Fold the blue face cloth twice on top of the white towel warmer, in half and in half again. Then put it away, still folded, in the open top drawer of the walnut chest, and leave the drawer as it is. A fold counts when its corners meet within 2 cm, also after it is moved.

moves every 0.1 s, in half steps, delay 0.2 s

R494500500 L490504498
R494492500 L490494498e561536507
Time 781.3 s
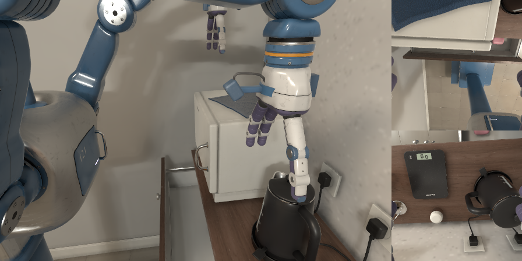C525 R529549327500600500488500599126t500425646i512574647m488574647e443484317 L516514439500600500512500401126t500575645i512426647m488426647e437488430

R496480498e551508505 L490486498e558522507
R496464498e551492505 L490470498e555504507
R494450500e551482505 L489456499e561496507
R494442500e549478507 L489446499e568500509
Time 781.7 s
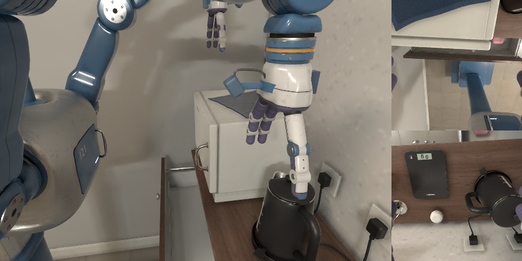C525 R529548327500600500488500599126t500425646i512574647m488574647e442483317 L516513439499600500512500401126t500575645i512426647m488426647e438487430

R494444500e549480507 L489448499e569502508
R496448501e552480507 L490454498e563498507
R496454501e552480507 L490460498e558496507
R496452498e552480507 L489460499e558494507
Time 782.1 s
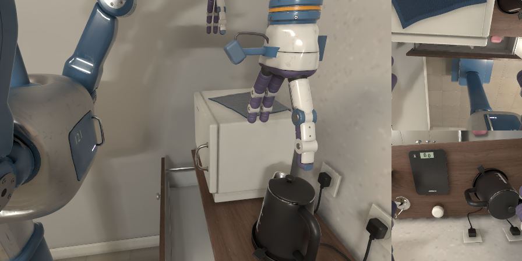C525 R528535327500600500488500599126t500425646i512574647m488574647e442473317 L516500439500600500512500401126t500575645i512426647m488426647e439478430

R493458498e554480505 L487464498e552490507
R493472498e554488505 L487478498e548494505
hold
hold
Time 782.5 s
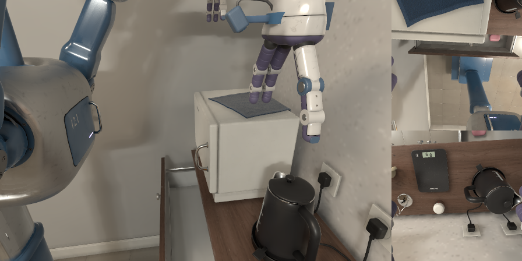C525 R529527327500600500488500599126t500425646i512574647m488574647e442463317 L516492439499600500512500401126t500575645i512426647m488426647e438468430

L492506500500500500500
hold
hold
L496522504500496500500t500492500i500508500m500508500
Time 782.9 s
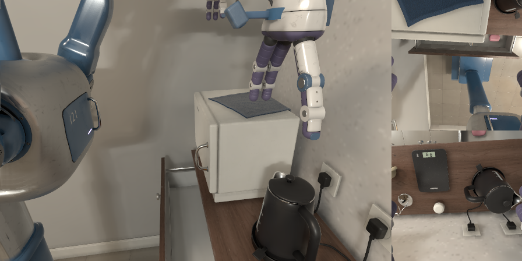C525 R528526327500600500488500599126t500425646i512574647m488574647e442461317 L516491439500600500512500401126t500575645i512426647m488426647e437465430

L504544510501492499500t500488500i500512500m500512500
L515570519501488499500t500489500i500511500m500511500
L523584525499486499500t500491500i500511500m500511500
L527592527499486499500t500493500i500511500m500511500
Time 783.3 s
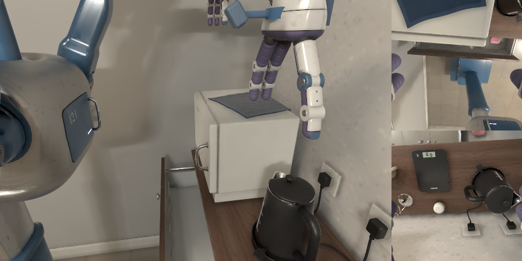C525 R528526327500600500488500599126t500425646i512574647m488574647e442461317 L518497440500600500516500401113t500566646i512436647m488436647e437465430

L528596528501484499500t500494500i500510500m500510500
L528594528501484499500t500494500i500504500m500504500
L527594527501484499500i500499500m500499500
L527592527500484497500t500496501i500506500m500506500
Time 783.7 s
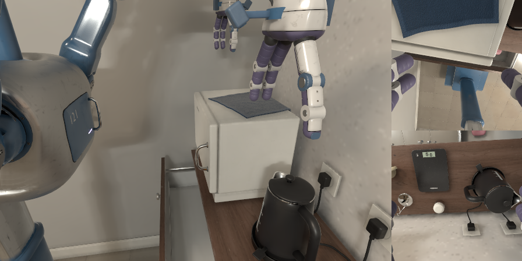C525 R529526327500600500488500599126t500425646i512574647m488574647e442461317 L525516446500600500526500404092t500557646i512448647m488448647e439466433

L527594527500482497500t500500499i500502500m500502500
L528594528501482499500t500499500i500501500m500501500
L530594530501484499500t500486499i500509500m500509500
L530588530500490500500t500498500i500499500m500499500
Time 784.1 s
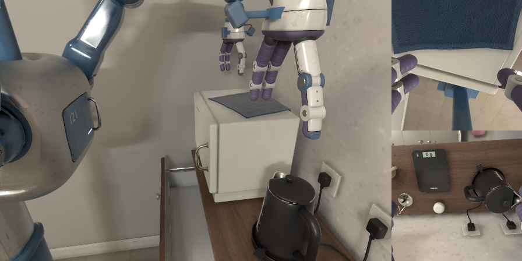C525 R528526327500600500488500599126t500425646i512574647m488574647e442461317 L532536452500600500538500407086t500554646i512450647m488450647e445471437

L527584530500494500500t500494500i500504500m500504500
L519568524t500506500i500495500m500495500
L510550517500498500500
L502522509
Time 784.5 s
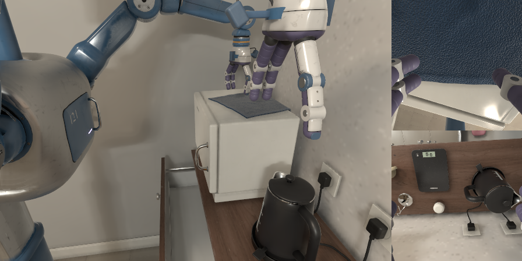C525 R529526327500600500488500599126t500425646i512574647m488574647e442461317 L539555458499600500544500410077t500547646i512453647m488453647e454481442

L491508502
hold
L483506496
hold
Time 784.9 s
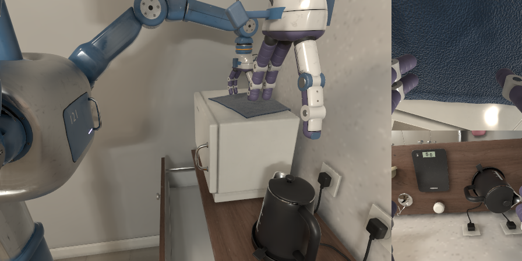C525 R529526327500600500488500599126t500425646i512574647m488574647e442461317 L542558460500600500544500410085t500552646i512450647m488450647e458485443

hold
L483506496
hold
hold
hold
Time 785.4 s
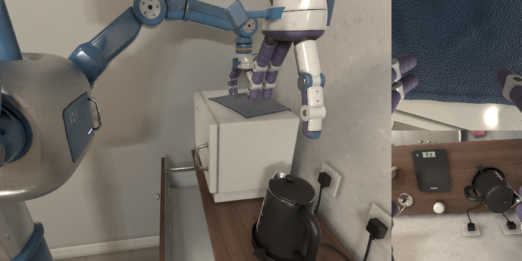C525 R529526327500600500488500599126t500425646i512574647m488574647e442461317 L542558460501600500544500410085t500552646i512450647m488450647e458485443

L483510496
L485516498
L485520498
L485520498500500506500
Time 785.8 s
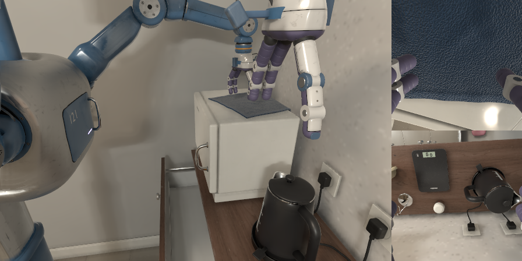C525 R528526327500600500488500599126t500425646i512574647m488574647e442461317 L542558460501600500544500410085t500552646i512450647m488450647e458485443

L483520496
L483520496
L483520496
L483520496
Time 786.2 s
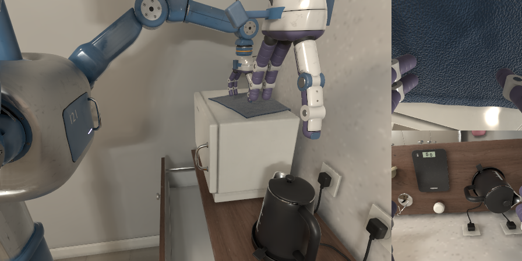C525 R528526327500600500488500599126t500425646i512574647m488574647e442461317 L542560460500600500544500410085t500552646i512450647m488450647e459486443

L483520496
L485520498
L485518498
L485518498
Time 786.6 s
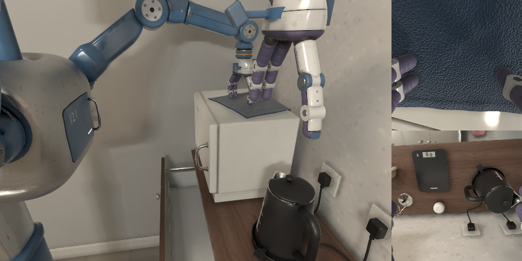C525 R528526327500600500488500599126t500425646i512574647m488574647e442461317 L542563460499600500544501410085t500552646i512450647m488450647e459487443

L482520498
L482520498
R494500500 L485506498
hold
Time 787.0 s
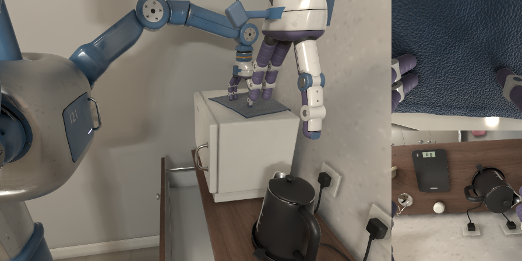C525 R528526327500600500488500599126t500425646i512574647m488574647e442461317 L542565460499600500544501410085t500552646i512449647m488449647e459487443

Lt500499499m500500499
L485510498
hold
hold
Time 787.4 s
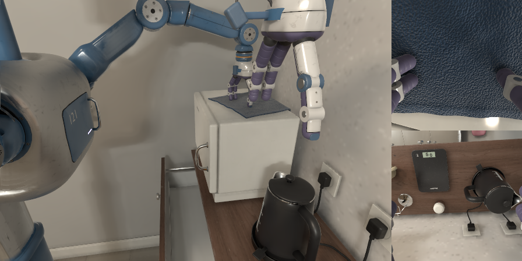C525 R528526327500600500488500599126t500425646i512574647m488574647e442461317 L542565460499600500544501410086t500552646i512449647m488449647e460487443

Lt500500501m500500501
R494498500
Li500501499
hold
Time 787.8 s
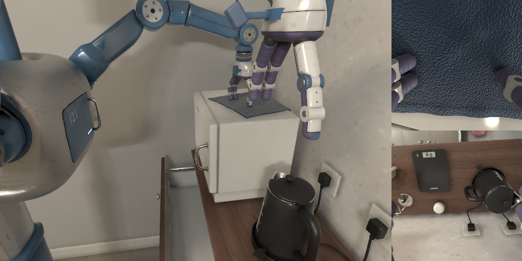C525 R528526327500600500488500599126t500425646i512574647m488574647e442461317 L542565460499600500544501410085t500551645i512449647m488449646e459487443

hold
hold
Lt500500499
Lm500501499
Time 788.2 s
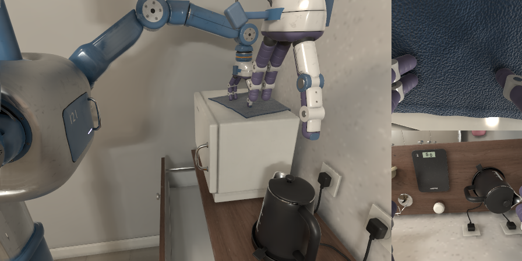C525 R528526327500600500488500599126t500425646i512574647m488574647e442461317 L542565460499600500544501410085t500551646i512450646m488449647e459487443

hold
hold
L472502496500510500500
L455500492499522499500t500500501i500500501
L440502490499532499500m500499501
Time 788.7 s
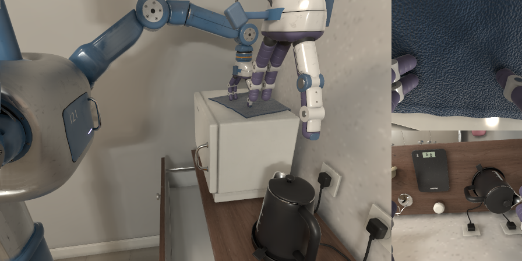C525 R528526327500600500488500599126t500425646i512574647m488574647e442461317 L542565460499600500544501410085t500551645i512450646m488450646e459487443

L435502488500534500500
L441502489500532500500
L448502490500530500500
L465502494499518501500
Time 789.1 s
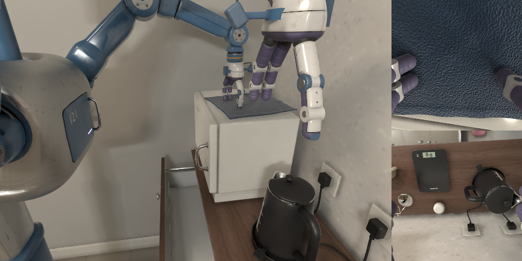C525 R528526327500600500488500599126t500425646i512574647m488574647e442461317 L533565458501600500526500403086t500552646i512449647m488449647e452479444

L482502498499508501500
Lm500501500
hold
L496500501
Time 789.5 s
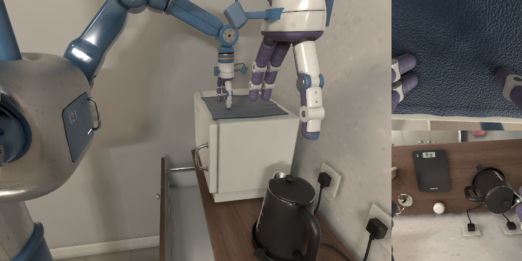C525 R528526327500600500488500599126t500425646i512574647m488574647e442461317 L526565456501600500511500401085t500551646i512449647m488449647e446474444

L494484508t500500499
L489464518t500497500i500503500m500504500
L480454543500496500500t500488500i500511500m500512500
L465460569i500511500m500512500
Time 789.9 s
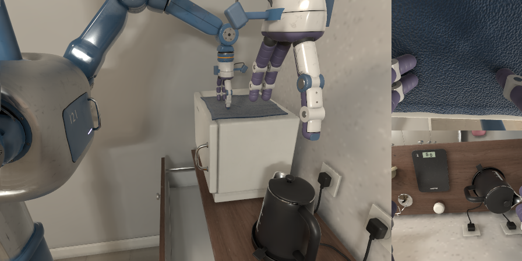C525 R528526327500600500488500599126t500425646i512574647m488574647e442461317 L526563457500600500511500401085t500551645i512450647m488450647e446474444

L458474587499496501500i500512500m500512500
L456490594499496501500t500496500i500512500m500512500
L462504580501496501500t500492500i500512500m500512500
L472514558t500489500i500512500m500512500
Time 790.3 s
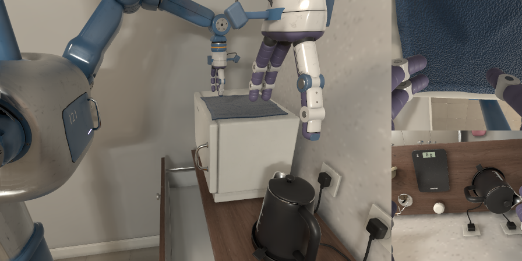C525 R528526327500600500488500599126t500425646i512574647m488574647e442461317 L520557471500600499513499401061t500540646i512462647m488463647e439472454

L483512529t500488500i500511500m500511500
L488504511t500488500i500506500m500505500
L491498502t500494500i500505500m500504500
Lt500497499i500503499m500503499
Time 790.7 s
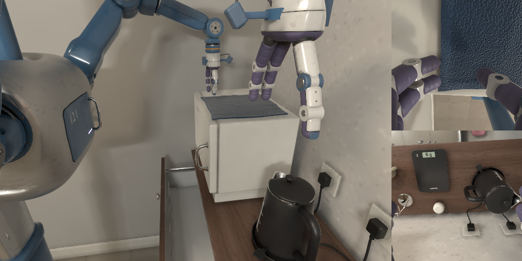C525 R528526327500600500488500599126t500425646i512574647m488574647e442461317 L516559481500600499514499401036t500529646i512476647m488476647e435475464

Lt500487496i500512497m500512497
Lt500498500i500501500m500501500
Lm500498501
L493498501
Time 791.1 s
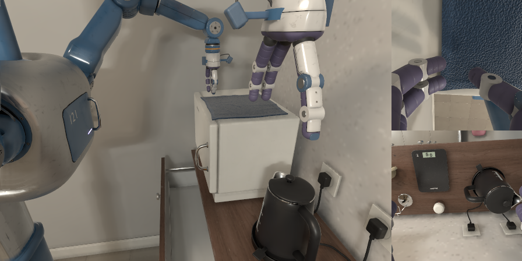C525 R528526327500600500488500599126t500425646i512574647m488574647e442461317 L516559481500600499514499401023t500521645i512481646m488481646e435475464

hold
L491498502
Li500499500
hold
L493504498500500500500
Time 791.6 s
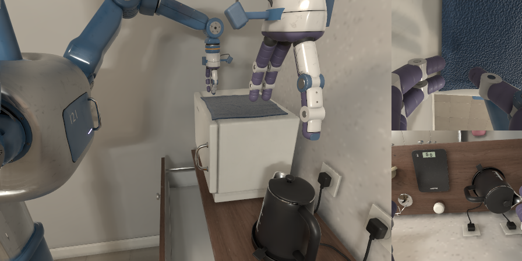C525 R528526327500600500488500599126t500425646i512574647m488574647e442461317 L516559481500600499514500401025t500522646i512480647m488480647e435475464

L493518493501502499500
L493528493
L493524495
L493514501500500500500
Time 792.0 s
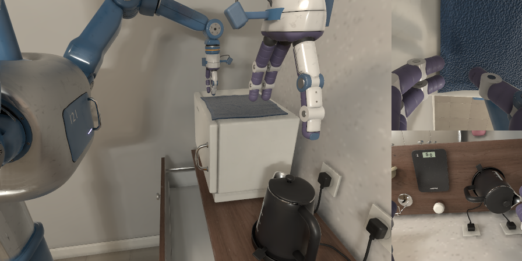C525 R528526327500600500488500599126t500425646i512574647m488574647e442461317 L516561481500600500513500401026t500522646i512479647m488479647e435475464

L493506501
hold
hold
hold
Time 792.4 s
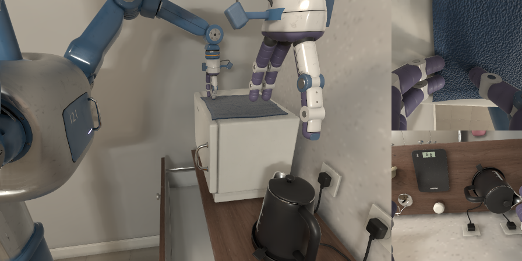C525 R528526327500600500488500599126t500425646i512574647m488574647e442461317 L516565480500600500512500401026t500522646i512479647m488480647e436476464

Lt500498499i500502499m500502499
L494500500t500492497i500506498m500506498
L493502498t500487496i500510497m500510497
L493502495t500485494i500512496m500512496
L493500495t500488495i500510497m500510497
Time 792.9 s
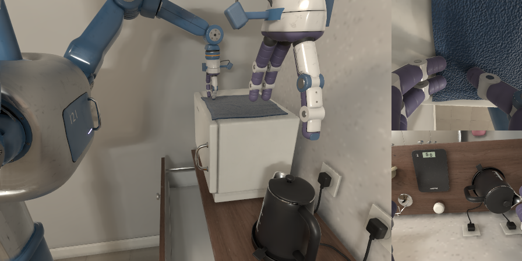C525 R528526327500600500488500599126t500425646i512574647m488574647e442461317 L516565480500600500512500401018t500517644i512482645m488483645e436476464

L493500495t500492497i500507498m500508498
L493502495t500494499i500505499
L494504497i500506499m500506499
L493504498t500493498m500507498
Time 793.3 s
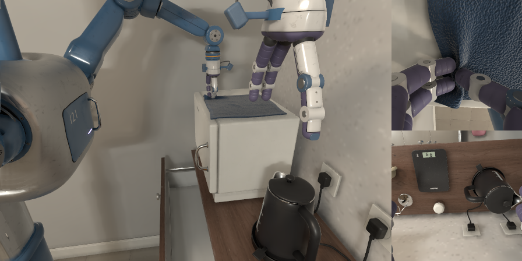C525 R528526327500600500488500599126t500425646i512574647m488574647e442461317 L516566478500600500512500401000t500507641i512491643m488491643e436476463

Lt500493497i500507498
Lt500492497i500508498m500508498
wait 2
Lt500491496i500508497m500509497
Li500509497
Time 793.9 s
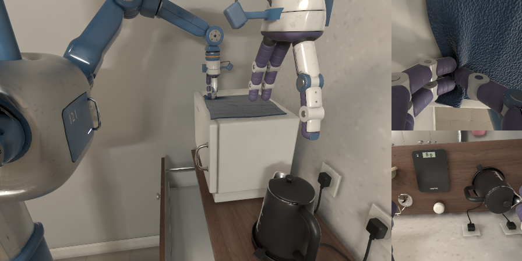C525 R528526327500600500488500599126t500425646i512574647m488574647e442461317 L516566478501600500512500401000t500507642i512491645m488491645e436475463

L494498497
L495480491501500501500t500490496
L495460483m500509496
L495446477501502501500i500509496m500510496
L493442469501502501500t500489495i500510496
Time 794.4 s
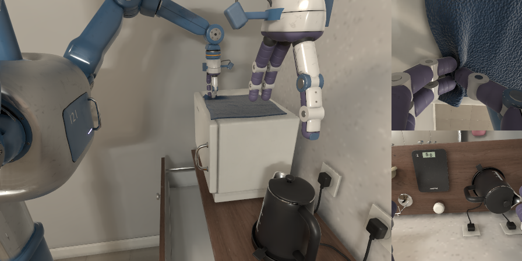C525 R528526327500600500488500599126t500425646i512574647m488574647e442461317 L516563477500600501512501401000t500507643i512492645m488492645e436475462

L493448460
L497458452
L497468446m500511496
L497476443501500501500
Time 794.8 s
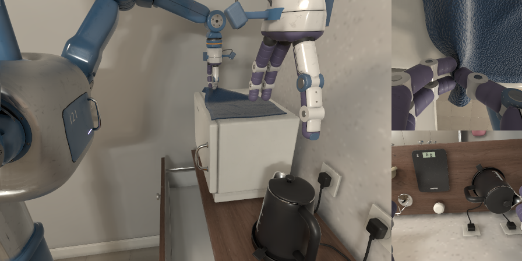C525 R528526327500600500488500599126t500425646i512574647m488574647e442461317 L516553469499600502510502401000t500506643i512492645m488492645e435470455

L497480438503500500500
L496490436506500500500m500511495
L497500435508500500500t500488494i500511495
L499510436514498501500
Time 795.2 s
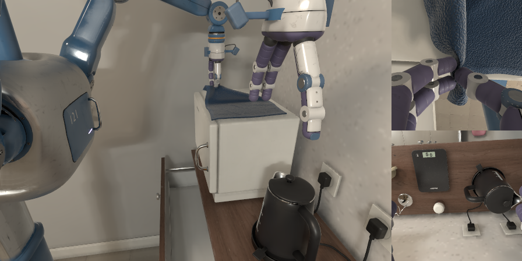C525 R528526327500600500488500599126t500425646i512574647m488574647e442461317 L517548457499600504510504401000t500507643i512492645m488492646e434466444

L500522438515500502500
L501530442517500501500
L501536450517500501500
L499536460514500501500
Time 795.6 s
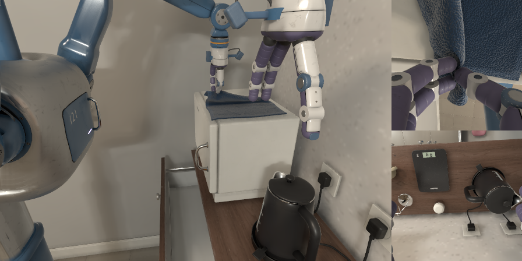C525 R528526327500600500488500599126t500425646i512574647m488574647e442461317 L518552445498599514510514402000t500506643i512492645m488492646e437465429

L497530467511500501500
L497520479508500500500
hold
L496500496
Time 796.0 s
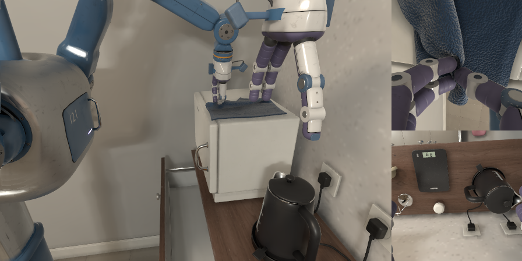C525 R528526327500600500488500599126t500425646i512574647m488574647e442461317 L518559437497597525511525404000t500506643i512492645m488492646e440467415

hold
hold
hold
hold
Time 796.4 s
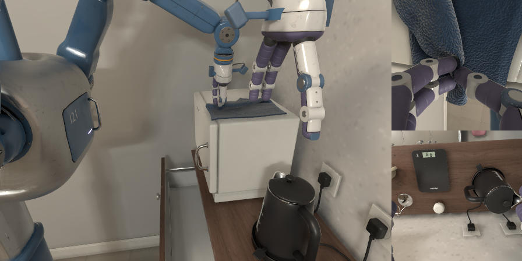C525 R528526327500600500488500599126t500425646i512574647m488574647e442461317 L518560436497597526511526404000t500506643i512492645m488492646e441468413

hold
L494496497
hold
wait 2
L498498491t500490495i500510496m500510495
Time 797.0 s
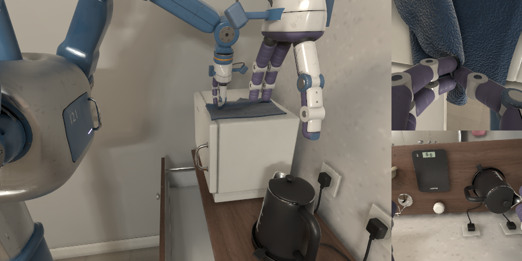C525 R528526327500600500488500599126t500425646i512574647m488574647e442461317 L518559436497597525511526404000t500506643i512492645m488492646e441468413

L498498486t500497498i500504498m500504498
Lt500508501i500494500m500494500
Lt500513503i500490501m500490501
L494496497t500514503i500489501m500489501
Lt500508502i500493501m500493501
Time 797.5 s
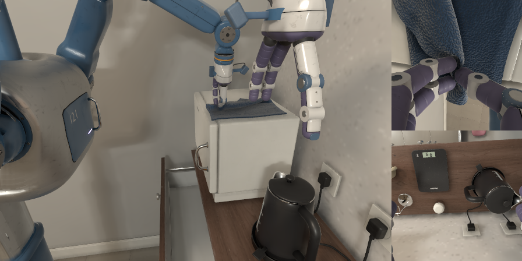C525 R528526327500600500488500599126t500425646i512574647m488574647e442461317 L519559435497597526511526404000t500508643i512491645m488491646e441468411

Lt500503500i500498500
L496496498t500503500i500496500m500496500
L496490498t500503500i500497500
L496482498
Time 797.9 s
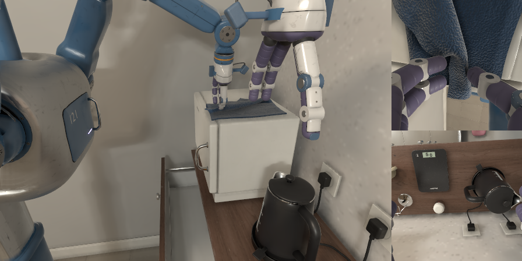C525 R528526327500600500488500599126t500425646i512574647m488574647e442461317 L519559435497597525511526404022t500520646i512481646m488481647e441468411

L500468503
L505462512497500500500t500501500i500498500m500499500
L524470535490498498500t500501500m500499500
L544486557485494498500i500499500
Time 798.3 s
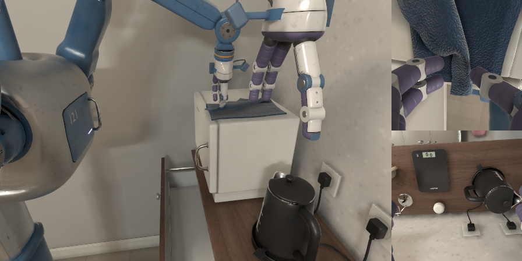C525 R528526327500600500488500599126t500425646i512574647m488574647e442461317 L519557435497597525511526404027t500523646i512479646m488478647e440468412

L556496574480494496500
L558500579480494496500
L557500578480492496500
L552506575482492498500
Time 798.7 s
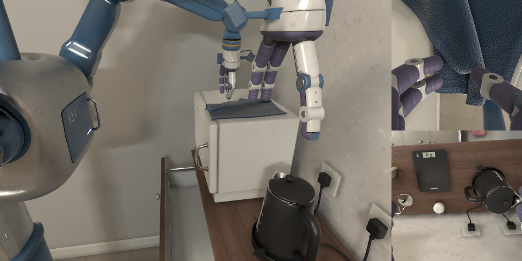C525 R528526327500600500488500599126t500425646i512574647m488574647e442461317 L528552445497599515514515402030t500524646i512477646m488477647e446471427

L539524567486494499500
L527542557491498502500
L516542542
L502542523
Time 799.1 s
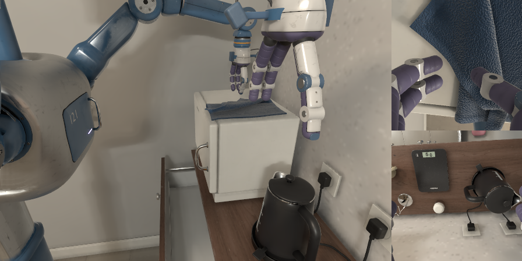C525 R528526327500600500488500599126t500425646i512574647m488574647e442461317 L540554460498600501519502402030t500524646i512477646m488477647e457484443

L486534505
L473524494
L468520491498500507500
hold
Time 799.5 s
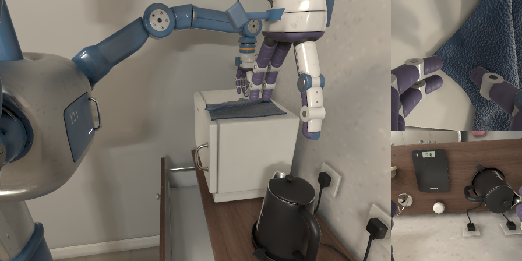C525 R529527327500600500488500599126t500425646i512574647m488574647e442461317 L547559468500600500519501402030t500524646i512477646m488477647e463493446

hold
hold
hold
hold
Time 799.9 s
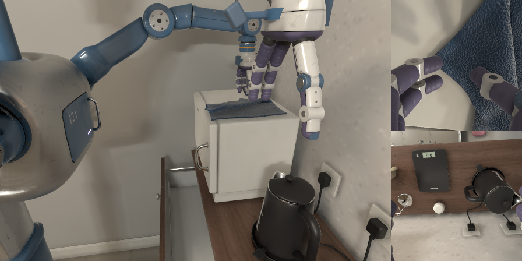C525 R528526327500600500488500599126t500425646i512574647m488574647e442461317 L547558468501600501519500402030t500524646i512477646m488477647e463494447

L462530488
hold
hold
hold
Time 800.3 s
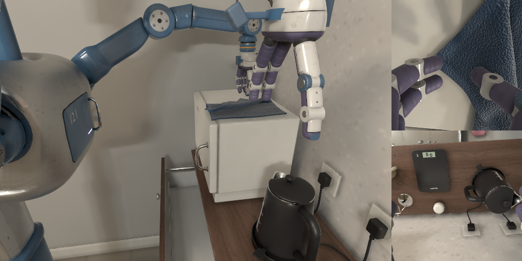C525 R528526327500600500488500599126t500425646i512574647m488574647e442461317 L547558468501600501519501402030t500524646i512477646m488477647e463494447

L468548486497498508500
L468564483497496508500
L467562484
L468546489
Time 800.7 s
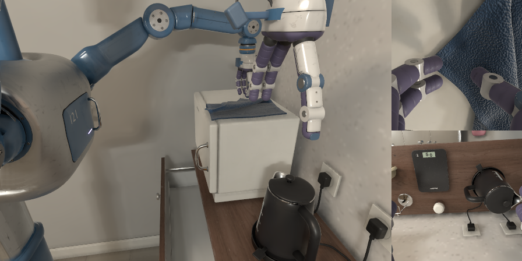C525 R528526327500600500488500599126t500425646i512574647m488574647e442461317 L547561467501600500520500402030t500524646i512477646m488477647e463494447

L468532491
hold
L468524491
hold
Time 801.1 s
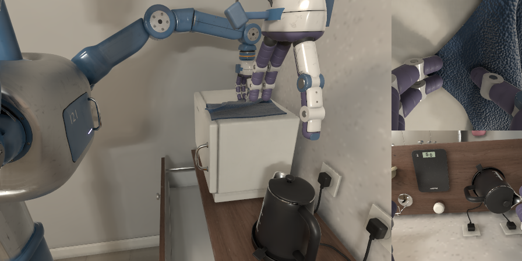C525 R528526327500600500488500599126t500425646i512574647m488574647e442461317 L547565467501600500521500402030t500524646i512477646m488477647e463494446

Lt500499500
L468526489498500510500t500495498i500503499m500503499
L468528486t500491497i500506498m500507498
L468528486t500489497i500508498m500509498
L468526486
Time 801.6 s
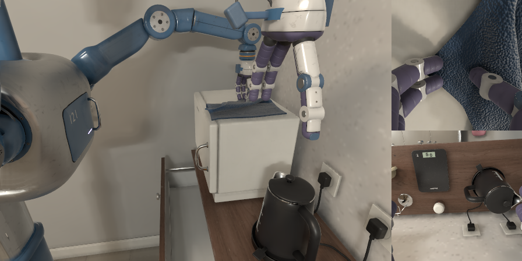C525 R528526327500600500488500599126t500425646i512574647m488574647e442461317 L547565466500600500521500402026t500521645i512478646m488479646e463494446

L470526484t500494498i500505499m500505499
L470526484t500495499i500505499m500504499
L469526487m500504499
L469526487i500504500
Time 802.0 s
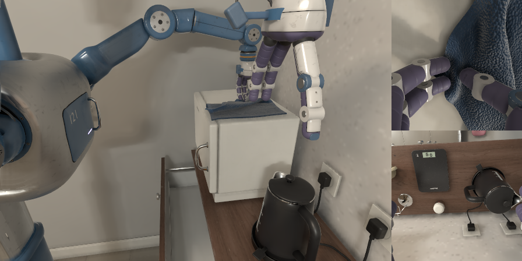C525 R528526327500600500488500599126t500425646i512574647m488574647e442461317 L547565465500600500521500402008t500511642i512486644m488487644e464495446

L469528487t500498500i500503500m500503500
Lt500497500i500503500m500503500
L467528490i500503500m500503500
Lt500497499i500503500m500503500
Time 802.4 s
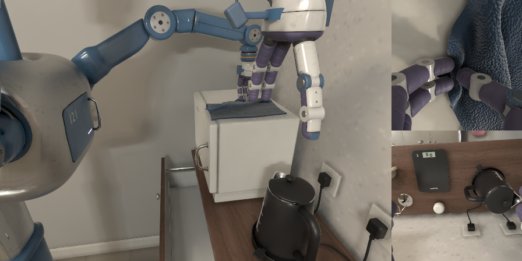C525 R528526327500600500488500599126t500425646i512574647m488574647e442461317 L548566464500600500521500402002t500509642i512489644m488490644e464495445

Lt500496499i500503500m500504500
Li500503500
Li500503499
Lt500495498i500504499m500504499
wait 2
L469508490498496510500m500504499
L471486486500492508500i500504499
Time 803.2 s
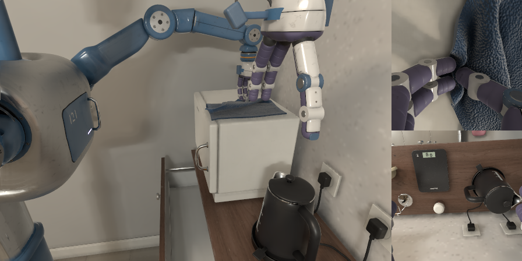C525 R528526327500600500488500599126t500425646i512574647m488574647e442461317 L548566464500600500521500402000t500508643i512491644m488491645e464495445

L474472475501486504500
L473472465503478503500t500495498
L480480454503472503500i500504499m500504498
L484492447503466500500
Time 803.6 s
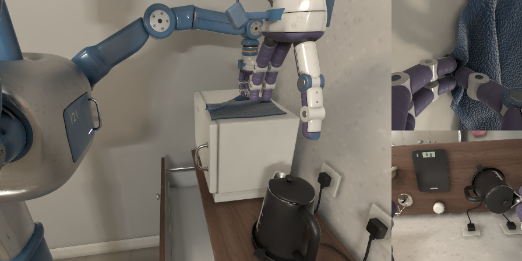C525 R529527327500600500488500599126t500425646i512574647m488574647e442461317 L549559463501600501526501404000t500507643i512492645m488492645e463493443

L488512446501464499500t500495498m500505498
L491522449503464497500
L491530449501464499500
L490538450501464499500
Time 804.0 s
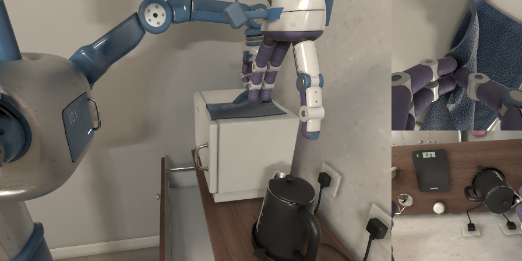C525 R528526327500600500488500599126t500425646i512574647m488574647e442461317 L552551454507600505548501412000t500507643i512492645m488492645e463490437

L488552451500468500500t500495498
L487560455500472503500i500504498
L482560465501482507500
L477556478502490509500t500495498
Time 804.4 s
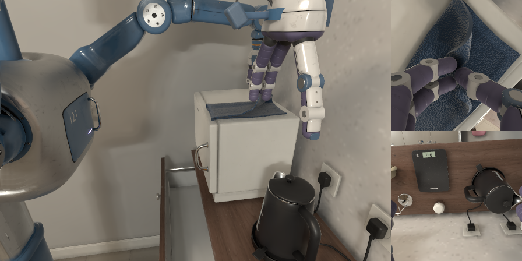C525 R528526327500600500488500599126t500425646i512574647m488574647e442461317 L557554444512599509568499427000t500507643i512492645m488492645e464490430

L471546489
L466536496i500504499
hold
hold
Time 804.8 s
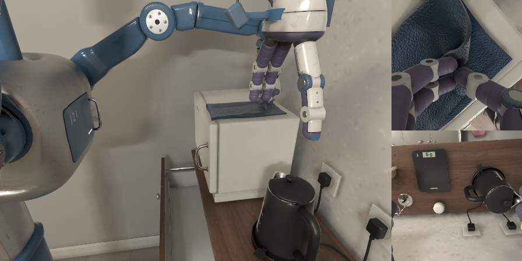C525 R529526327500600500488500599126t500425646i512574647m488574647e442461317 L560559439512599511575499434000t500507643i512492645m488492645e466493427

Lt500494498
hold
hold
L463530501499498511500i500504499m500506499
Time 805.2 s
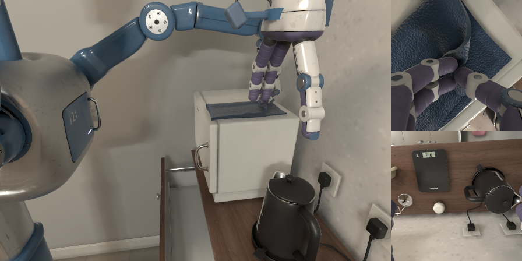C525 R528526327500600500488500599126t500425646i512574647m488574647e442461317 L559559439512599511575498434000t500506643i512493645m488492645e466493427

Lt500495498i500503499m500506498
Li500503499m500507498
Lt500495498
hold
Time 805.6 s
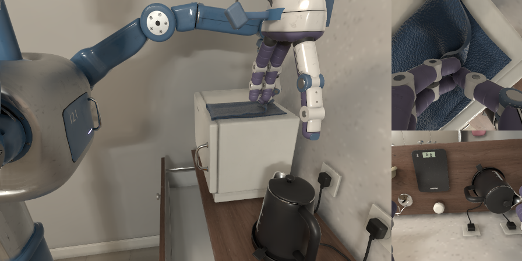C525 R528526327500600500488500599126t500425646i512574647m488574647e442461317 L560559439511599511575499434000t500504643i512496644m488492646e467494427

L462534497t500496499i500501500m500506498
L464534493t500502500i500497501m500501499
L464534493t500512502i500488502m500492500
Lt500515502i500486502m500489501
Lt500513502m500489501
L460532498t500506501m500494501
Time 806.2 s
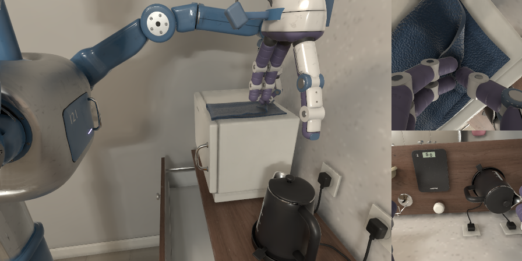C525 R528526327500600500488500599126t500425646i512574647m488574647e442461317 L560559438512599511575499434004t500511644i512490645m488489646e467495427

Lt500502500m500498500
hold
L460530498t500504500i500496500m500496500
L460522498
L463508498498502507500m500497500
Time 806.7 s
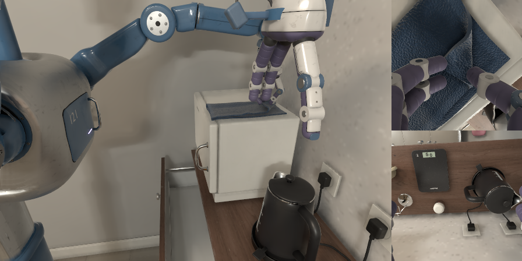C525 R528526327500600500488500599126t500425646i512574647m488574647e442461317 L560559438512599511575499434021t500519645i512482647m488482647e467494427

L465492500500506500500
L460492501500516500500t500511500i500489500m500489500
L456502499500528506500t500513500i500486500m500486500
L456514499499536511500t500511500
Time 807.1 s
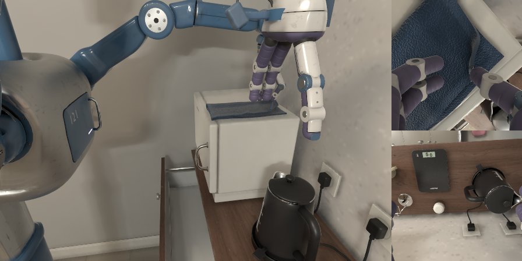C525 R529526327500600500488500599126t500425646i512574647m488574647e442461317 L560555438515598511574497433028t500523646i512478647m488478647e465491426

L457520501499538514500i500494500
L460522501499538514500
L460518501498538513500
L459516499499540511500
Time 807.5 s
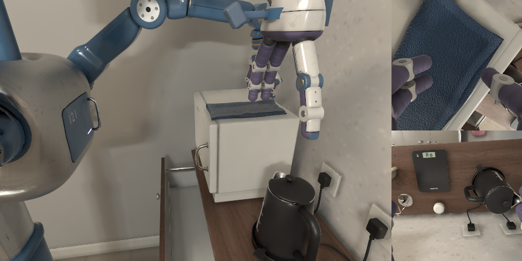C525 R528526327500600500488500599126t500425646i512574647m488574647e442461317 L556552438516598508557498418053t500536646i512465647m488465647e461486427

L459514499499540511500
L459512499499540511500
L463512501499538511500
L466512501499538511500
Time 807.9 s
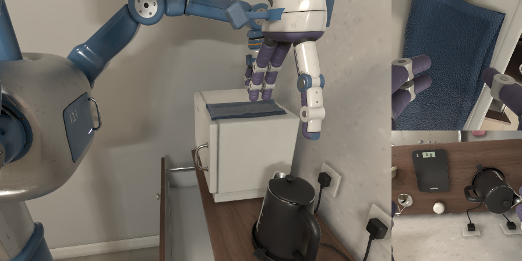C525 R528526327500600500488500599126t500425646i512574647m488574647e442461317 L553552439513599504531500405054t500536646i512465647m488464647e459483428

L465512500499540511500
L465510500498538510500
L465508500498538510500
L466508498499538511500
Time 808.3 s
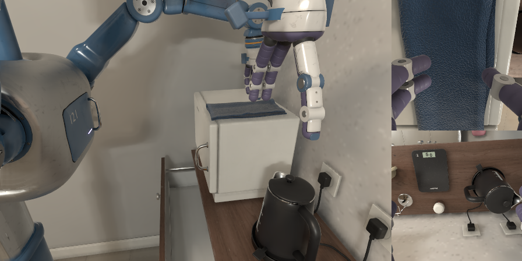C525 R528526327500600500488500599126t500425646i512574647m488574647e442461317 L549552439508600501504501400054t500536646i512465647m488464647e458482430

L467508500501540510500
L463510501500536508500
L453516502500530506500
L445526502500522506500
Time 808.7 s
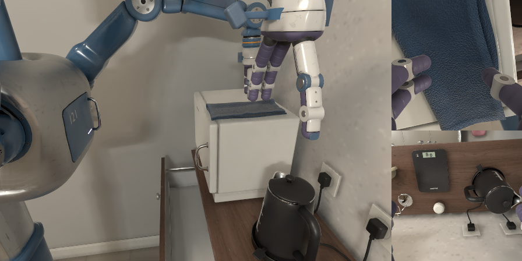C525 R528526327500600500488500599126t500425646i512574647m488574647e442461317 L545552439503600499475500403054t500536646i512465647m488464647e457481430

L443528503
L457520501500502500500
hold
hold
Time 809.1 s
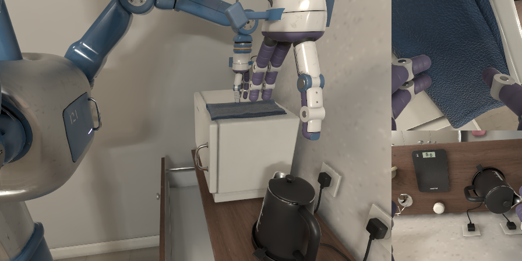C525 R528526327500600500488500599126t500425646i512574647m488574647e442461317 L535557440500600499460499408055t500536646i512465647m488464647e452476431

L497498500
hold
L494508500
L493524498503500500500
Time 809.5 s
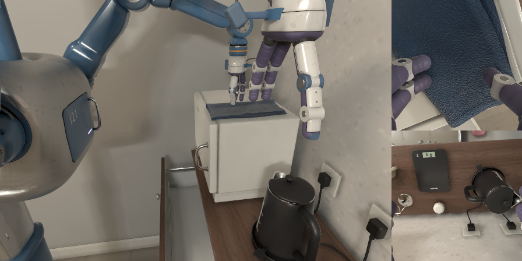C525 R528526327500600500488500599126t500425646i512574647m488574647e442461317 L534558440500600499460499408055t500536646i512465647m488464647e450475431

L493532498
L496526498
L497512500
hold
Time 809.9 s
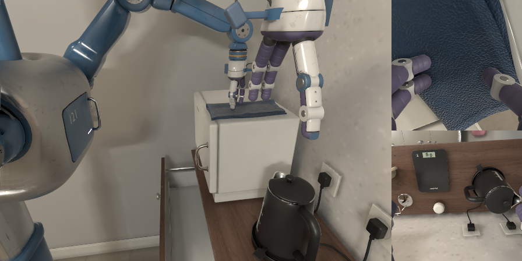C525 R528526327500600500488500599126t500425646i512574647m488574647e442461317 L533562440500600500460500408055t500536646i512465647m488464647e452476430

L494500500
Lt500501500
hold
L496500504500506500500
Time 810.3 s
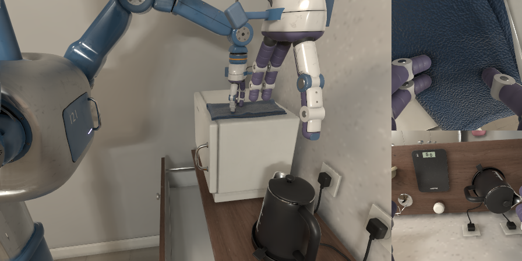C525 R528526327500600500488500599126t500425646i512574647m488574647e442461317 L533564440500600500460500408055t500536646i512465647m488464647e452476430

L494500511500518500500i500499500
L493500520500528500500
L493500522501534499500
L493502525501536499500
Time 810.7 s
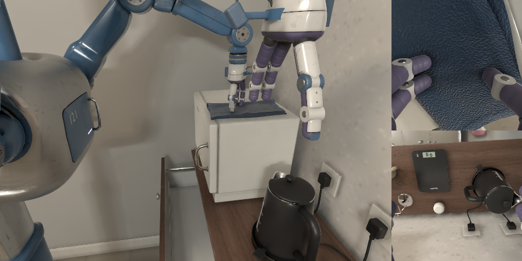C525 R528526327500600500488500599126t500425646i512574647m488574647e442461317 L533564441500600500455500411055t500537646i512465647m488465647e452476431

L493502525500536500500
L493500522500536500500t500500499
L493500522500536500500
L493502525500536500500
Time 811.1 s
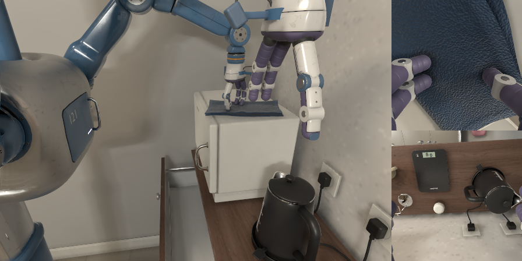C525 R528526327500600500488500599126t500425646i512574647m488574647e442461317 L533564446500600500434500425055t500537646i512465647m488465647e452476435

L493502525500536500500
L493502525500536500500
L493500525500536500500t500500501i500498500
L493502525500536500500
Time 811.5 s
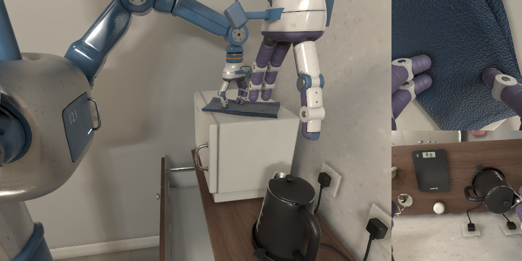C525 R528526327500600500488500599126t500425646i512574647m488574647e442461317 L532564450501600500417500444055t500537645i512465647m488465646e451477438

L495502524500536500500
L493502525501536501500
L493502525501536501500
L493502525500536500500
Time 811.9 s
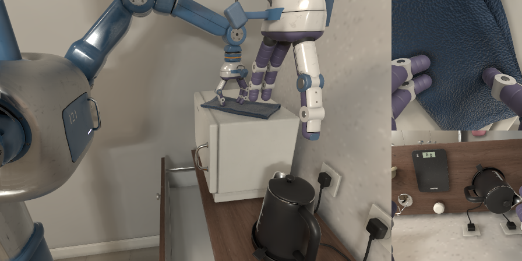C525 R528526327500600500488500599126t500425646i512574647m488574647e442461317 L532564455501600500405501467055t500537645i512464646m488465646e451477442

L494502527500536500500
L494502527500534500500i500500501
L492502526501536501500i500501500
L492502526501536501500
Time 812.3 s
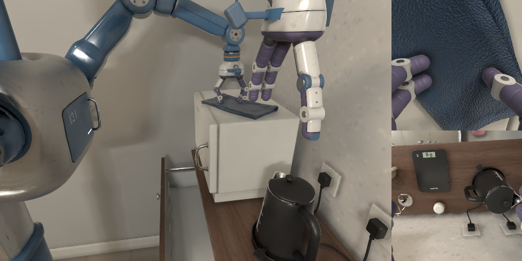C525 R528526327500600500488500599126t500425646i512574647m488574647e442461317 L532564459501600499400501493055t500536646i512464646m488465646e450478445

L493502525500536500500m500499500
L493502525500534500500
L492502526501536501500
L490502525501534501500
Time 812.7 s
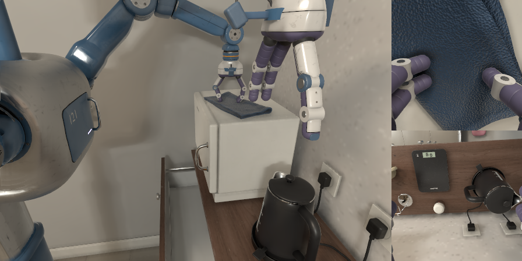C525 R528526327500600500488500599126t500425646i512574647m488574647e442461317 L531564464500600499402501519055t500536646i512464646m488465646e450479449

L492502521500530500500
L494502517500522500500t500501500m500500501
hold
hold
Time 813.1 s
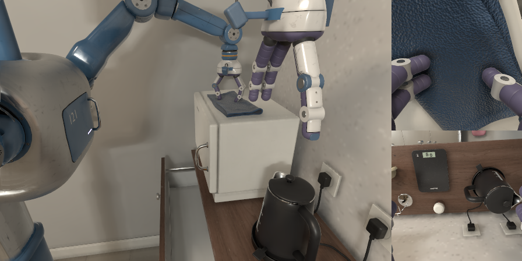C525 R528526327500600500488500599126t500425646i512574647m488574647e442461317 L531564469500600499409501542055t500536646i512464646m488464646e450480452

hold
L495480494
L495460486501502501500t500495500i500505500m500505500
L497460473503516500500
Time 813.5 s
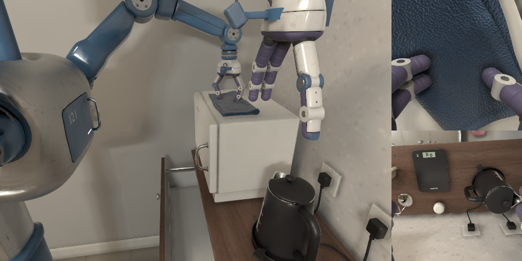C525 R528526327500600500488500599126t500425646i512574647m488574647e442461317 L531564470500600499411501546056t500536645i512464646m488464647e450480452

L496470463503528500500t500495500i500505500m500506499
L496482460504534502500t500498500i500501500m500502499
L498490462503536503500t500494499i500504500m500505499
L499496463503538503500t500498500i500501500m500502500
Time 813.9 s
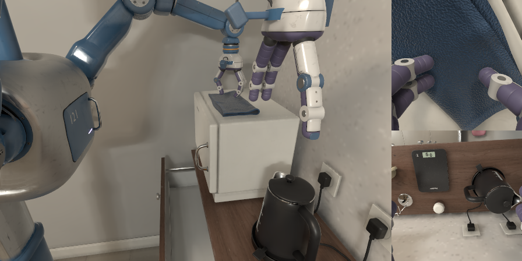C525 R528526327500600500488500599126t500425646i512574647m488574647e442461317 L531558465500600500417500556047t500532646i512468646m488468647e449477448

L499496463503538503500t500494499i500505500m500505500
L497494464503538500500t500501500i500501500m500499500
L496494463503538500500m500499500
L496492463504538502500i500499500
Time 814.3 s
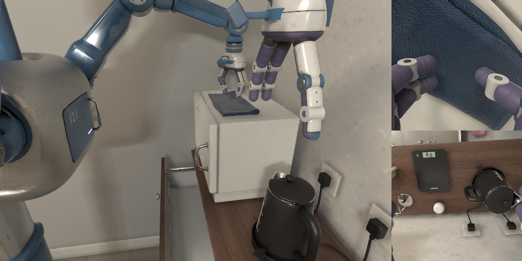C525 R528526327500600500488500599126t500425646i512574647m488574647e442461317 L532557457498600503435496576040t500528645i512471646m488472646e450476441

L498494462504538502500
L499494463503538503500
L499496463501538501500
L499500455501536501500
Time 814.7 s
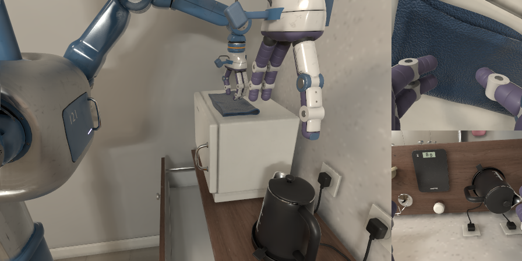C525 R528526327500600500488500599126t500425646i512574647m488574647e442461317 L533556449498600507458493591041t500529645i512472646m488471646e450475434

L498504448503530500500
L498512448501518501500
L498516453
L499512472
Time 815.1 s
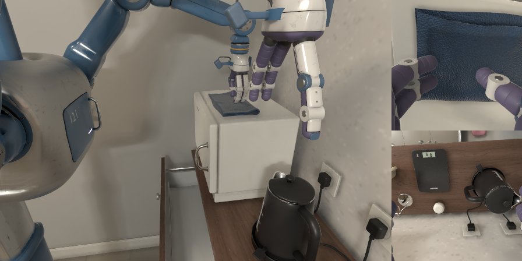C525 R528526327500600500488500599126t500425646i512574647m488574647e442461317 L534556441499600509483491598041t500529645i512471646m488471646e451475427

L496504490499500499500
hold
hold
hold
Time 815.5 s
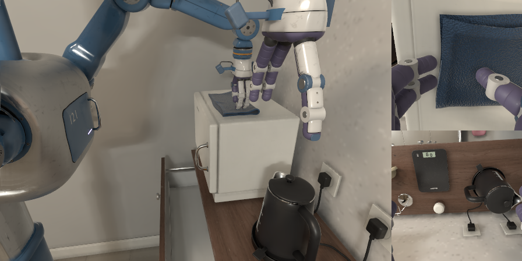C525 R528526327500600500488500599126t500425646i512574647m488574647e442461317 L534559434499600509485491599041t500529645i512471646m488471646e452476422

hold
L495516494500502500500
L493532493500504500500
L492532494
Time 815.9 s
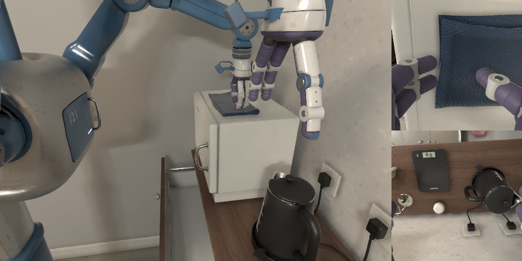C525 R528526327500600500488500599126t500425646i512574647m488574647e442461317 L534558434499600509485491599041t500529645i512471646m488471646e451475423

L494520497
hold
hold
hold
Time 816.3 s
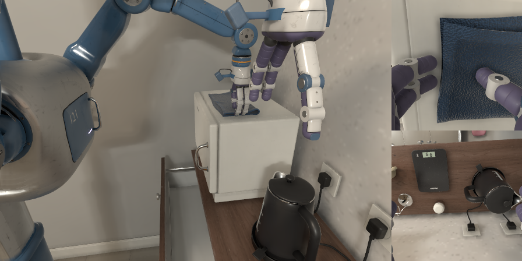C525 R528526327500600500488500599126t500425646i512574647m488574647e442461317 L534564434499600509487491599041t500529645i512471646m488471646e453477422

hold
hold
L496502501t500496500i500503500m500503500
L494504503i500504500m500504500
L493502504t500500501i500501500m500500501
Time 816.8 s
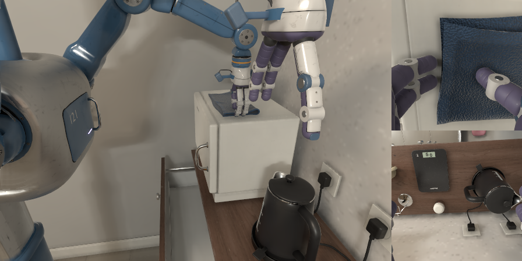C525 R528526327500600500488500599126t500425646i512574647m488574647e442461317 L534565434499600509487491599041t500529645i512471646m488471646e453477422

L494502505t500494499i500506499m500505499
L495502507t500487496i500511497m500510497
L495504507t500483494i500514496m500514496
L494502505t500485495i500512497m500512497
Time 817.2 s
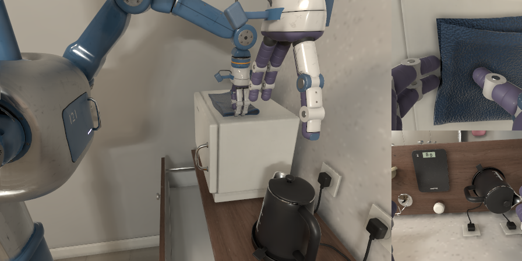C525 R528526327500600500488500599126t500425646i512574647m488574647e442461317 L534565434499600509487491599032t500525645i512476646m488475646e453477422

L494502505t500490497i500508498m500509498
L494500505t500493499i500506499m500507499
L493502504t500494499i500506499m500506499
L494502505t500494499m500506499
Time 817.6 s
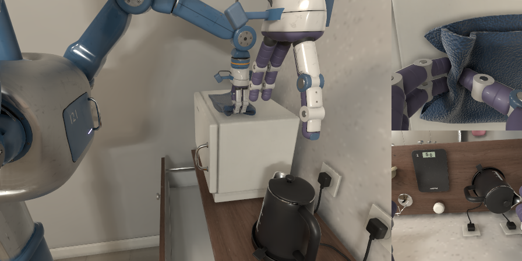C525 R528526327500600500488500599126t500425646i512574647m488574647e442461317 L534566436499600509487491599005t500510640i512488643m488487643e453477424

L494504505t500493498i500507499m500507499
L494504505
L496504504t500493497i500508498m500508497
Lt500492497i500508498m500509497
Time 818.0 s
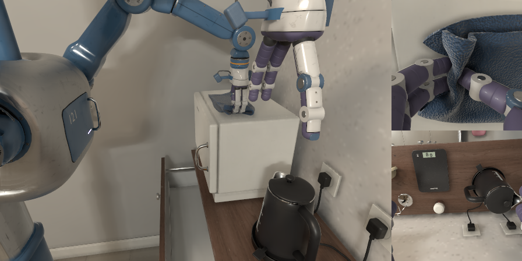C525 R528526327500600500488500599126t500425646i512574647m488574647e442461317 L533566437499600509487491599003t500509641i512489644m488488644e453477424

hold
hold
L494486508497498500500i500509497
L494464517
L493448522494498500500t500491496m500509497
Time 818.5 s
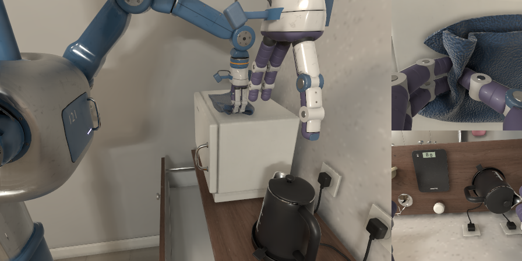C525 R528526327500600500488500599126t500425646i512574647m488574647e442461317 L533566437499600509487491599003t500509642i512489644m488489645e453477425

L492442526494498500500t500490496
L487446536493498498500i500509497
L486450547493498498500
L486464556494498500500m500510496
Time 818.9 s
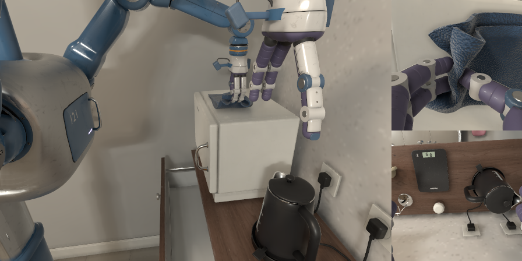C525 R528526327500600500488500599126t500425646i512574647m488574647e442461317 L533556442499600505485495599002t500509642i512490645m488489645e450474429

L487472560494500500500t500490495i500510496
L487482563497500500500
L486490564
L483496564
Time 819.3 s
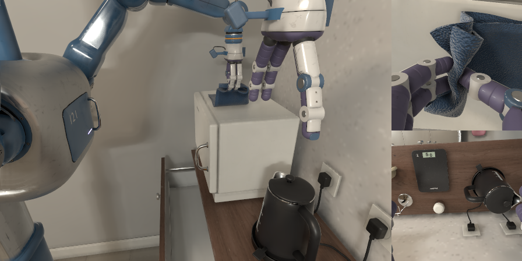C525 R528526327500600500488500599126t500425646i512574647m488574647e442461317 L531549454500600499485500599002t500509643i512490645m488489645e447473439

L483500564
L483512561
L484524557
L486532553
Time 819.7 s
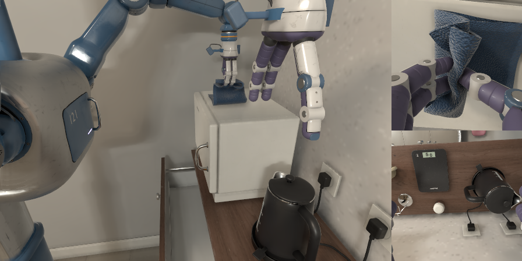C525 R528526327500600500488500599126t500425646i512574647m488574647e442461317 L529548467500600499485501599002t500509642i512490645m488489645e445475448

L487534545
L488530535
L489524524
L489512512
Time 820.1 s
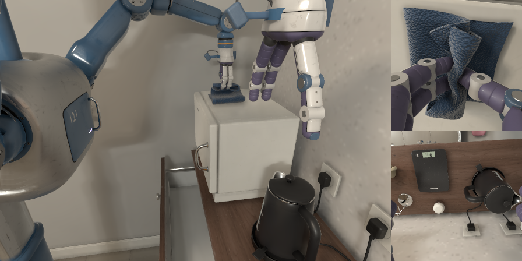C525 R528526327500600500488500599126t500425646i512574647m488574647e442461317 L527555477500600499485501599002t500509642i512490645m488489645e445478456

hold
L493498501
hold
hold
L494498505
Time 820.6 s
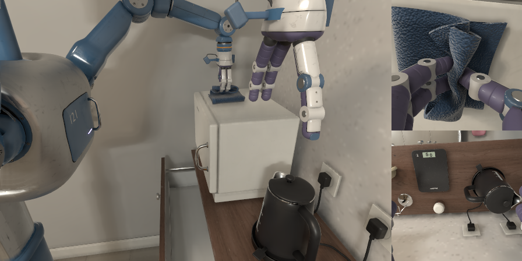C525 R528526327500600500488500599126t500425646i512574647m488574647e442461317 L527558480500600500485500599002t500509642i512490645m488489645e445479458

L495498510
Lt500494498i500506498m500506498
Lt500504501i500497500m500497500
Lt500512503i500491501m500491501
Lt500513502i500490501m500490501
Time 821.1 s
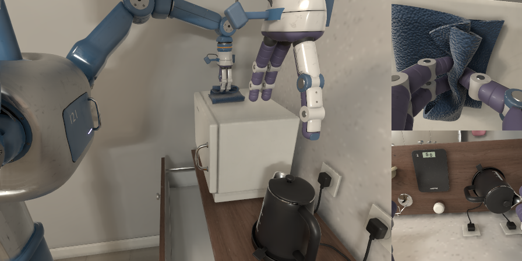C525 R528526327500600500488500599126t500425646i512574647m488574647e442461317 L528558481500600500485500599002t500509643i512490645m488489645e446480458

Lt500511502i500492501
Lt500504501m500497501
Li500499500
Lt500504500i500495500m500495500
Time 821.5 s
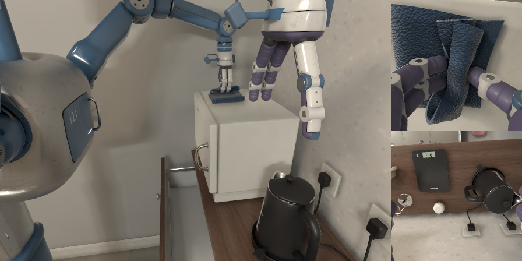C525 R528526327500600500488500599126t500425646i512574647m488574647e442461317 L528558481500600500485500599024t500521645i512481646m488480646e446480458

L493492504
L491482508500498500500t500505500i500495500m500495500
L491474511t500509500i500491500m500491500
L489468512m500492500
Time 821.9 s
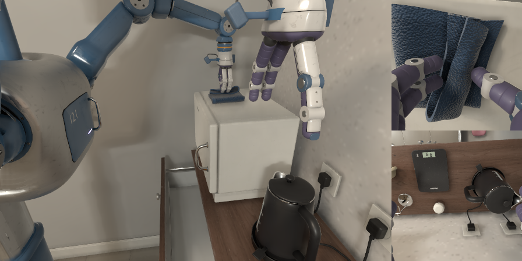C525 R528526327500600500488500599126t500425646i512574647m488574647e442461317 L528558481500600500485500599032t500525646i512476647m488476647e446480458

L489466512
L490466509
L491478505
L491490502
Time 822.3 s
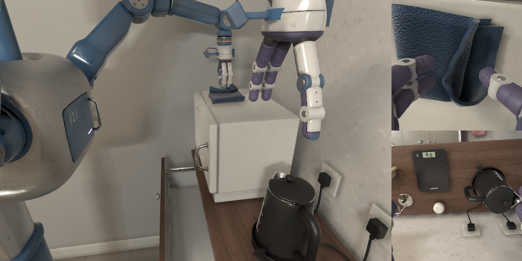C525 R528526327500600500488500599126t500425646i512574647m488574647e442461317 L527552483500600500484500599048t500533646i512468647m488468647e445480459

hold
hold
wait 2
L494506487513500502500
L497512473527500503500
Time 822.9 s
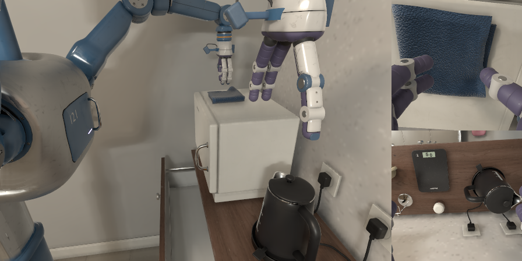C525 R528526327500600500488500599126t500425646i512574647m488574647e442461317 L527549484500600500484500599050t500534646i512467647m488467647e445480459

L502518463535502503500
L503522459535502503500
L502532469524500503500
L498538486511500501500
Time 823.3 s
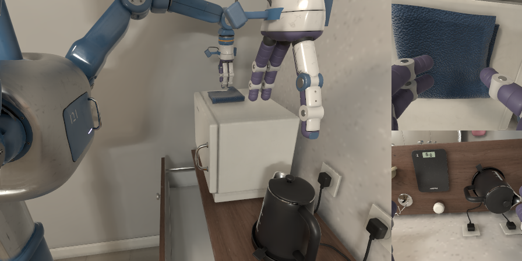C525 R528526327500600500488500599126t500425646i512574647m488574647e442461317 L528552480498599515485485598050t500534646i512467647m488467647e446477452

L494530500503500500500
L494516503
L493504498
L493498490
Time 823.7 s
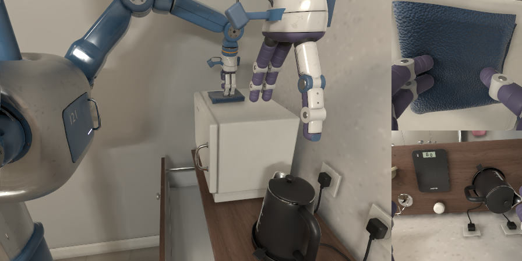C525 R528526327500600500488500599126t500425646i512574647m488574647e442461317 L529558476497596526486474595050t500534646i512467647m488467647e449477446

L495496486
L497498484
L496498487
L496498490
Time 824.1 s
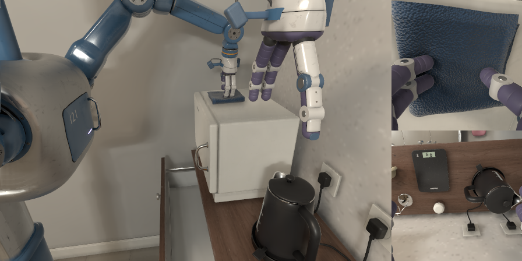C525 R528526327500600500488500599126t500425646i512574647m488574647e442461317 L529559474497597526486474596050t500534646i512467647m488467647e449477445

L495494494
L494490497
L493482498
L494478497
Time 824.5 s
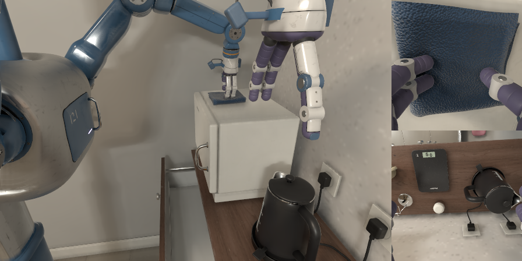C525 R528526327500600500488500599126t500425646i512574647m488574647e442461317 L530559472496597526486474596050t500534646i512467647m488467647e450476443

L497484484494500500500
L499494472489500499500
L499498469487500498500
L497500476490500498500
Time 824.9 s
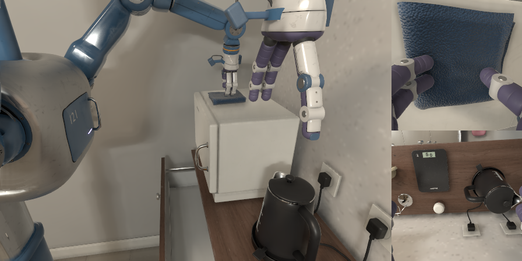C525 R528526327500600500488500599126t500425646i512574647m488574647e442461317 L530556470497597524486475596050t500534646i512467647m488467647e449476442

L496500487
hold
hold
hold
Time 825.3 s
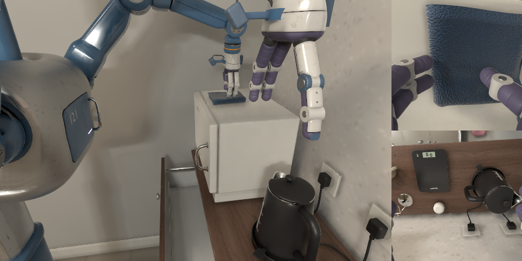C525 R528526327500600500488500599126t500425646i512574647m488574647e442461317 L530556465497598518486482597050t500534646i512467647m488467647e449475441

L491494519490498498500t500495500i500505500m500505500
L488490540480498496500
L487490563473496494500t500494500i500505500m500505500
L484492577468496494500i500502500m500502500
L482498584465496494500t500492498i500506499m500506499
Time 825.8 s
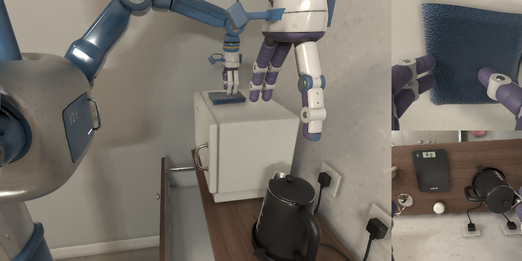C525 R528527327500600500488500599126t500425646i512574647m488574647e442461317 L530555468498599511485489598044t500531646i512471647m488470647e448476446

L482504584466498496500t500496499i500503500m500503500
L481510571473498497500t500501500i500501500m500501500
L481510550479500498500t500503501
L483506523
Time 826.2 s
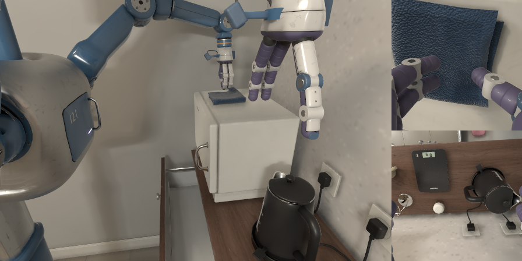C525 R528526327500600500488500599126t500425646i512574647m488574647e442461317 L528555484502599487484514598032t500524645i512475646m488475646e446484463

hold
hold
hold
hold
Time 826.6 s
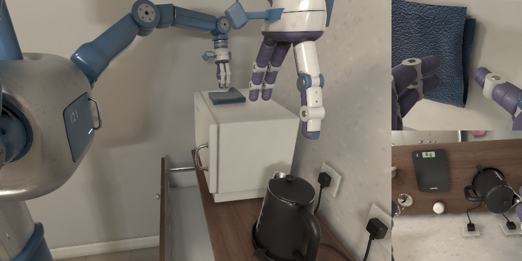C525 R528526327500600500488500599126t500425646i512574647m488574647e442461317 L528556491504597477485523596035t500527646i512475646m488474646e447490469

hold
hold
L487504495
hold
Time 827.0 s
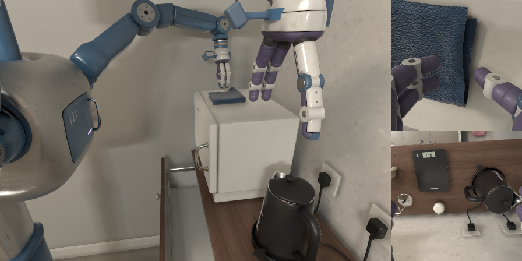C525 R528526327500600500488500599126t500425646i512574647m488574647e442461317 L528556491504597478484523596035t500527646i512475646m488474646e447490469

hold
hold
L486502499499498501500
L486510499
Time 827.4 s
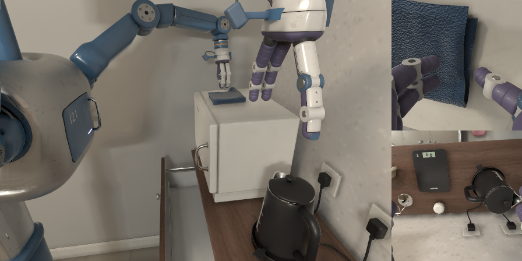C525 R528526327500600500488500599126t500425646i512574647m488574647e442461317 L528556491504597478484523596035t500527646i512475646m488474646e447490469

L486526496496498501500
L486534496
L487530498
L489522499
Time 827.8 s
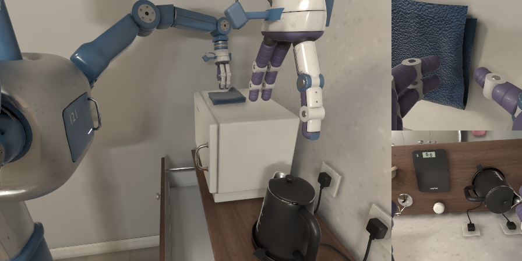C525 R528526327500600500488500599126t500425646i512574647m488574647e442461317 L528558491504597476484524596035t500527646i512475646m488474646e447490469

L487516498
L486510496499500499500t500497499i500501500m500501500
L487504495496500498500t500493498i500505499m500505499
L489504494493498498500t500489497i500508498m500508498
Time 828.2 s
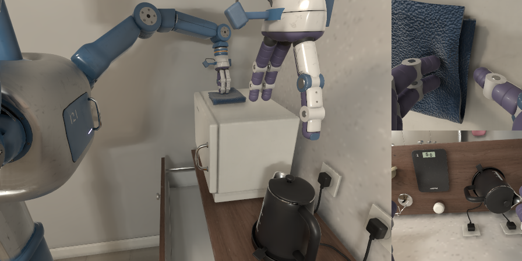C525 R528526327500600500488500599126t500425646i512574647m488574647e442461317 L528564491503597475484525596035t500527646i512475646m488474646e448492470

L490502495492498500500t500487496i500511497m500511497
L490502495492498500500i500509498m500509498
L489502494489498499500t500491497i500509498m500508498
L486502494489498499500t500494499i500507499m500507499
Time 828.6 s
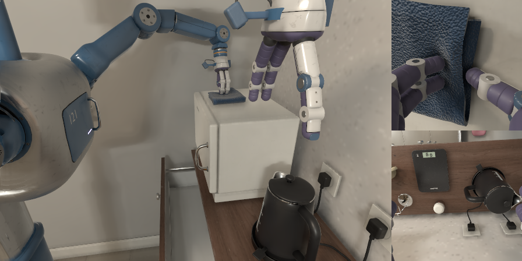C525 R528526327500600500488500599126t500425646i512574647m488574647e442461317 L528564490505596471485529594019t500516643i512481645m488481645e448493471

L486502494486500499500t500495499i500506499m500506499
L485504492486500499500t500495499i500506499m500506499
L486504491486498499500t500494499i500506499m500506499
L486504491489498499500
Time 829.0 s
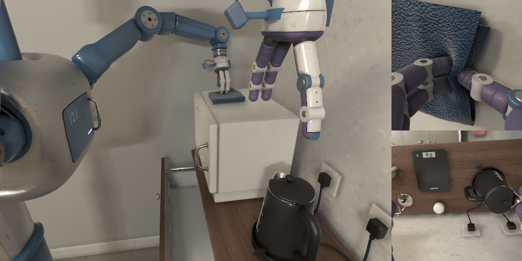C525 R528526327500600500488500599126t500425646i512574647m488574647e442461317 L528564489506593463485537592005t500509641i512488644m488488644e448495473

Lt500493498i500506499m500506499
Li500507498
Lm500506498
Lt500492497i500507498m500507498
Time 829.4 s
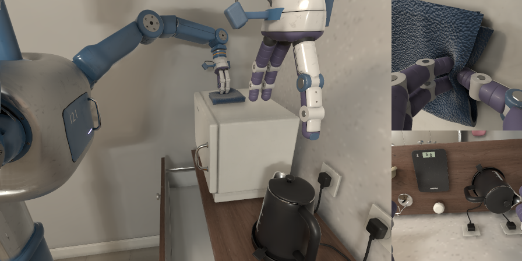C525 R528526327500600500488500599126t500425646i512574647m488574647e442461317 L528564488507590457485544589003t500509642i512489644m488489644e449497474

Li500507498
hold
Lt500491496i500508497m500508497
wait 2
L485488492503498503500
L486474491506500503500
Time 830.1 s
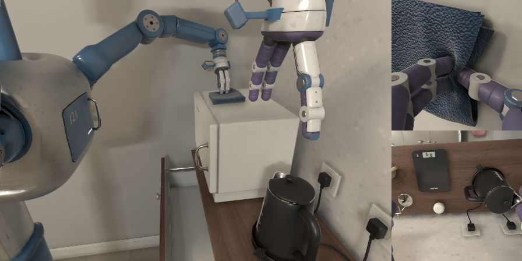C525 R528526327500600500488500599126t500425646i512574647m488574647e442461317 L528564488507590457485544589002t500509643i512490645m488490645e449497474

L486464488511500503500
L487466482514500504500
L487470477520498504500
L491478473524498505500t500490496
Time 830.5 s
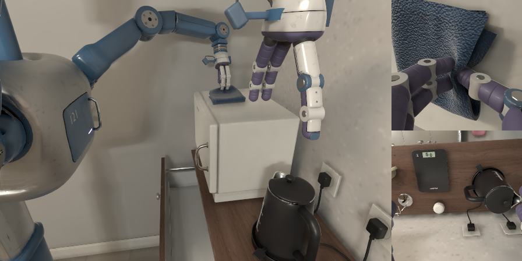C525 R528526327500600500488500599126t500425646i512574647m488574647e442461317 L529558487506592462485538591002t500509643i512490645m488490645e448494472

L494496476527498506500
L495514483524500505500
L492516491515500502500i500508497m500508497
hold
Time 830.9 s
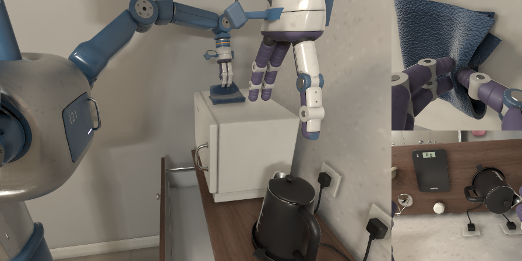C525 R528526327500600500488500599126t500425646i512574647m488574647e442461317 L529555483504598479484522596001t500509644i512491645m488491645e447487466

hold
Lt500489495
hold
hold
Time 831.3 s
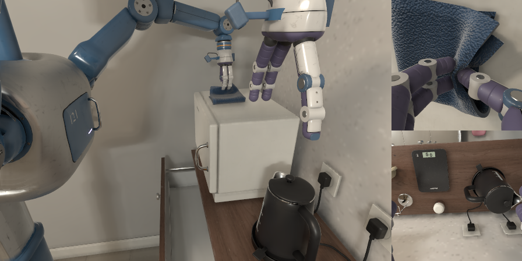C525 R528526327500600500488500599126t500425646i512574647m488574647e442461317 L529557483503598483485518597001t500509644i512491645m488491645e447485464

hold
L492498500
hold
hold
L490480495
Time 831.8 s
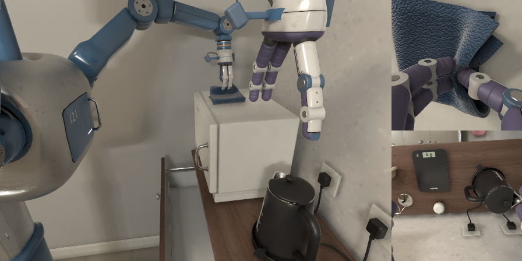C525 R528526327500600500488500599126t500425646i512574647m488574647e442461317 L529557482503598483485518597001t500509644i512491645m488491645e447485464

L492464488501498501500
L492454480504498502500
L493456471507498502500
L495458464510498502500
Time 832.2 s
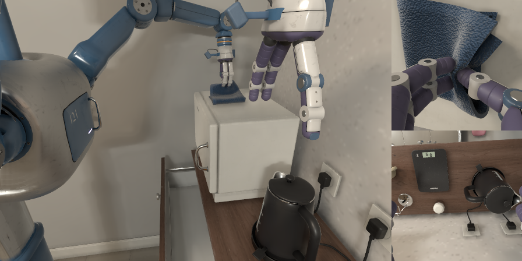C525 R528526327500600500488500599126t500425646i512574647m488574647e442461317 L529552481503599483484517597001t500509644i512491645m488491645e447484463

L495462462510498502500
L496468463510500502500
L496474471508500500500
L492496497501500501500
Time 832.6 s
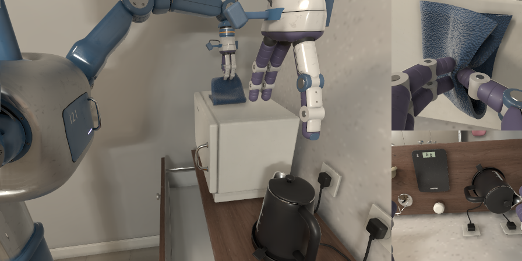C525 R528526327500600500488500599126t500425646i512574647m488574647e442461317 L530544474502599490483510598001t500509644i512491645m488491645e446479457

L486520523494498500500m500508497
L485536540490498498500
L485540546489498497500
L488540540490498498500
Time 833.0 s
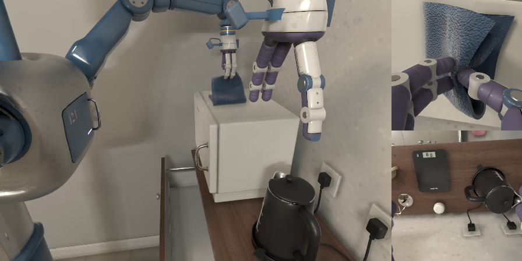C525 R528526327500600500488500599126t500425646i512574647m488574647e442461317 L530545474501599490484510598001t500509644i512491645m488491645e446479455

L489542532493498498500i500508497
L488540522497500500500
L487532515
L488518508
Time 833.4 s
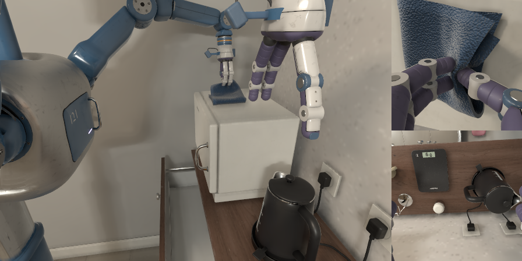C525 R528526327500600500488500599126t500425646i512574647m488574647e442461317 L529554482503598483484517597001t500509644i512491645m488491645e447484462

hold
hold
hold
hold
hold
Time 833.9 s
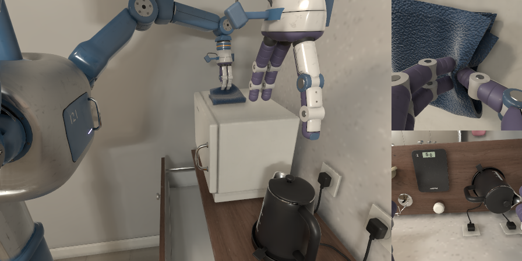C525 R528526327500600500488500599126t500425646i512574647m488574647e442461317 L529557484502599483484517597001t500509644i512491645m488491645e447485464

L493506501
L491512502503500500500
L490510501t500493497i500505498m500505498
Lt500501500i500499501m500499500
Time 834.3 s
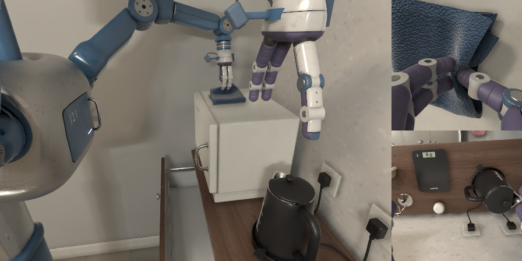C525 R528526327500600500488500599126t500425646i512574647m488574647e442461317 L529558483502599483484517597001t500509644i512491645m488491645e447485464

Lt500506501i500495501m500495501
L492498500t500507501i500494501m500494501
Lt500506501i500495501m500495501
Lt500508501i500493501m500493501
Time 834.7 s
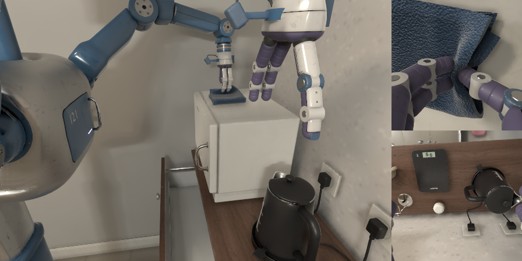C525 R528526327500600500488500599126t500425646i512574647m488574647e442461317 L529559483502599484485516597006t500511644i512489646m488489646e447486464

L490498501
L490494501t500505500i500494500m500494500
L490488504t500506500i500493500m500493500
L488480505i500495500m500495500
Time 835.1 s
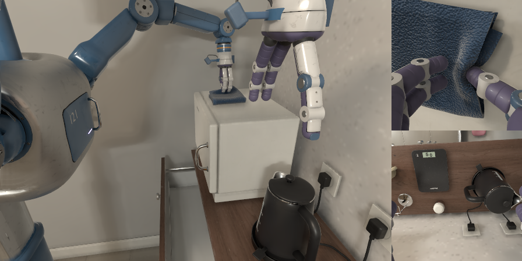C525 R528526327500600500488500599126t500425646i512574647m488574647e442461317 L529559483502599484485516597022t500520646i512482647m488482647e447486464

L481472506t500511500i500489500m500489500
L474466507501498499500
L469462504m500493500
L467464503
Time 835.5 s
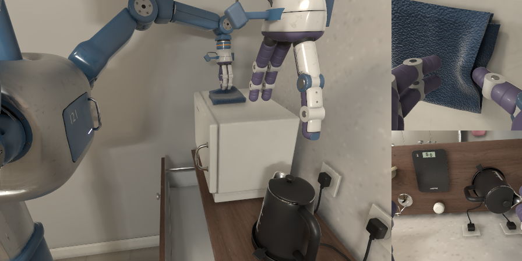C525 R528526327500600500488500599126t500425646i512574647m488574647e442461317 L528556484502599484485516597036t500527646i512474647m488474647e446485464

L477476502
L486492502i500499500
hold
L493500501
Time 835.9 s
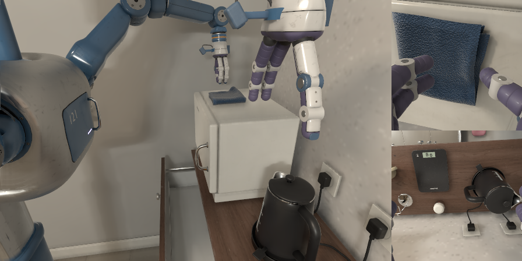C525 R528526327500600500488500599126t500425646i512574647m488574647e442461317 L524549485503599485484516598049t500534646i512468647m488468647e441481465

hold
hold
L489496499
hold
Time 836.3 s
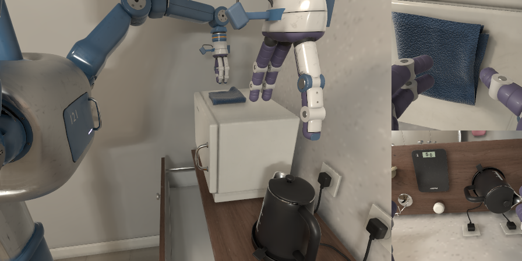C525 R529526327500600500488500599126t500425646i512574647m488574647e442461317 L525550485503599485484516598049t500534646i512467647m488468647e441481465

L490498501
hold
hold
hold
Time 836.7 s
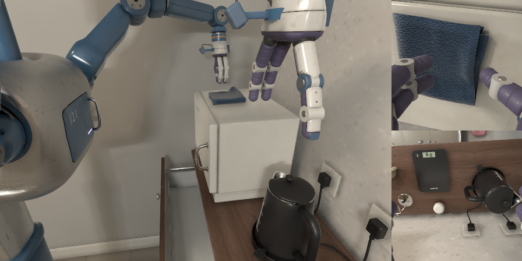C525 R528526327500600500488500599126t500425646i512574647m488574647e442461317 L524549485503599485484516598049t500534646i512467647m488468647e441481465

L493500490506498500500
L497502479513500502500
L502502466522500504500
L505504458527500506500
L508504452531500504500
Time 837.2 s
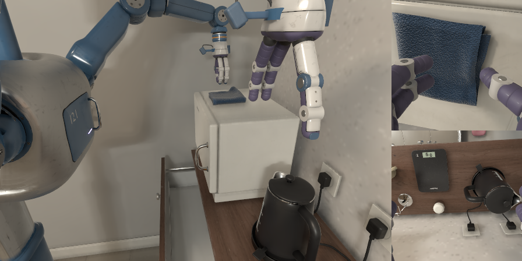C525 R528526327500600500488500599126t500425646i512574647m488574647e442461317 L525550483502599489484512598049t500534646i512467647m488468647e441479463

L508508449531500504500
L510518445524500503500
L511528441515500502500
L508530452508500500500
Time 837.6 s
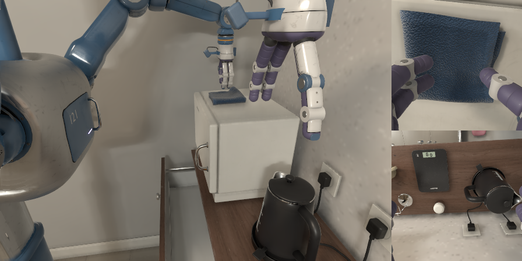C525 R528526327500600500488500599126t500425646i512574647m488574647e442461317 L527551474499600509485490598049t500534646i512467647m488468647e445475451

L504524466
L499512484
hold
hold
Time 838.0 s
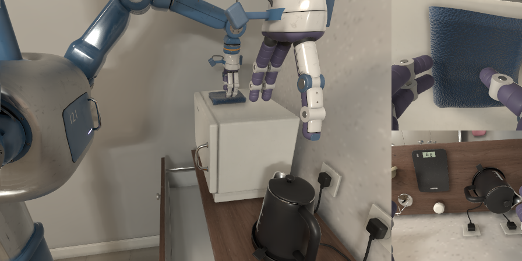C525 R528526327500600500488500599126t500425646i512574647m488574647e442461317 L530557464497598518485482597050t500534646i512467647m488468647e449475441

hold
L494516503
L496532504499500501500
L494532503
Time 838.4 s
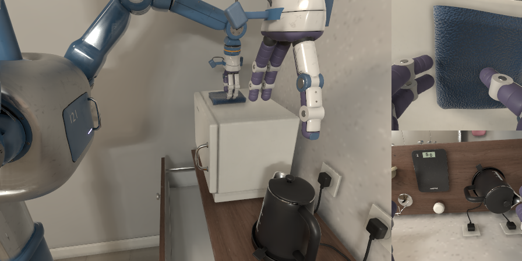C525 R528526327500600500488500599126t500425646i512574647m488574647e442461317 L530558464498598517485483597050t500534646i512467647m488468647e449475441

L494518503
L493506501
L494500500
L494498500
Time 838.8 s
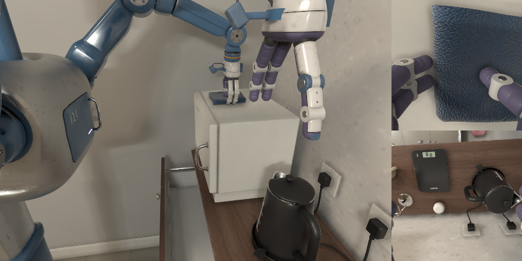C525 R529526327500600500488500599126t500425646i512574647m488574647e442461317 L530563464497599516485483597049t500534646i512467647m488468647e451477442

hold
hold
Lt500501500
hold
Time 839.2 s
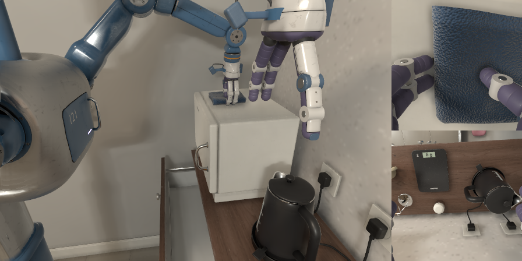C525 R528526327500600500488500599126t500425646i512574647m488574647e442461317 L530564464497599517485483597050t500534646i512467647m488468647e451477442

L496500501
hold
hold
L494498503
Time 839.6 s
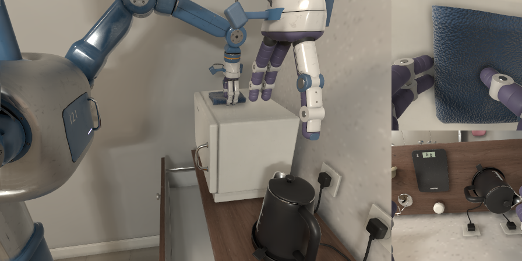C525 R528526327500600500488500599126t500425646i512574647m488574647e442461317 L531564464497599517485483597050t500534646i512467647m488468647e451477442

hold
L494500503501500499500t500497499i500503499m500503499
L493502504t500490498i500508498m500508498
L493502507t500483496i500513497m500513497
L494502508t500483496i500513498m500513498
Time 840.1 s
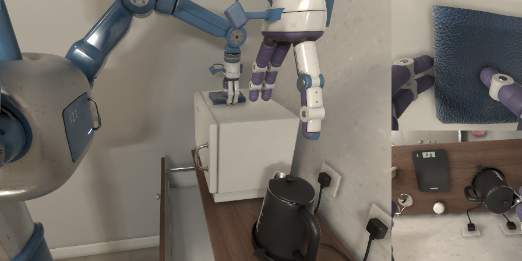C525 R528526327500600500488500599126t500425646i512574647m488574647e442461317 L531564465497599517485483597049t500534645i512468647m488468647e451477442

L494504508t500486496i500511498m500512498
L494502508t500489497i500510498m500510498
L493502507t500491498i500509498m500509498
L493502507t500492499i500508499m500508499
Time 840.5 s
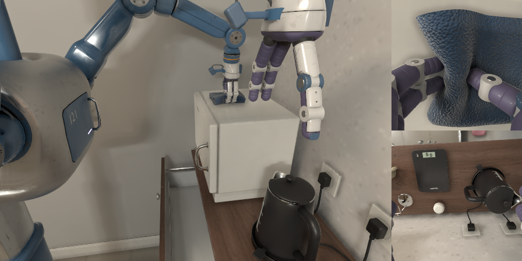C525 R528526327500600500488500599126t500425646i512574647m488574647e442461317 L530565466498598517485483597019t500518642i512481644m488481644e451478443

L494502508t500492499i500508499m500508499
L492502510t500492498m500508498
L494504508t500491497i500509497m500510497
Lt500491497
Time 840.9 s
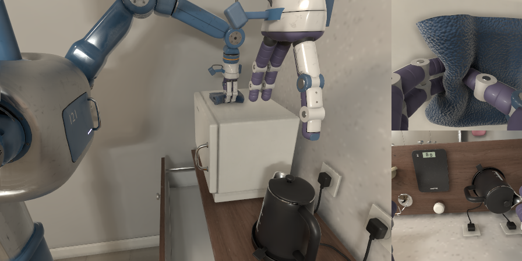C525 R528526327500600500488500599126t500425646i512574647m488574647e442461317 L530565467498598517485483597012t500514642i512485644m488485645e451478444

Li500509497
Lt500491497m500510497
Lt500490497i500510497
hold
Lt500490496m500511497
L494494503i500510497
L494476503t500490496
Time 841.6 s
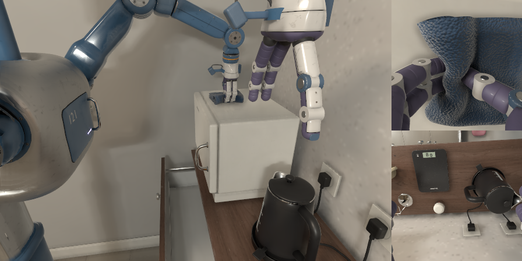C525 R528526327500600500488500599126t500425646i512574647m488574647e442461317 L530565468498598517485483597010t500513643i512485645m488485645e451478444

L494452503t500489496i500511497m500511496
L493430501m500511496
L483420496496500498500t500488495i500511496
L475418490489500497500m500512496
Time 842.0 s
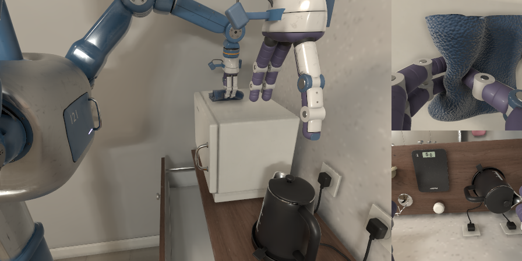C525 R529527327500600500488500599126t500425646i512574647m488574647e442461317 L530559468498599517485483597010t500513643i512486646m488486646e449477444

L469420487485502498500
L468426489482502498500
L469436490483502499500t500487495i500511496
L474450492486502499500
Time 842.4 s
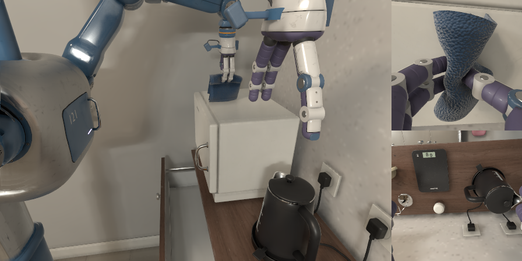C525 R528526327500600500488500599126t500425646i512574647m488574647e442461317 L526542466499600509486491599009t500513643i512486646m488487646e443471444

L480468493492500500500m500512495
Li500512495
Li500513495m500513495
L494498500499500501500
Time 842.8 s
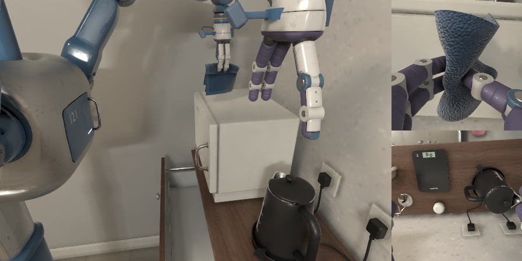C525 R528526327500600500488500599126t500425646i512574647m488574647e442461317 L522533464500600501487499599009t500512643i512486646m488486646e437468446

hold
hold
hold
hold
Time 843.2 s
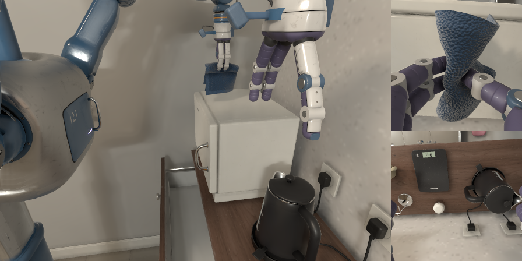C525 R528526327500600500488500599126t500425646i512574647m488574647e442461317 L523533464500600500487500599009t500512643i512486646m488486646e437469447

hold
hold
hold
hold
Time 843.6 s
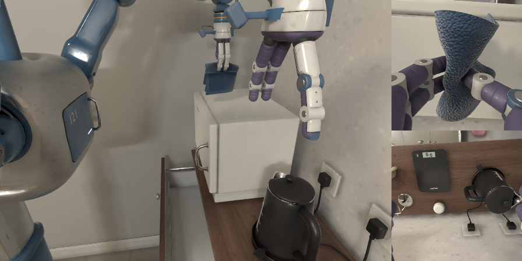C525 R528526327500600500488500599126t500425646i512574647m488574647e442461317 L522533464500600500487500599009t500512643i512486646m488486647e437469447

hold
hold
hold
hold
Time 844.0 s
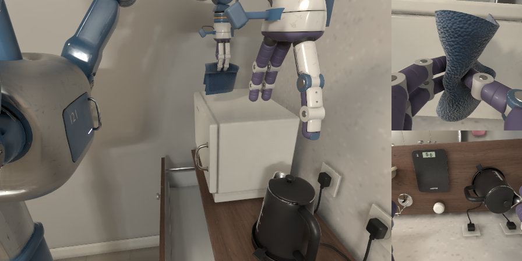C525 R528526327500600500488500599126t500425646i512574647m488574647e442461317 L523533464500600500487500599009t500512643i512486646m488486647e437469447

hold
hold
hold
hold
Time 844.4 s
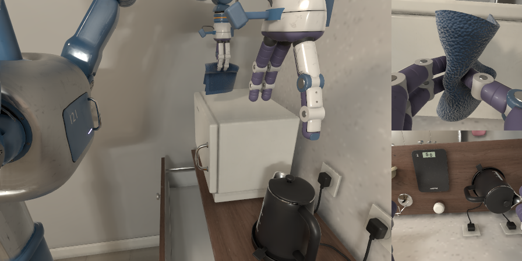C525 R528526327500600500488500599126t500425646i512574647m488574647e442461317 L523533464500600500487500599009t500512643i512486646m488486647e437469447

hold
hold
hold
L473488497
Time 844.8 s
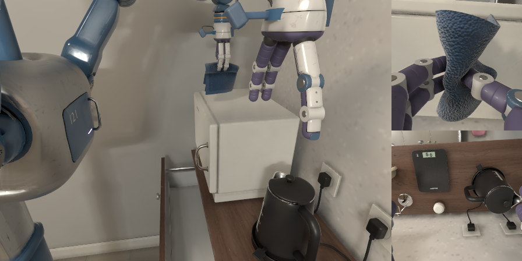C525 R528526327500600500488500599126t500425646i512574647m488574647e442461317 L523533464500600500487500599009t500512643i512486646m488486647e437469447

L449476492500500503500
L424466491500500508500
L410468490499500514500
L401480490498500521500
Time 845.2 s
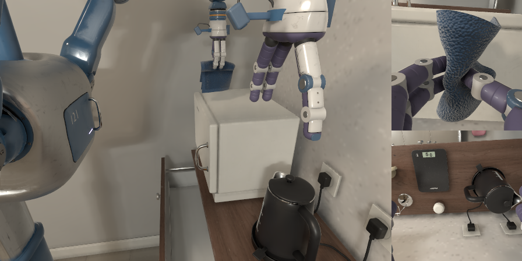C525 R529527327500600500488500599126t500425646i512574647m488574647e442461317 L517531463498600500488500599009t500512643i512486646m488486646e433466447

L400500491497500527500
L404520495497500532500
L412538499498500534500
L437560505503500521500
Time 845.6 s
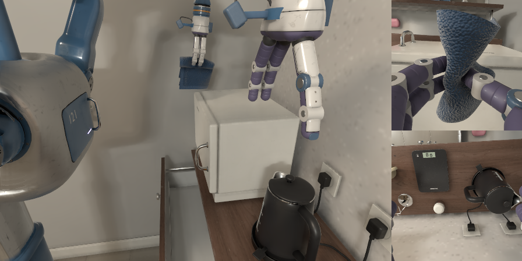C525 R528526327500600500488500599126t500425646i512574647m488574647e442461317 L497528461483599499488499599009t500512644i512486646m488487646e422462448

L458582514507500505500t500487494
L475592520509502492500
L485592522511502488500
L488594522511502485500
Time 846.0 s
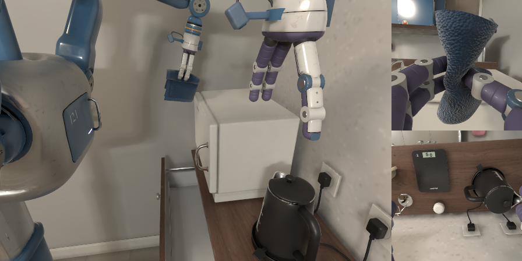C525 R528526327500600500488500599126t500425646i512574647m488574647e442461317 L486542462473596501489495599009t500512644i512487646m488487646e419462452

L488596519509502483500
L487594515508500485500
L485596513506500486500
L484594512508500488500
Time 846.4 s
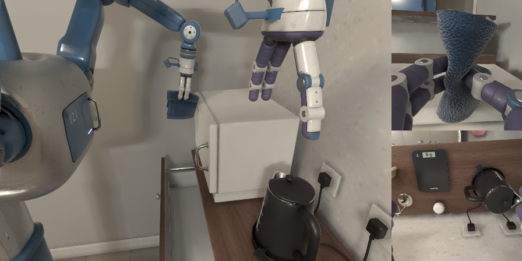C525 R528526327500600500488500599126t500425646i512574647m488574647e442461317 L485563467484598508490490599009t500513644i512487646m488487646e417465460

L483596510506500489500
L480596508505498490500
L478596506503500492500
L476596506502500493500
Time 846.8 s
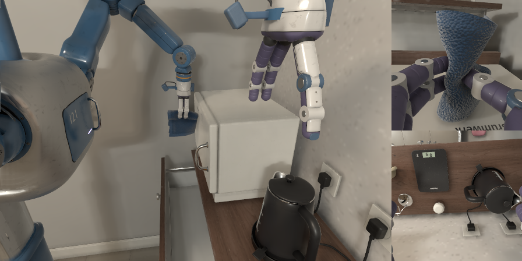C525 R528526327500600500488500599126t500425646i512574647m488574647e442461317 L483583468492599512489487598009t500513644i512487646m488487646e420472469

L474598504502500493500
L471598504
L471594504
L470594503500500497500
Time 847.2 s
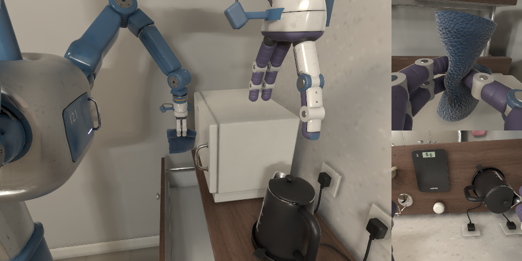C525 R528526327500600500488500599126t500425646i512574647m488574647e442461317 L481604468497599513488486598009t500513644i512487646m488487646e428481477

L473594503
L480598505
L488598508
L493598507500500500500
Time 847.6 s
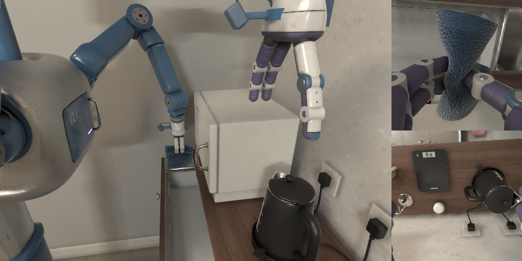C525 R528526327500600500488500599126t500425646i512574647m488574647e442461317 L477624469498599513488487598009t500513644i512487646m488487646e439492479

L493598507499500499500
L494598508499502499500
L492598510499504499500
L490594509497502500500
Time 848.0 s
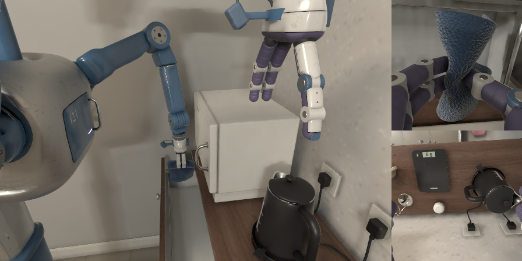C525 R528526327500600500488500599126t500425646i512574647m488574647e442461317 L478645470498599512488487598009t500513644i512487646m488487646e454506474

L485592508
L484574503499498499500
L483554499499498499500
L482526498
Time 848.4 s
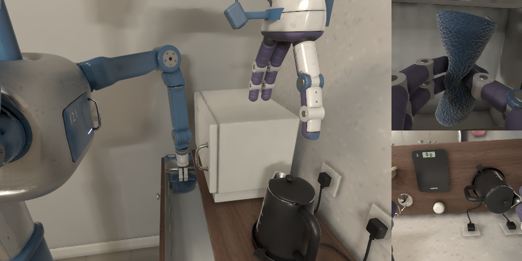C525 R528526327500600500488500599126t500425646i512574647m488574647e442461317 L480663472497599511489489599009t500513644i512487646m488487646e464524468

L479506495
hold
hold
hold
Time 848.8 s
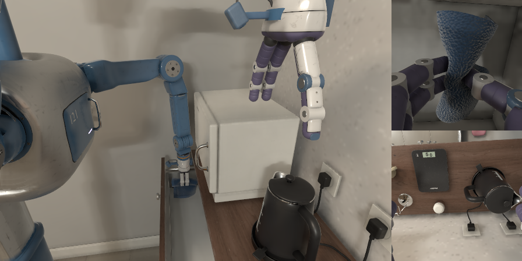C525 R528526327500600500488500599126t500425646i512574647m488574647e442461317 L481671474497600509488490599009t500513644i512487646m488487646e466532466

hold
hold
hold
hold
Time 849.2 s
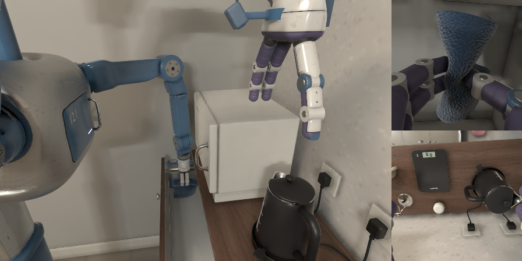C525 R528526327500600500488500599126t500425646i512574647m488574647e442461317 L481671474497600509488490599009t500513644i512487646m488487646e466532466

hold
hold
hold
hold
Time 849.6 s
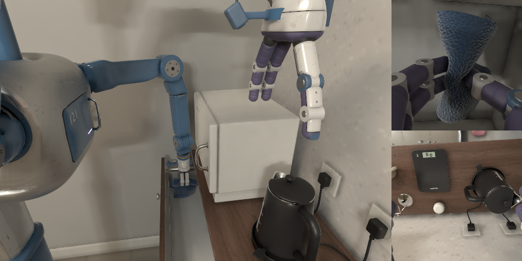C525 R528526327500600500488500599126t500425646i512574647m488574647e442461317 L481671474497600509488490599009t500513644i512487646m488487646e466531466

hold
hold
hold
hold
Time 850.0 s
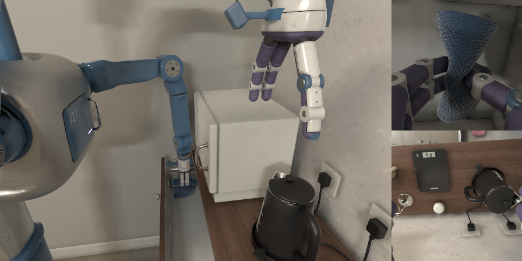C525 R528526327500600500488500599126t500425646i512574647m488574647e442461317 L481671474497600509488490599009t500513644i512487646m488487646e466531466

hold
hold
hold
hold
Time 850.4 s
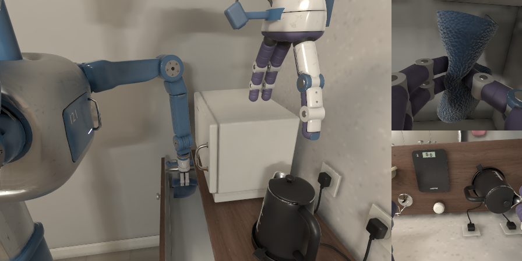C525 R528526327500600500488500599126t500425646i512574647m488574647e442461317 L481671474497600509488490599009t500513644i512487646m488487646e466531466

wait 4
L475514487503500497500
L475532482504500496500
L477540478506500497500
L479542473506500497500
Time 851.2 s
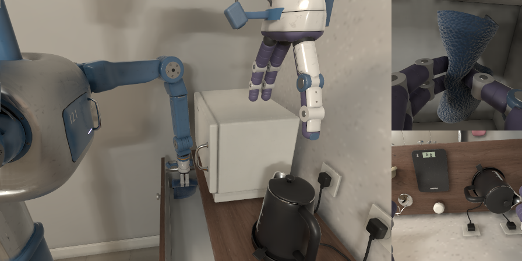C525 R528526327500600500488500599126t500425646i512574647m488574647e442461317 L481673473497599510488490599009t500513644i512487646m488487646e467533465

L479540468506500497500
L481536464506500497500
L482532465506500497500
L482532465506500497500
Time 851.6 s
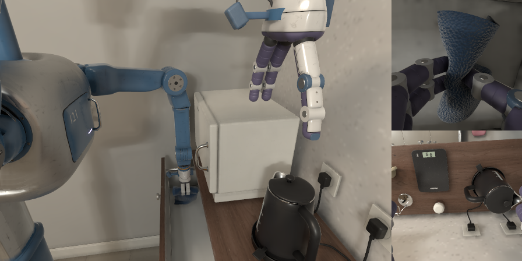C525 R528526327500600500488500599126t500425646i512574647m488574647e442461317 L482682469498599514488486598009t500513644i512487646m488487646e470542458

L482530465506500497500
L483530464506500497500
L486528464507500499500
L489524461510500499500
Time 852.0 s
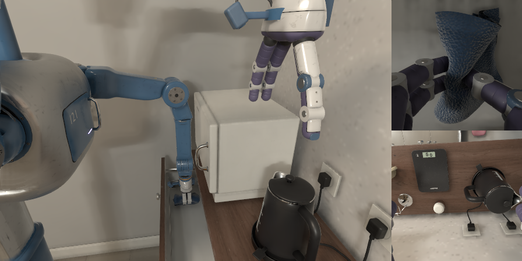C525 R528526327500600500488500599126t500425646i512574647m488574647e442461317 L483690463498598518487482598009t500513644i512487646m488487646e472550449

L489520461510500499500
L490516466509500498500
L487506480
hold
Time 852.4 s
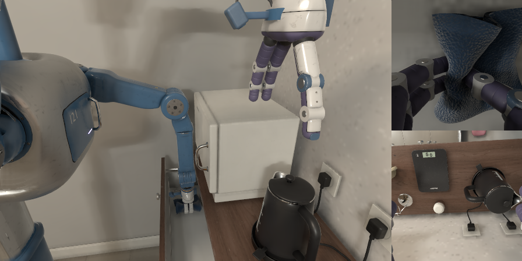C525 R528526327500600500488500599126t500425646i512574647m488574647e442461317 L485697456497597524487476596009t500513644i512487646m488487646e473558440

L483492499
hold
hold
hold
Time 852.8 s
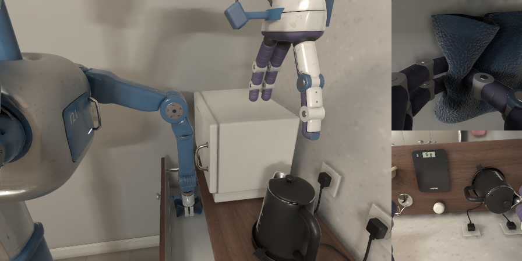C525 R528526327500600500488500599126t500425646i512574647m488574647e442461317 L485698454498597525488475596009t500513644i512487646m488487646e473560437

Lt500492497i500506498m500507497
Lt500503500i500497500m500497499
Lt500510501i500490501m500491500
Lt500511501i500490500m500490500
Lt500509501i500491500m500491500
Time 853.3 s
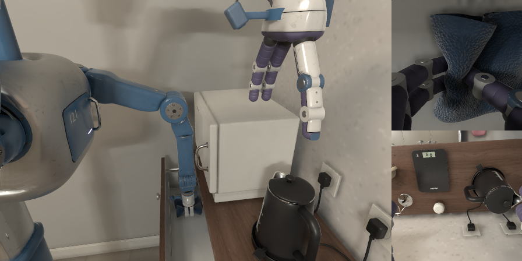C525 R528526327500600500488500599126t500425646i512574647m488574647e442461317 L485698454498597525488475596014t500515644i512485646m488485646e473560437

Lt500504500i500497500m500496500
Lt500501500m500499500
Lt500504500i500496500m500496500
L483488499
L483484499t500506500i500494500m500494500
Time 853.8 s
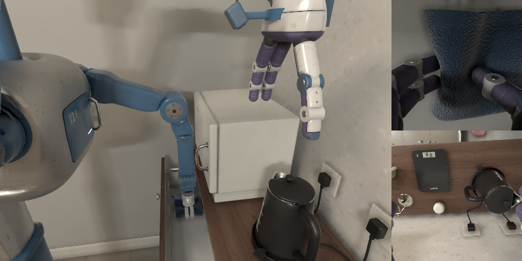C525 R528526327500600500488500599126t500425646i512574647m488574647e442461317 L485698454498597525488475596032t500525645i512476646m488476646e473560437

L483478499t500506500i500493500m500494500
L480474502t500505500i500495500
L477466505499498499500
L474456510494500500500
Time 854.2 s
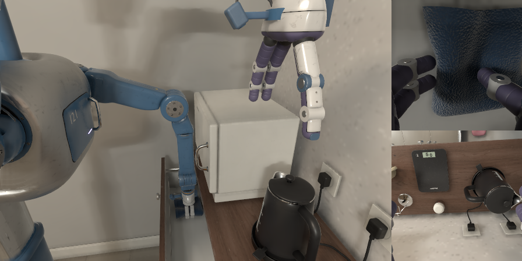C525 R528526327500600500488500599126t500425646i512574647m488574647e442461317 L486696454498597525488475596046t500532645i512469647m488469646e473559437

L471444516492500500500
L466434520490500498500
L463424525490502498500
L462414529490502498500
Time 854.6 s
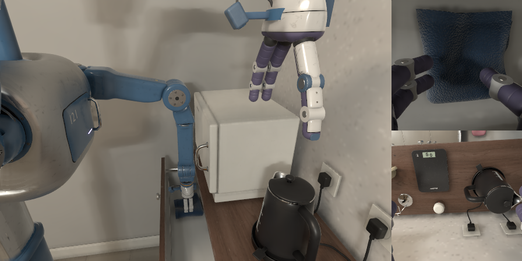C525 R528526327500600500488500599126t500425646i512574647m488574647e442461317 L484688456497598520487480597049t500534645i512467647m488468646e474551441

L461406535492502497500
L461404535493502498500
L465406529496504498500
L470402527
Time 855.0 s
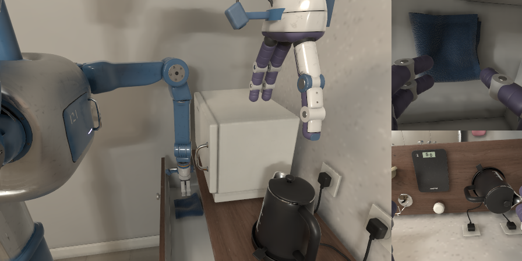C525 R528526327500600500488500599126t500425646i512574647m488574647e442461317 L482670463498599513486487598049t500534645i512467647m488468646e472533454

L472400520504506499500
L474396516
L473396509506504500500
L469398501504504502500
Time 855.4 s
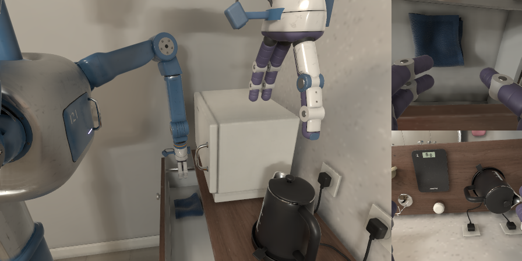C525 R528526327500600500488500599126t500425646i512574647m488574647e442461317 L479650469500599511486489598049t500534645i512467647m488468646e461514469

L453408499
L439420498
L436440498
L446460503504498504500
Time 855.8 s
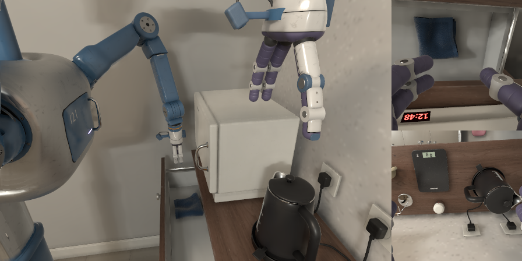C525 R528526327500600500488500599126t500425646i512574647m488574647e442461317 L475629468501599513488487598049t500534645i512467647m488468646e443499480

L462478505
L478492506
hold
L487498506500500503500
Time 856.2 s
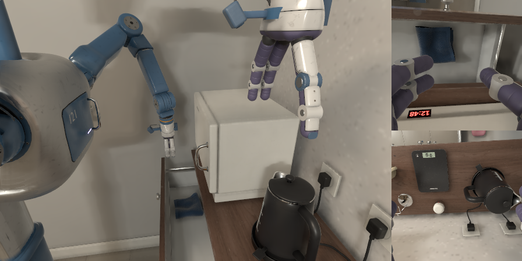C525 R528526327500600500488500599126t500425646i512574647m488574647e442461317 L468622467500599514487486598049t500534645i512467647m488468646e427499491

hold
hold
hold
hold
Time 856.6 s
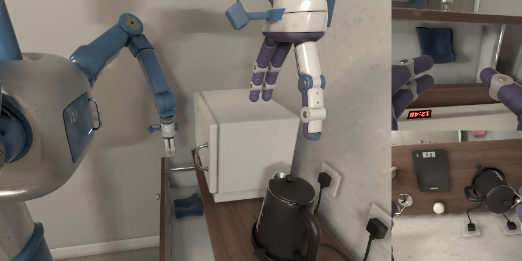C525 R528526327500600500488500599126t500425646i512574647m488574647e442461317 L468622467500599514487486598049t500534645i512467647m488468646e426499491

hold
hold
hold
hold
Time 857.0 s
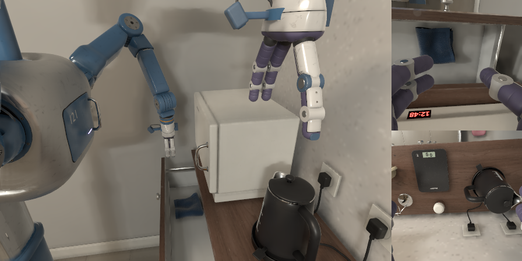C525 R528526327500600500488500599126t500425646i512574647m488574647e442461317 L468622467500599514487486598049t500534645i512467647m488468646e427499491

hold
hold
hold
hold
hold
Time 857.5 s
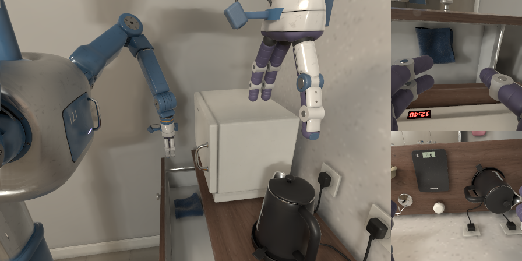C525 R528526327500600500488500599126t500425646i512574647m488574647e442461317 L468622468500599514487486598049t500534645i512467647m488468646e427499491

hold
hold
hold
hold
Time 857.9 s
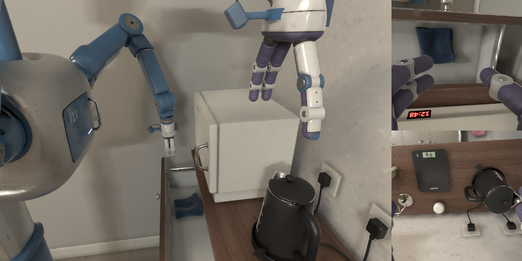C525 R528526327500600500488500599126t500425646i512574647m488574647e442461317 L468623468500599514487486598049t500534645i512467647m488468646e427499491

done
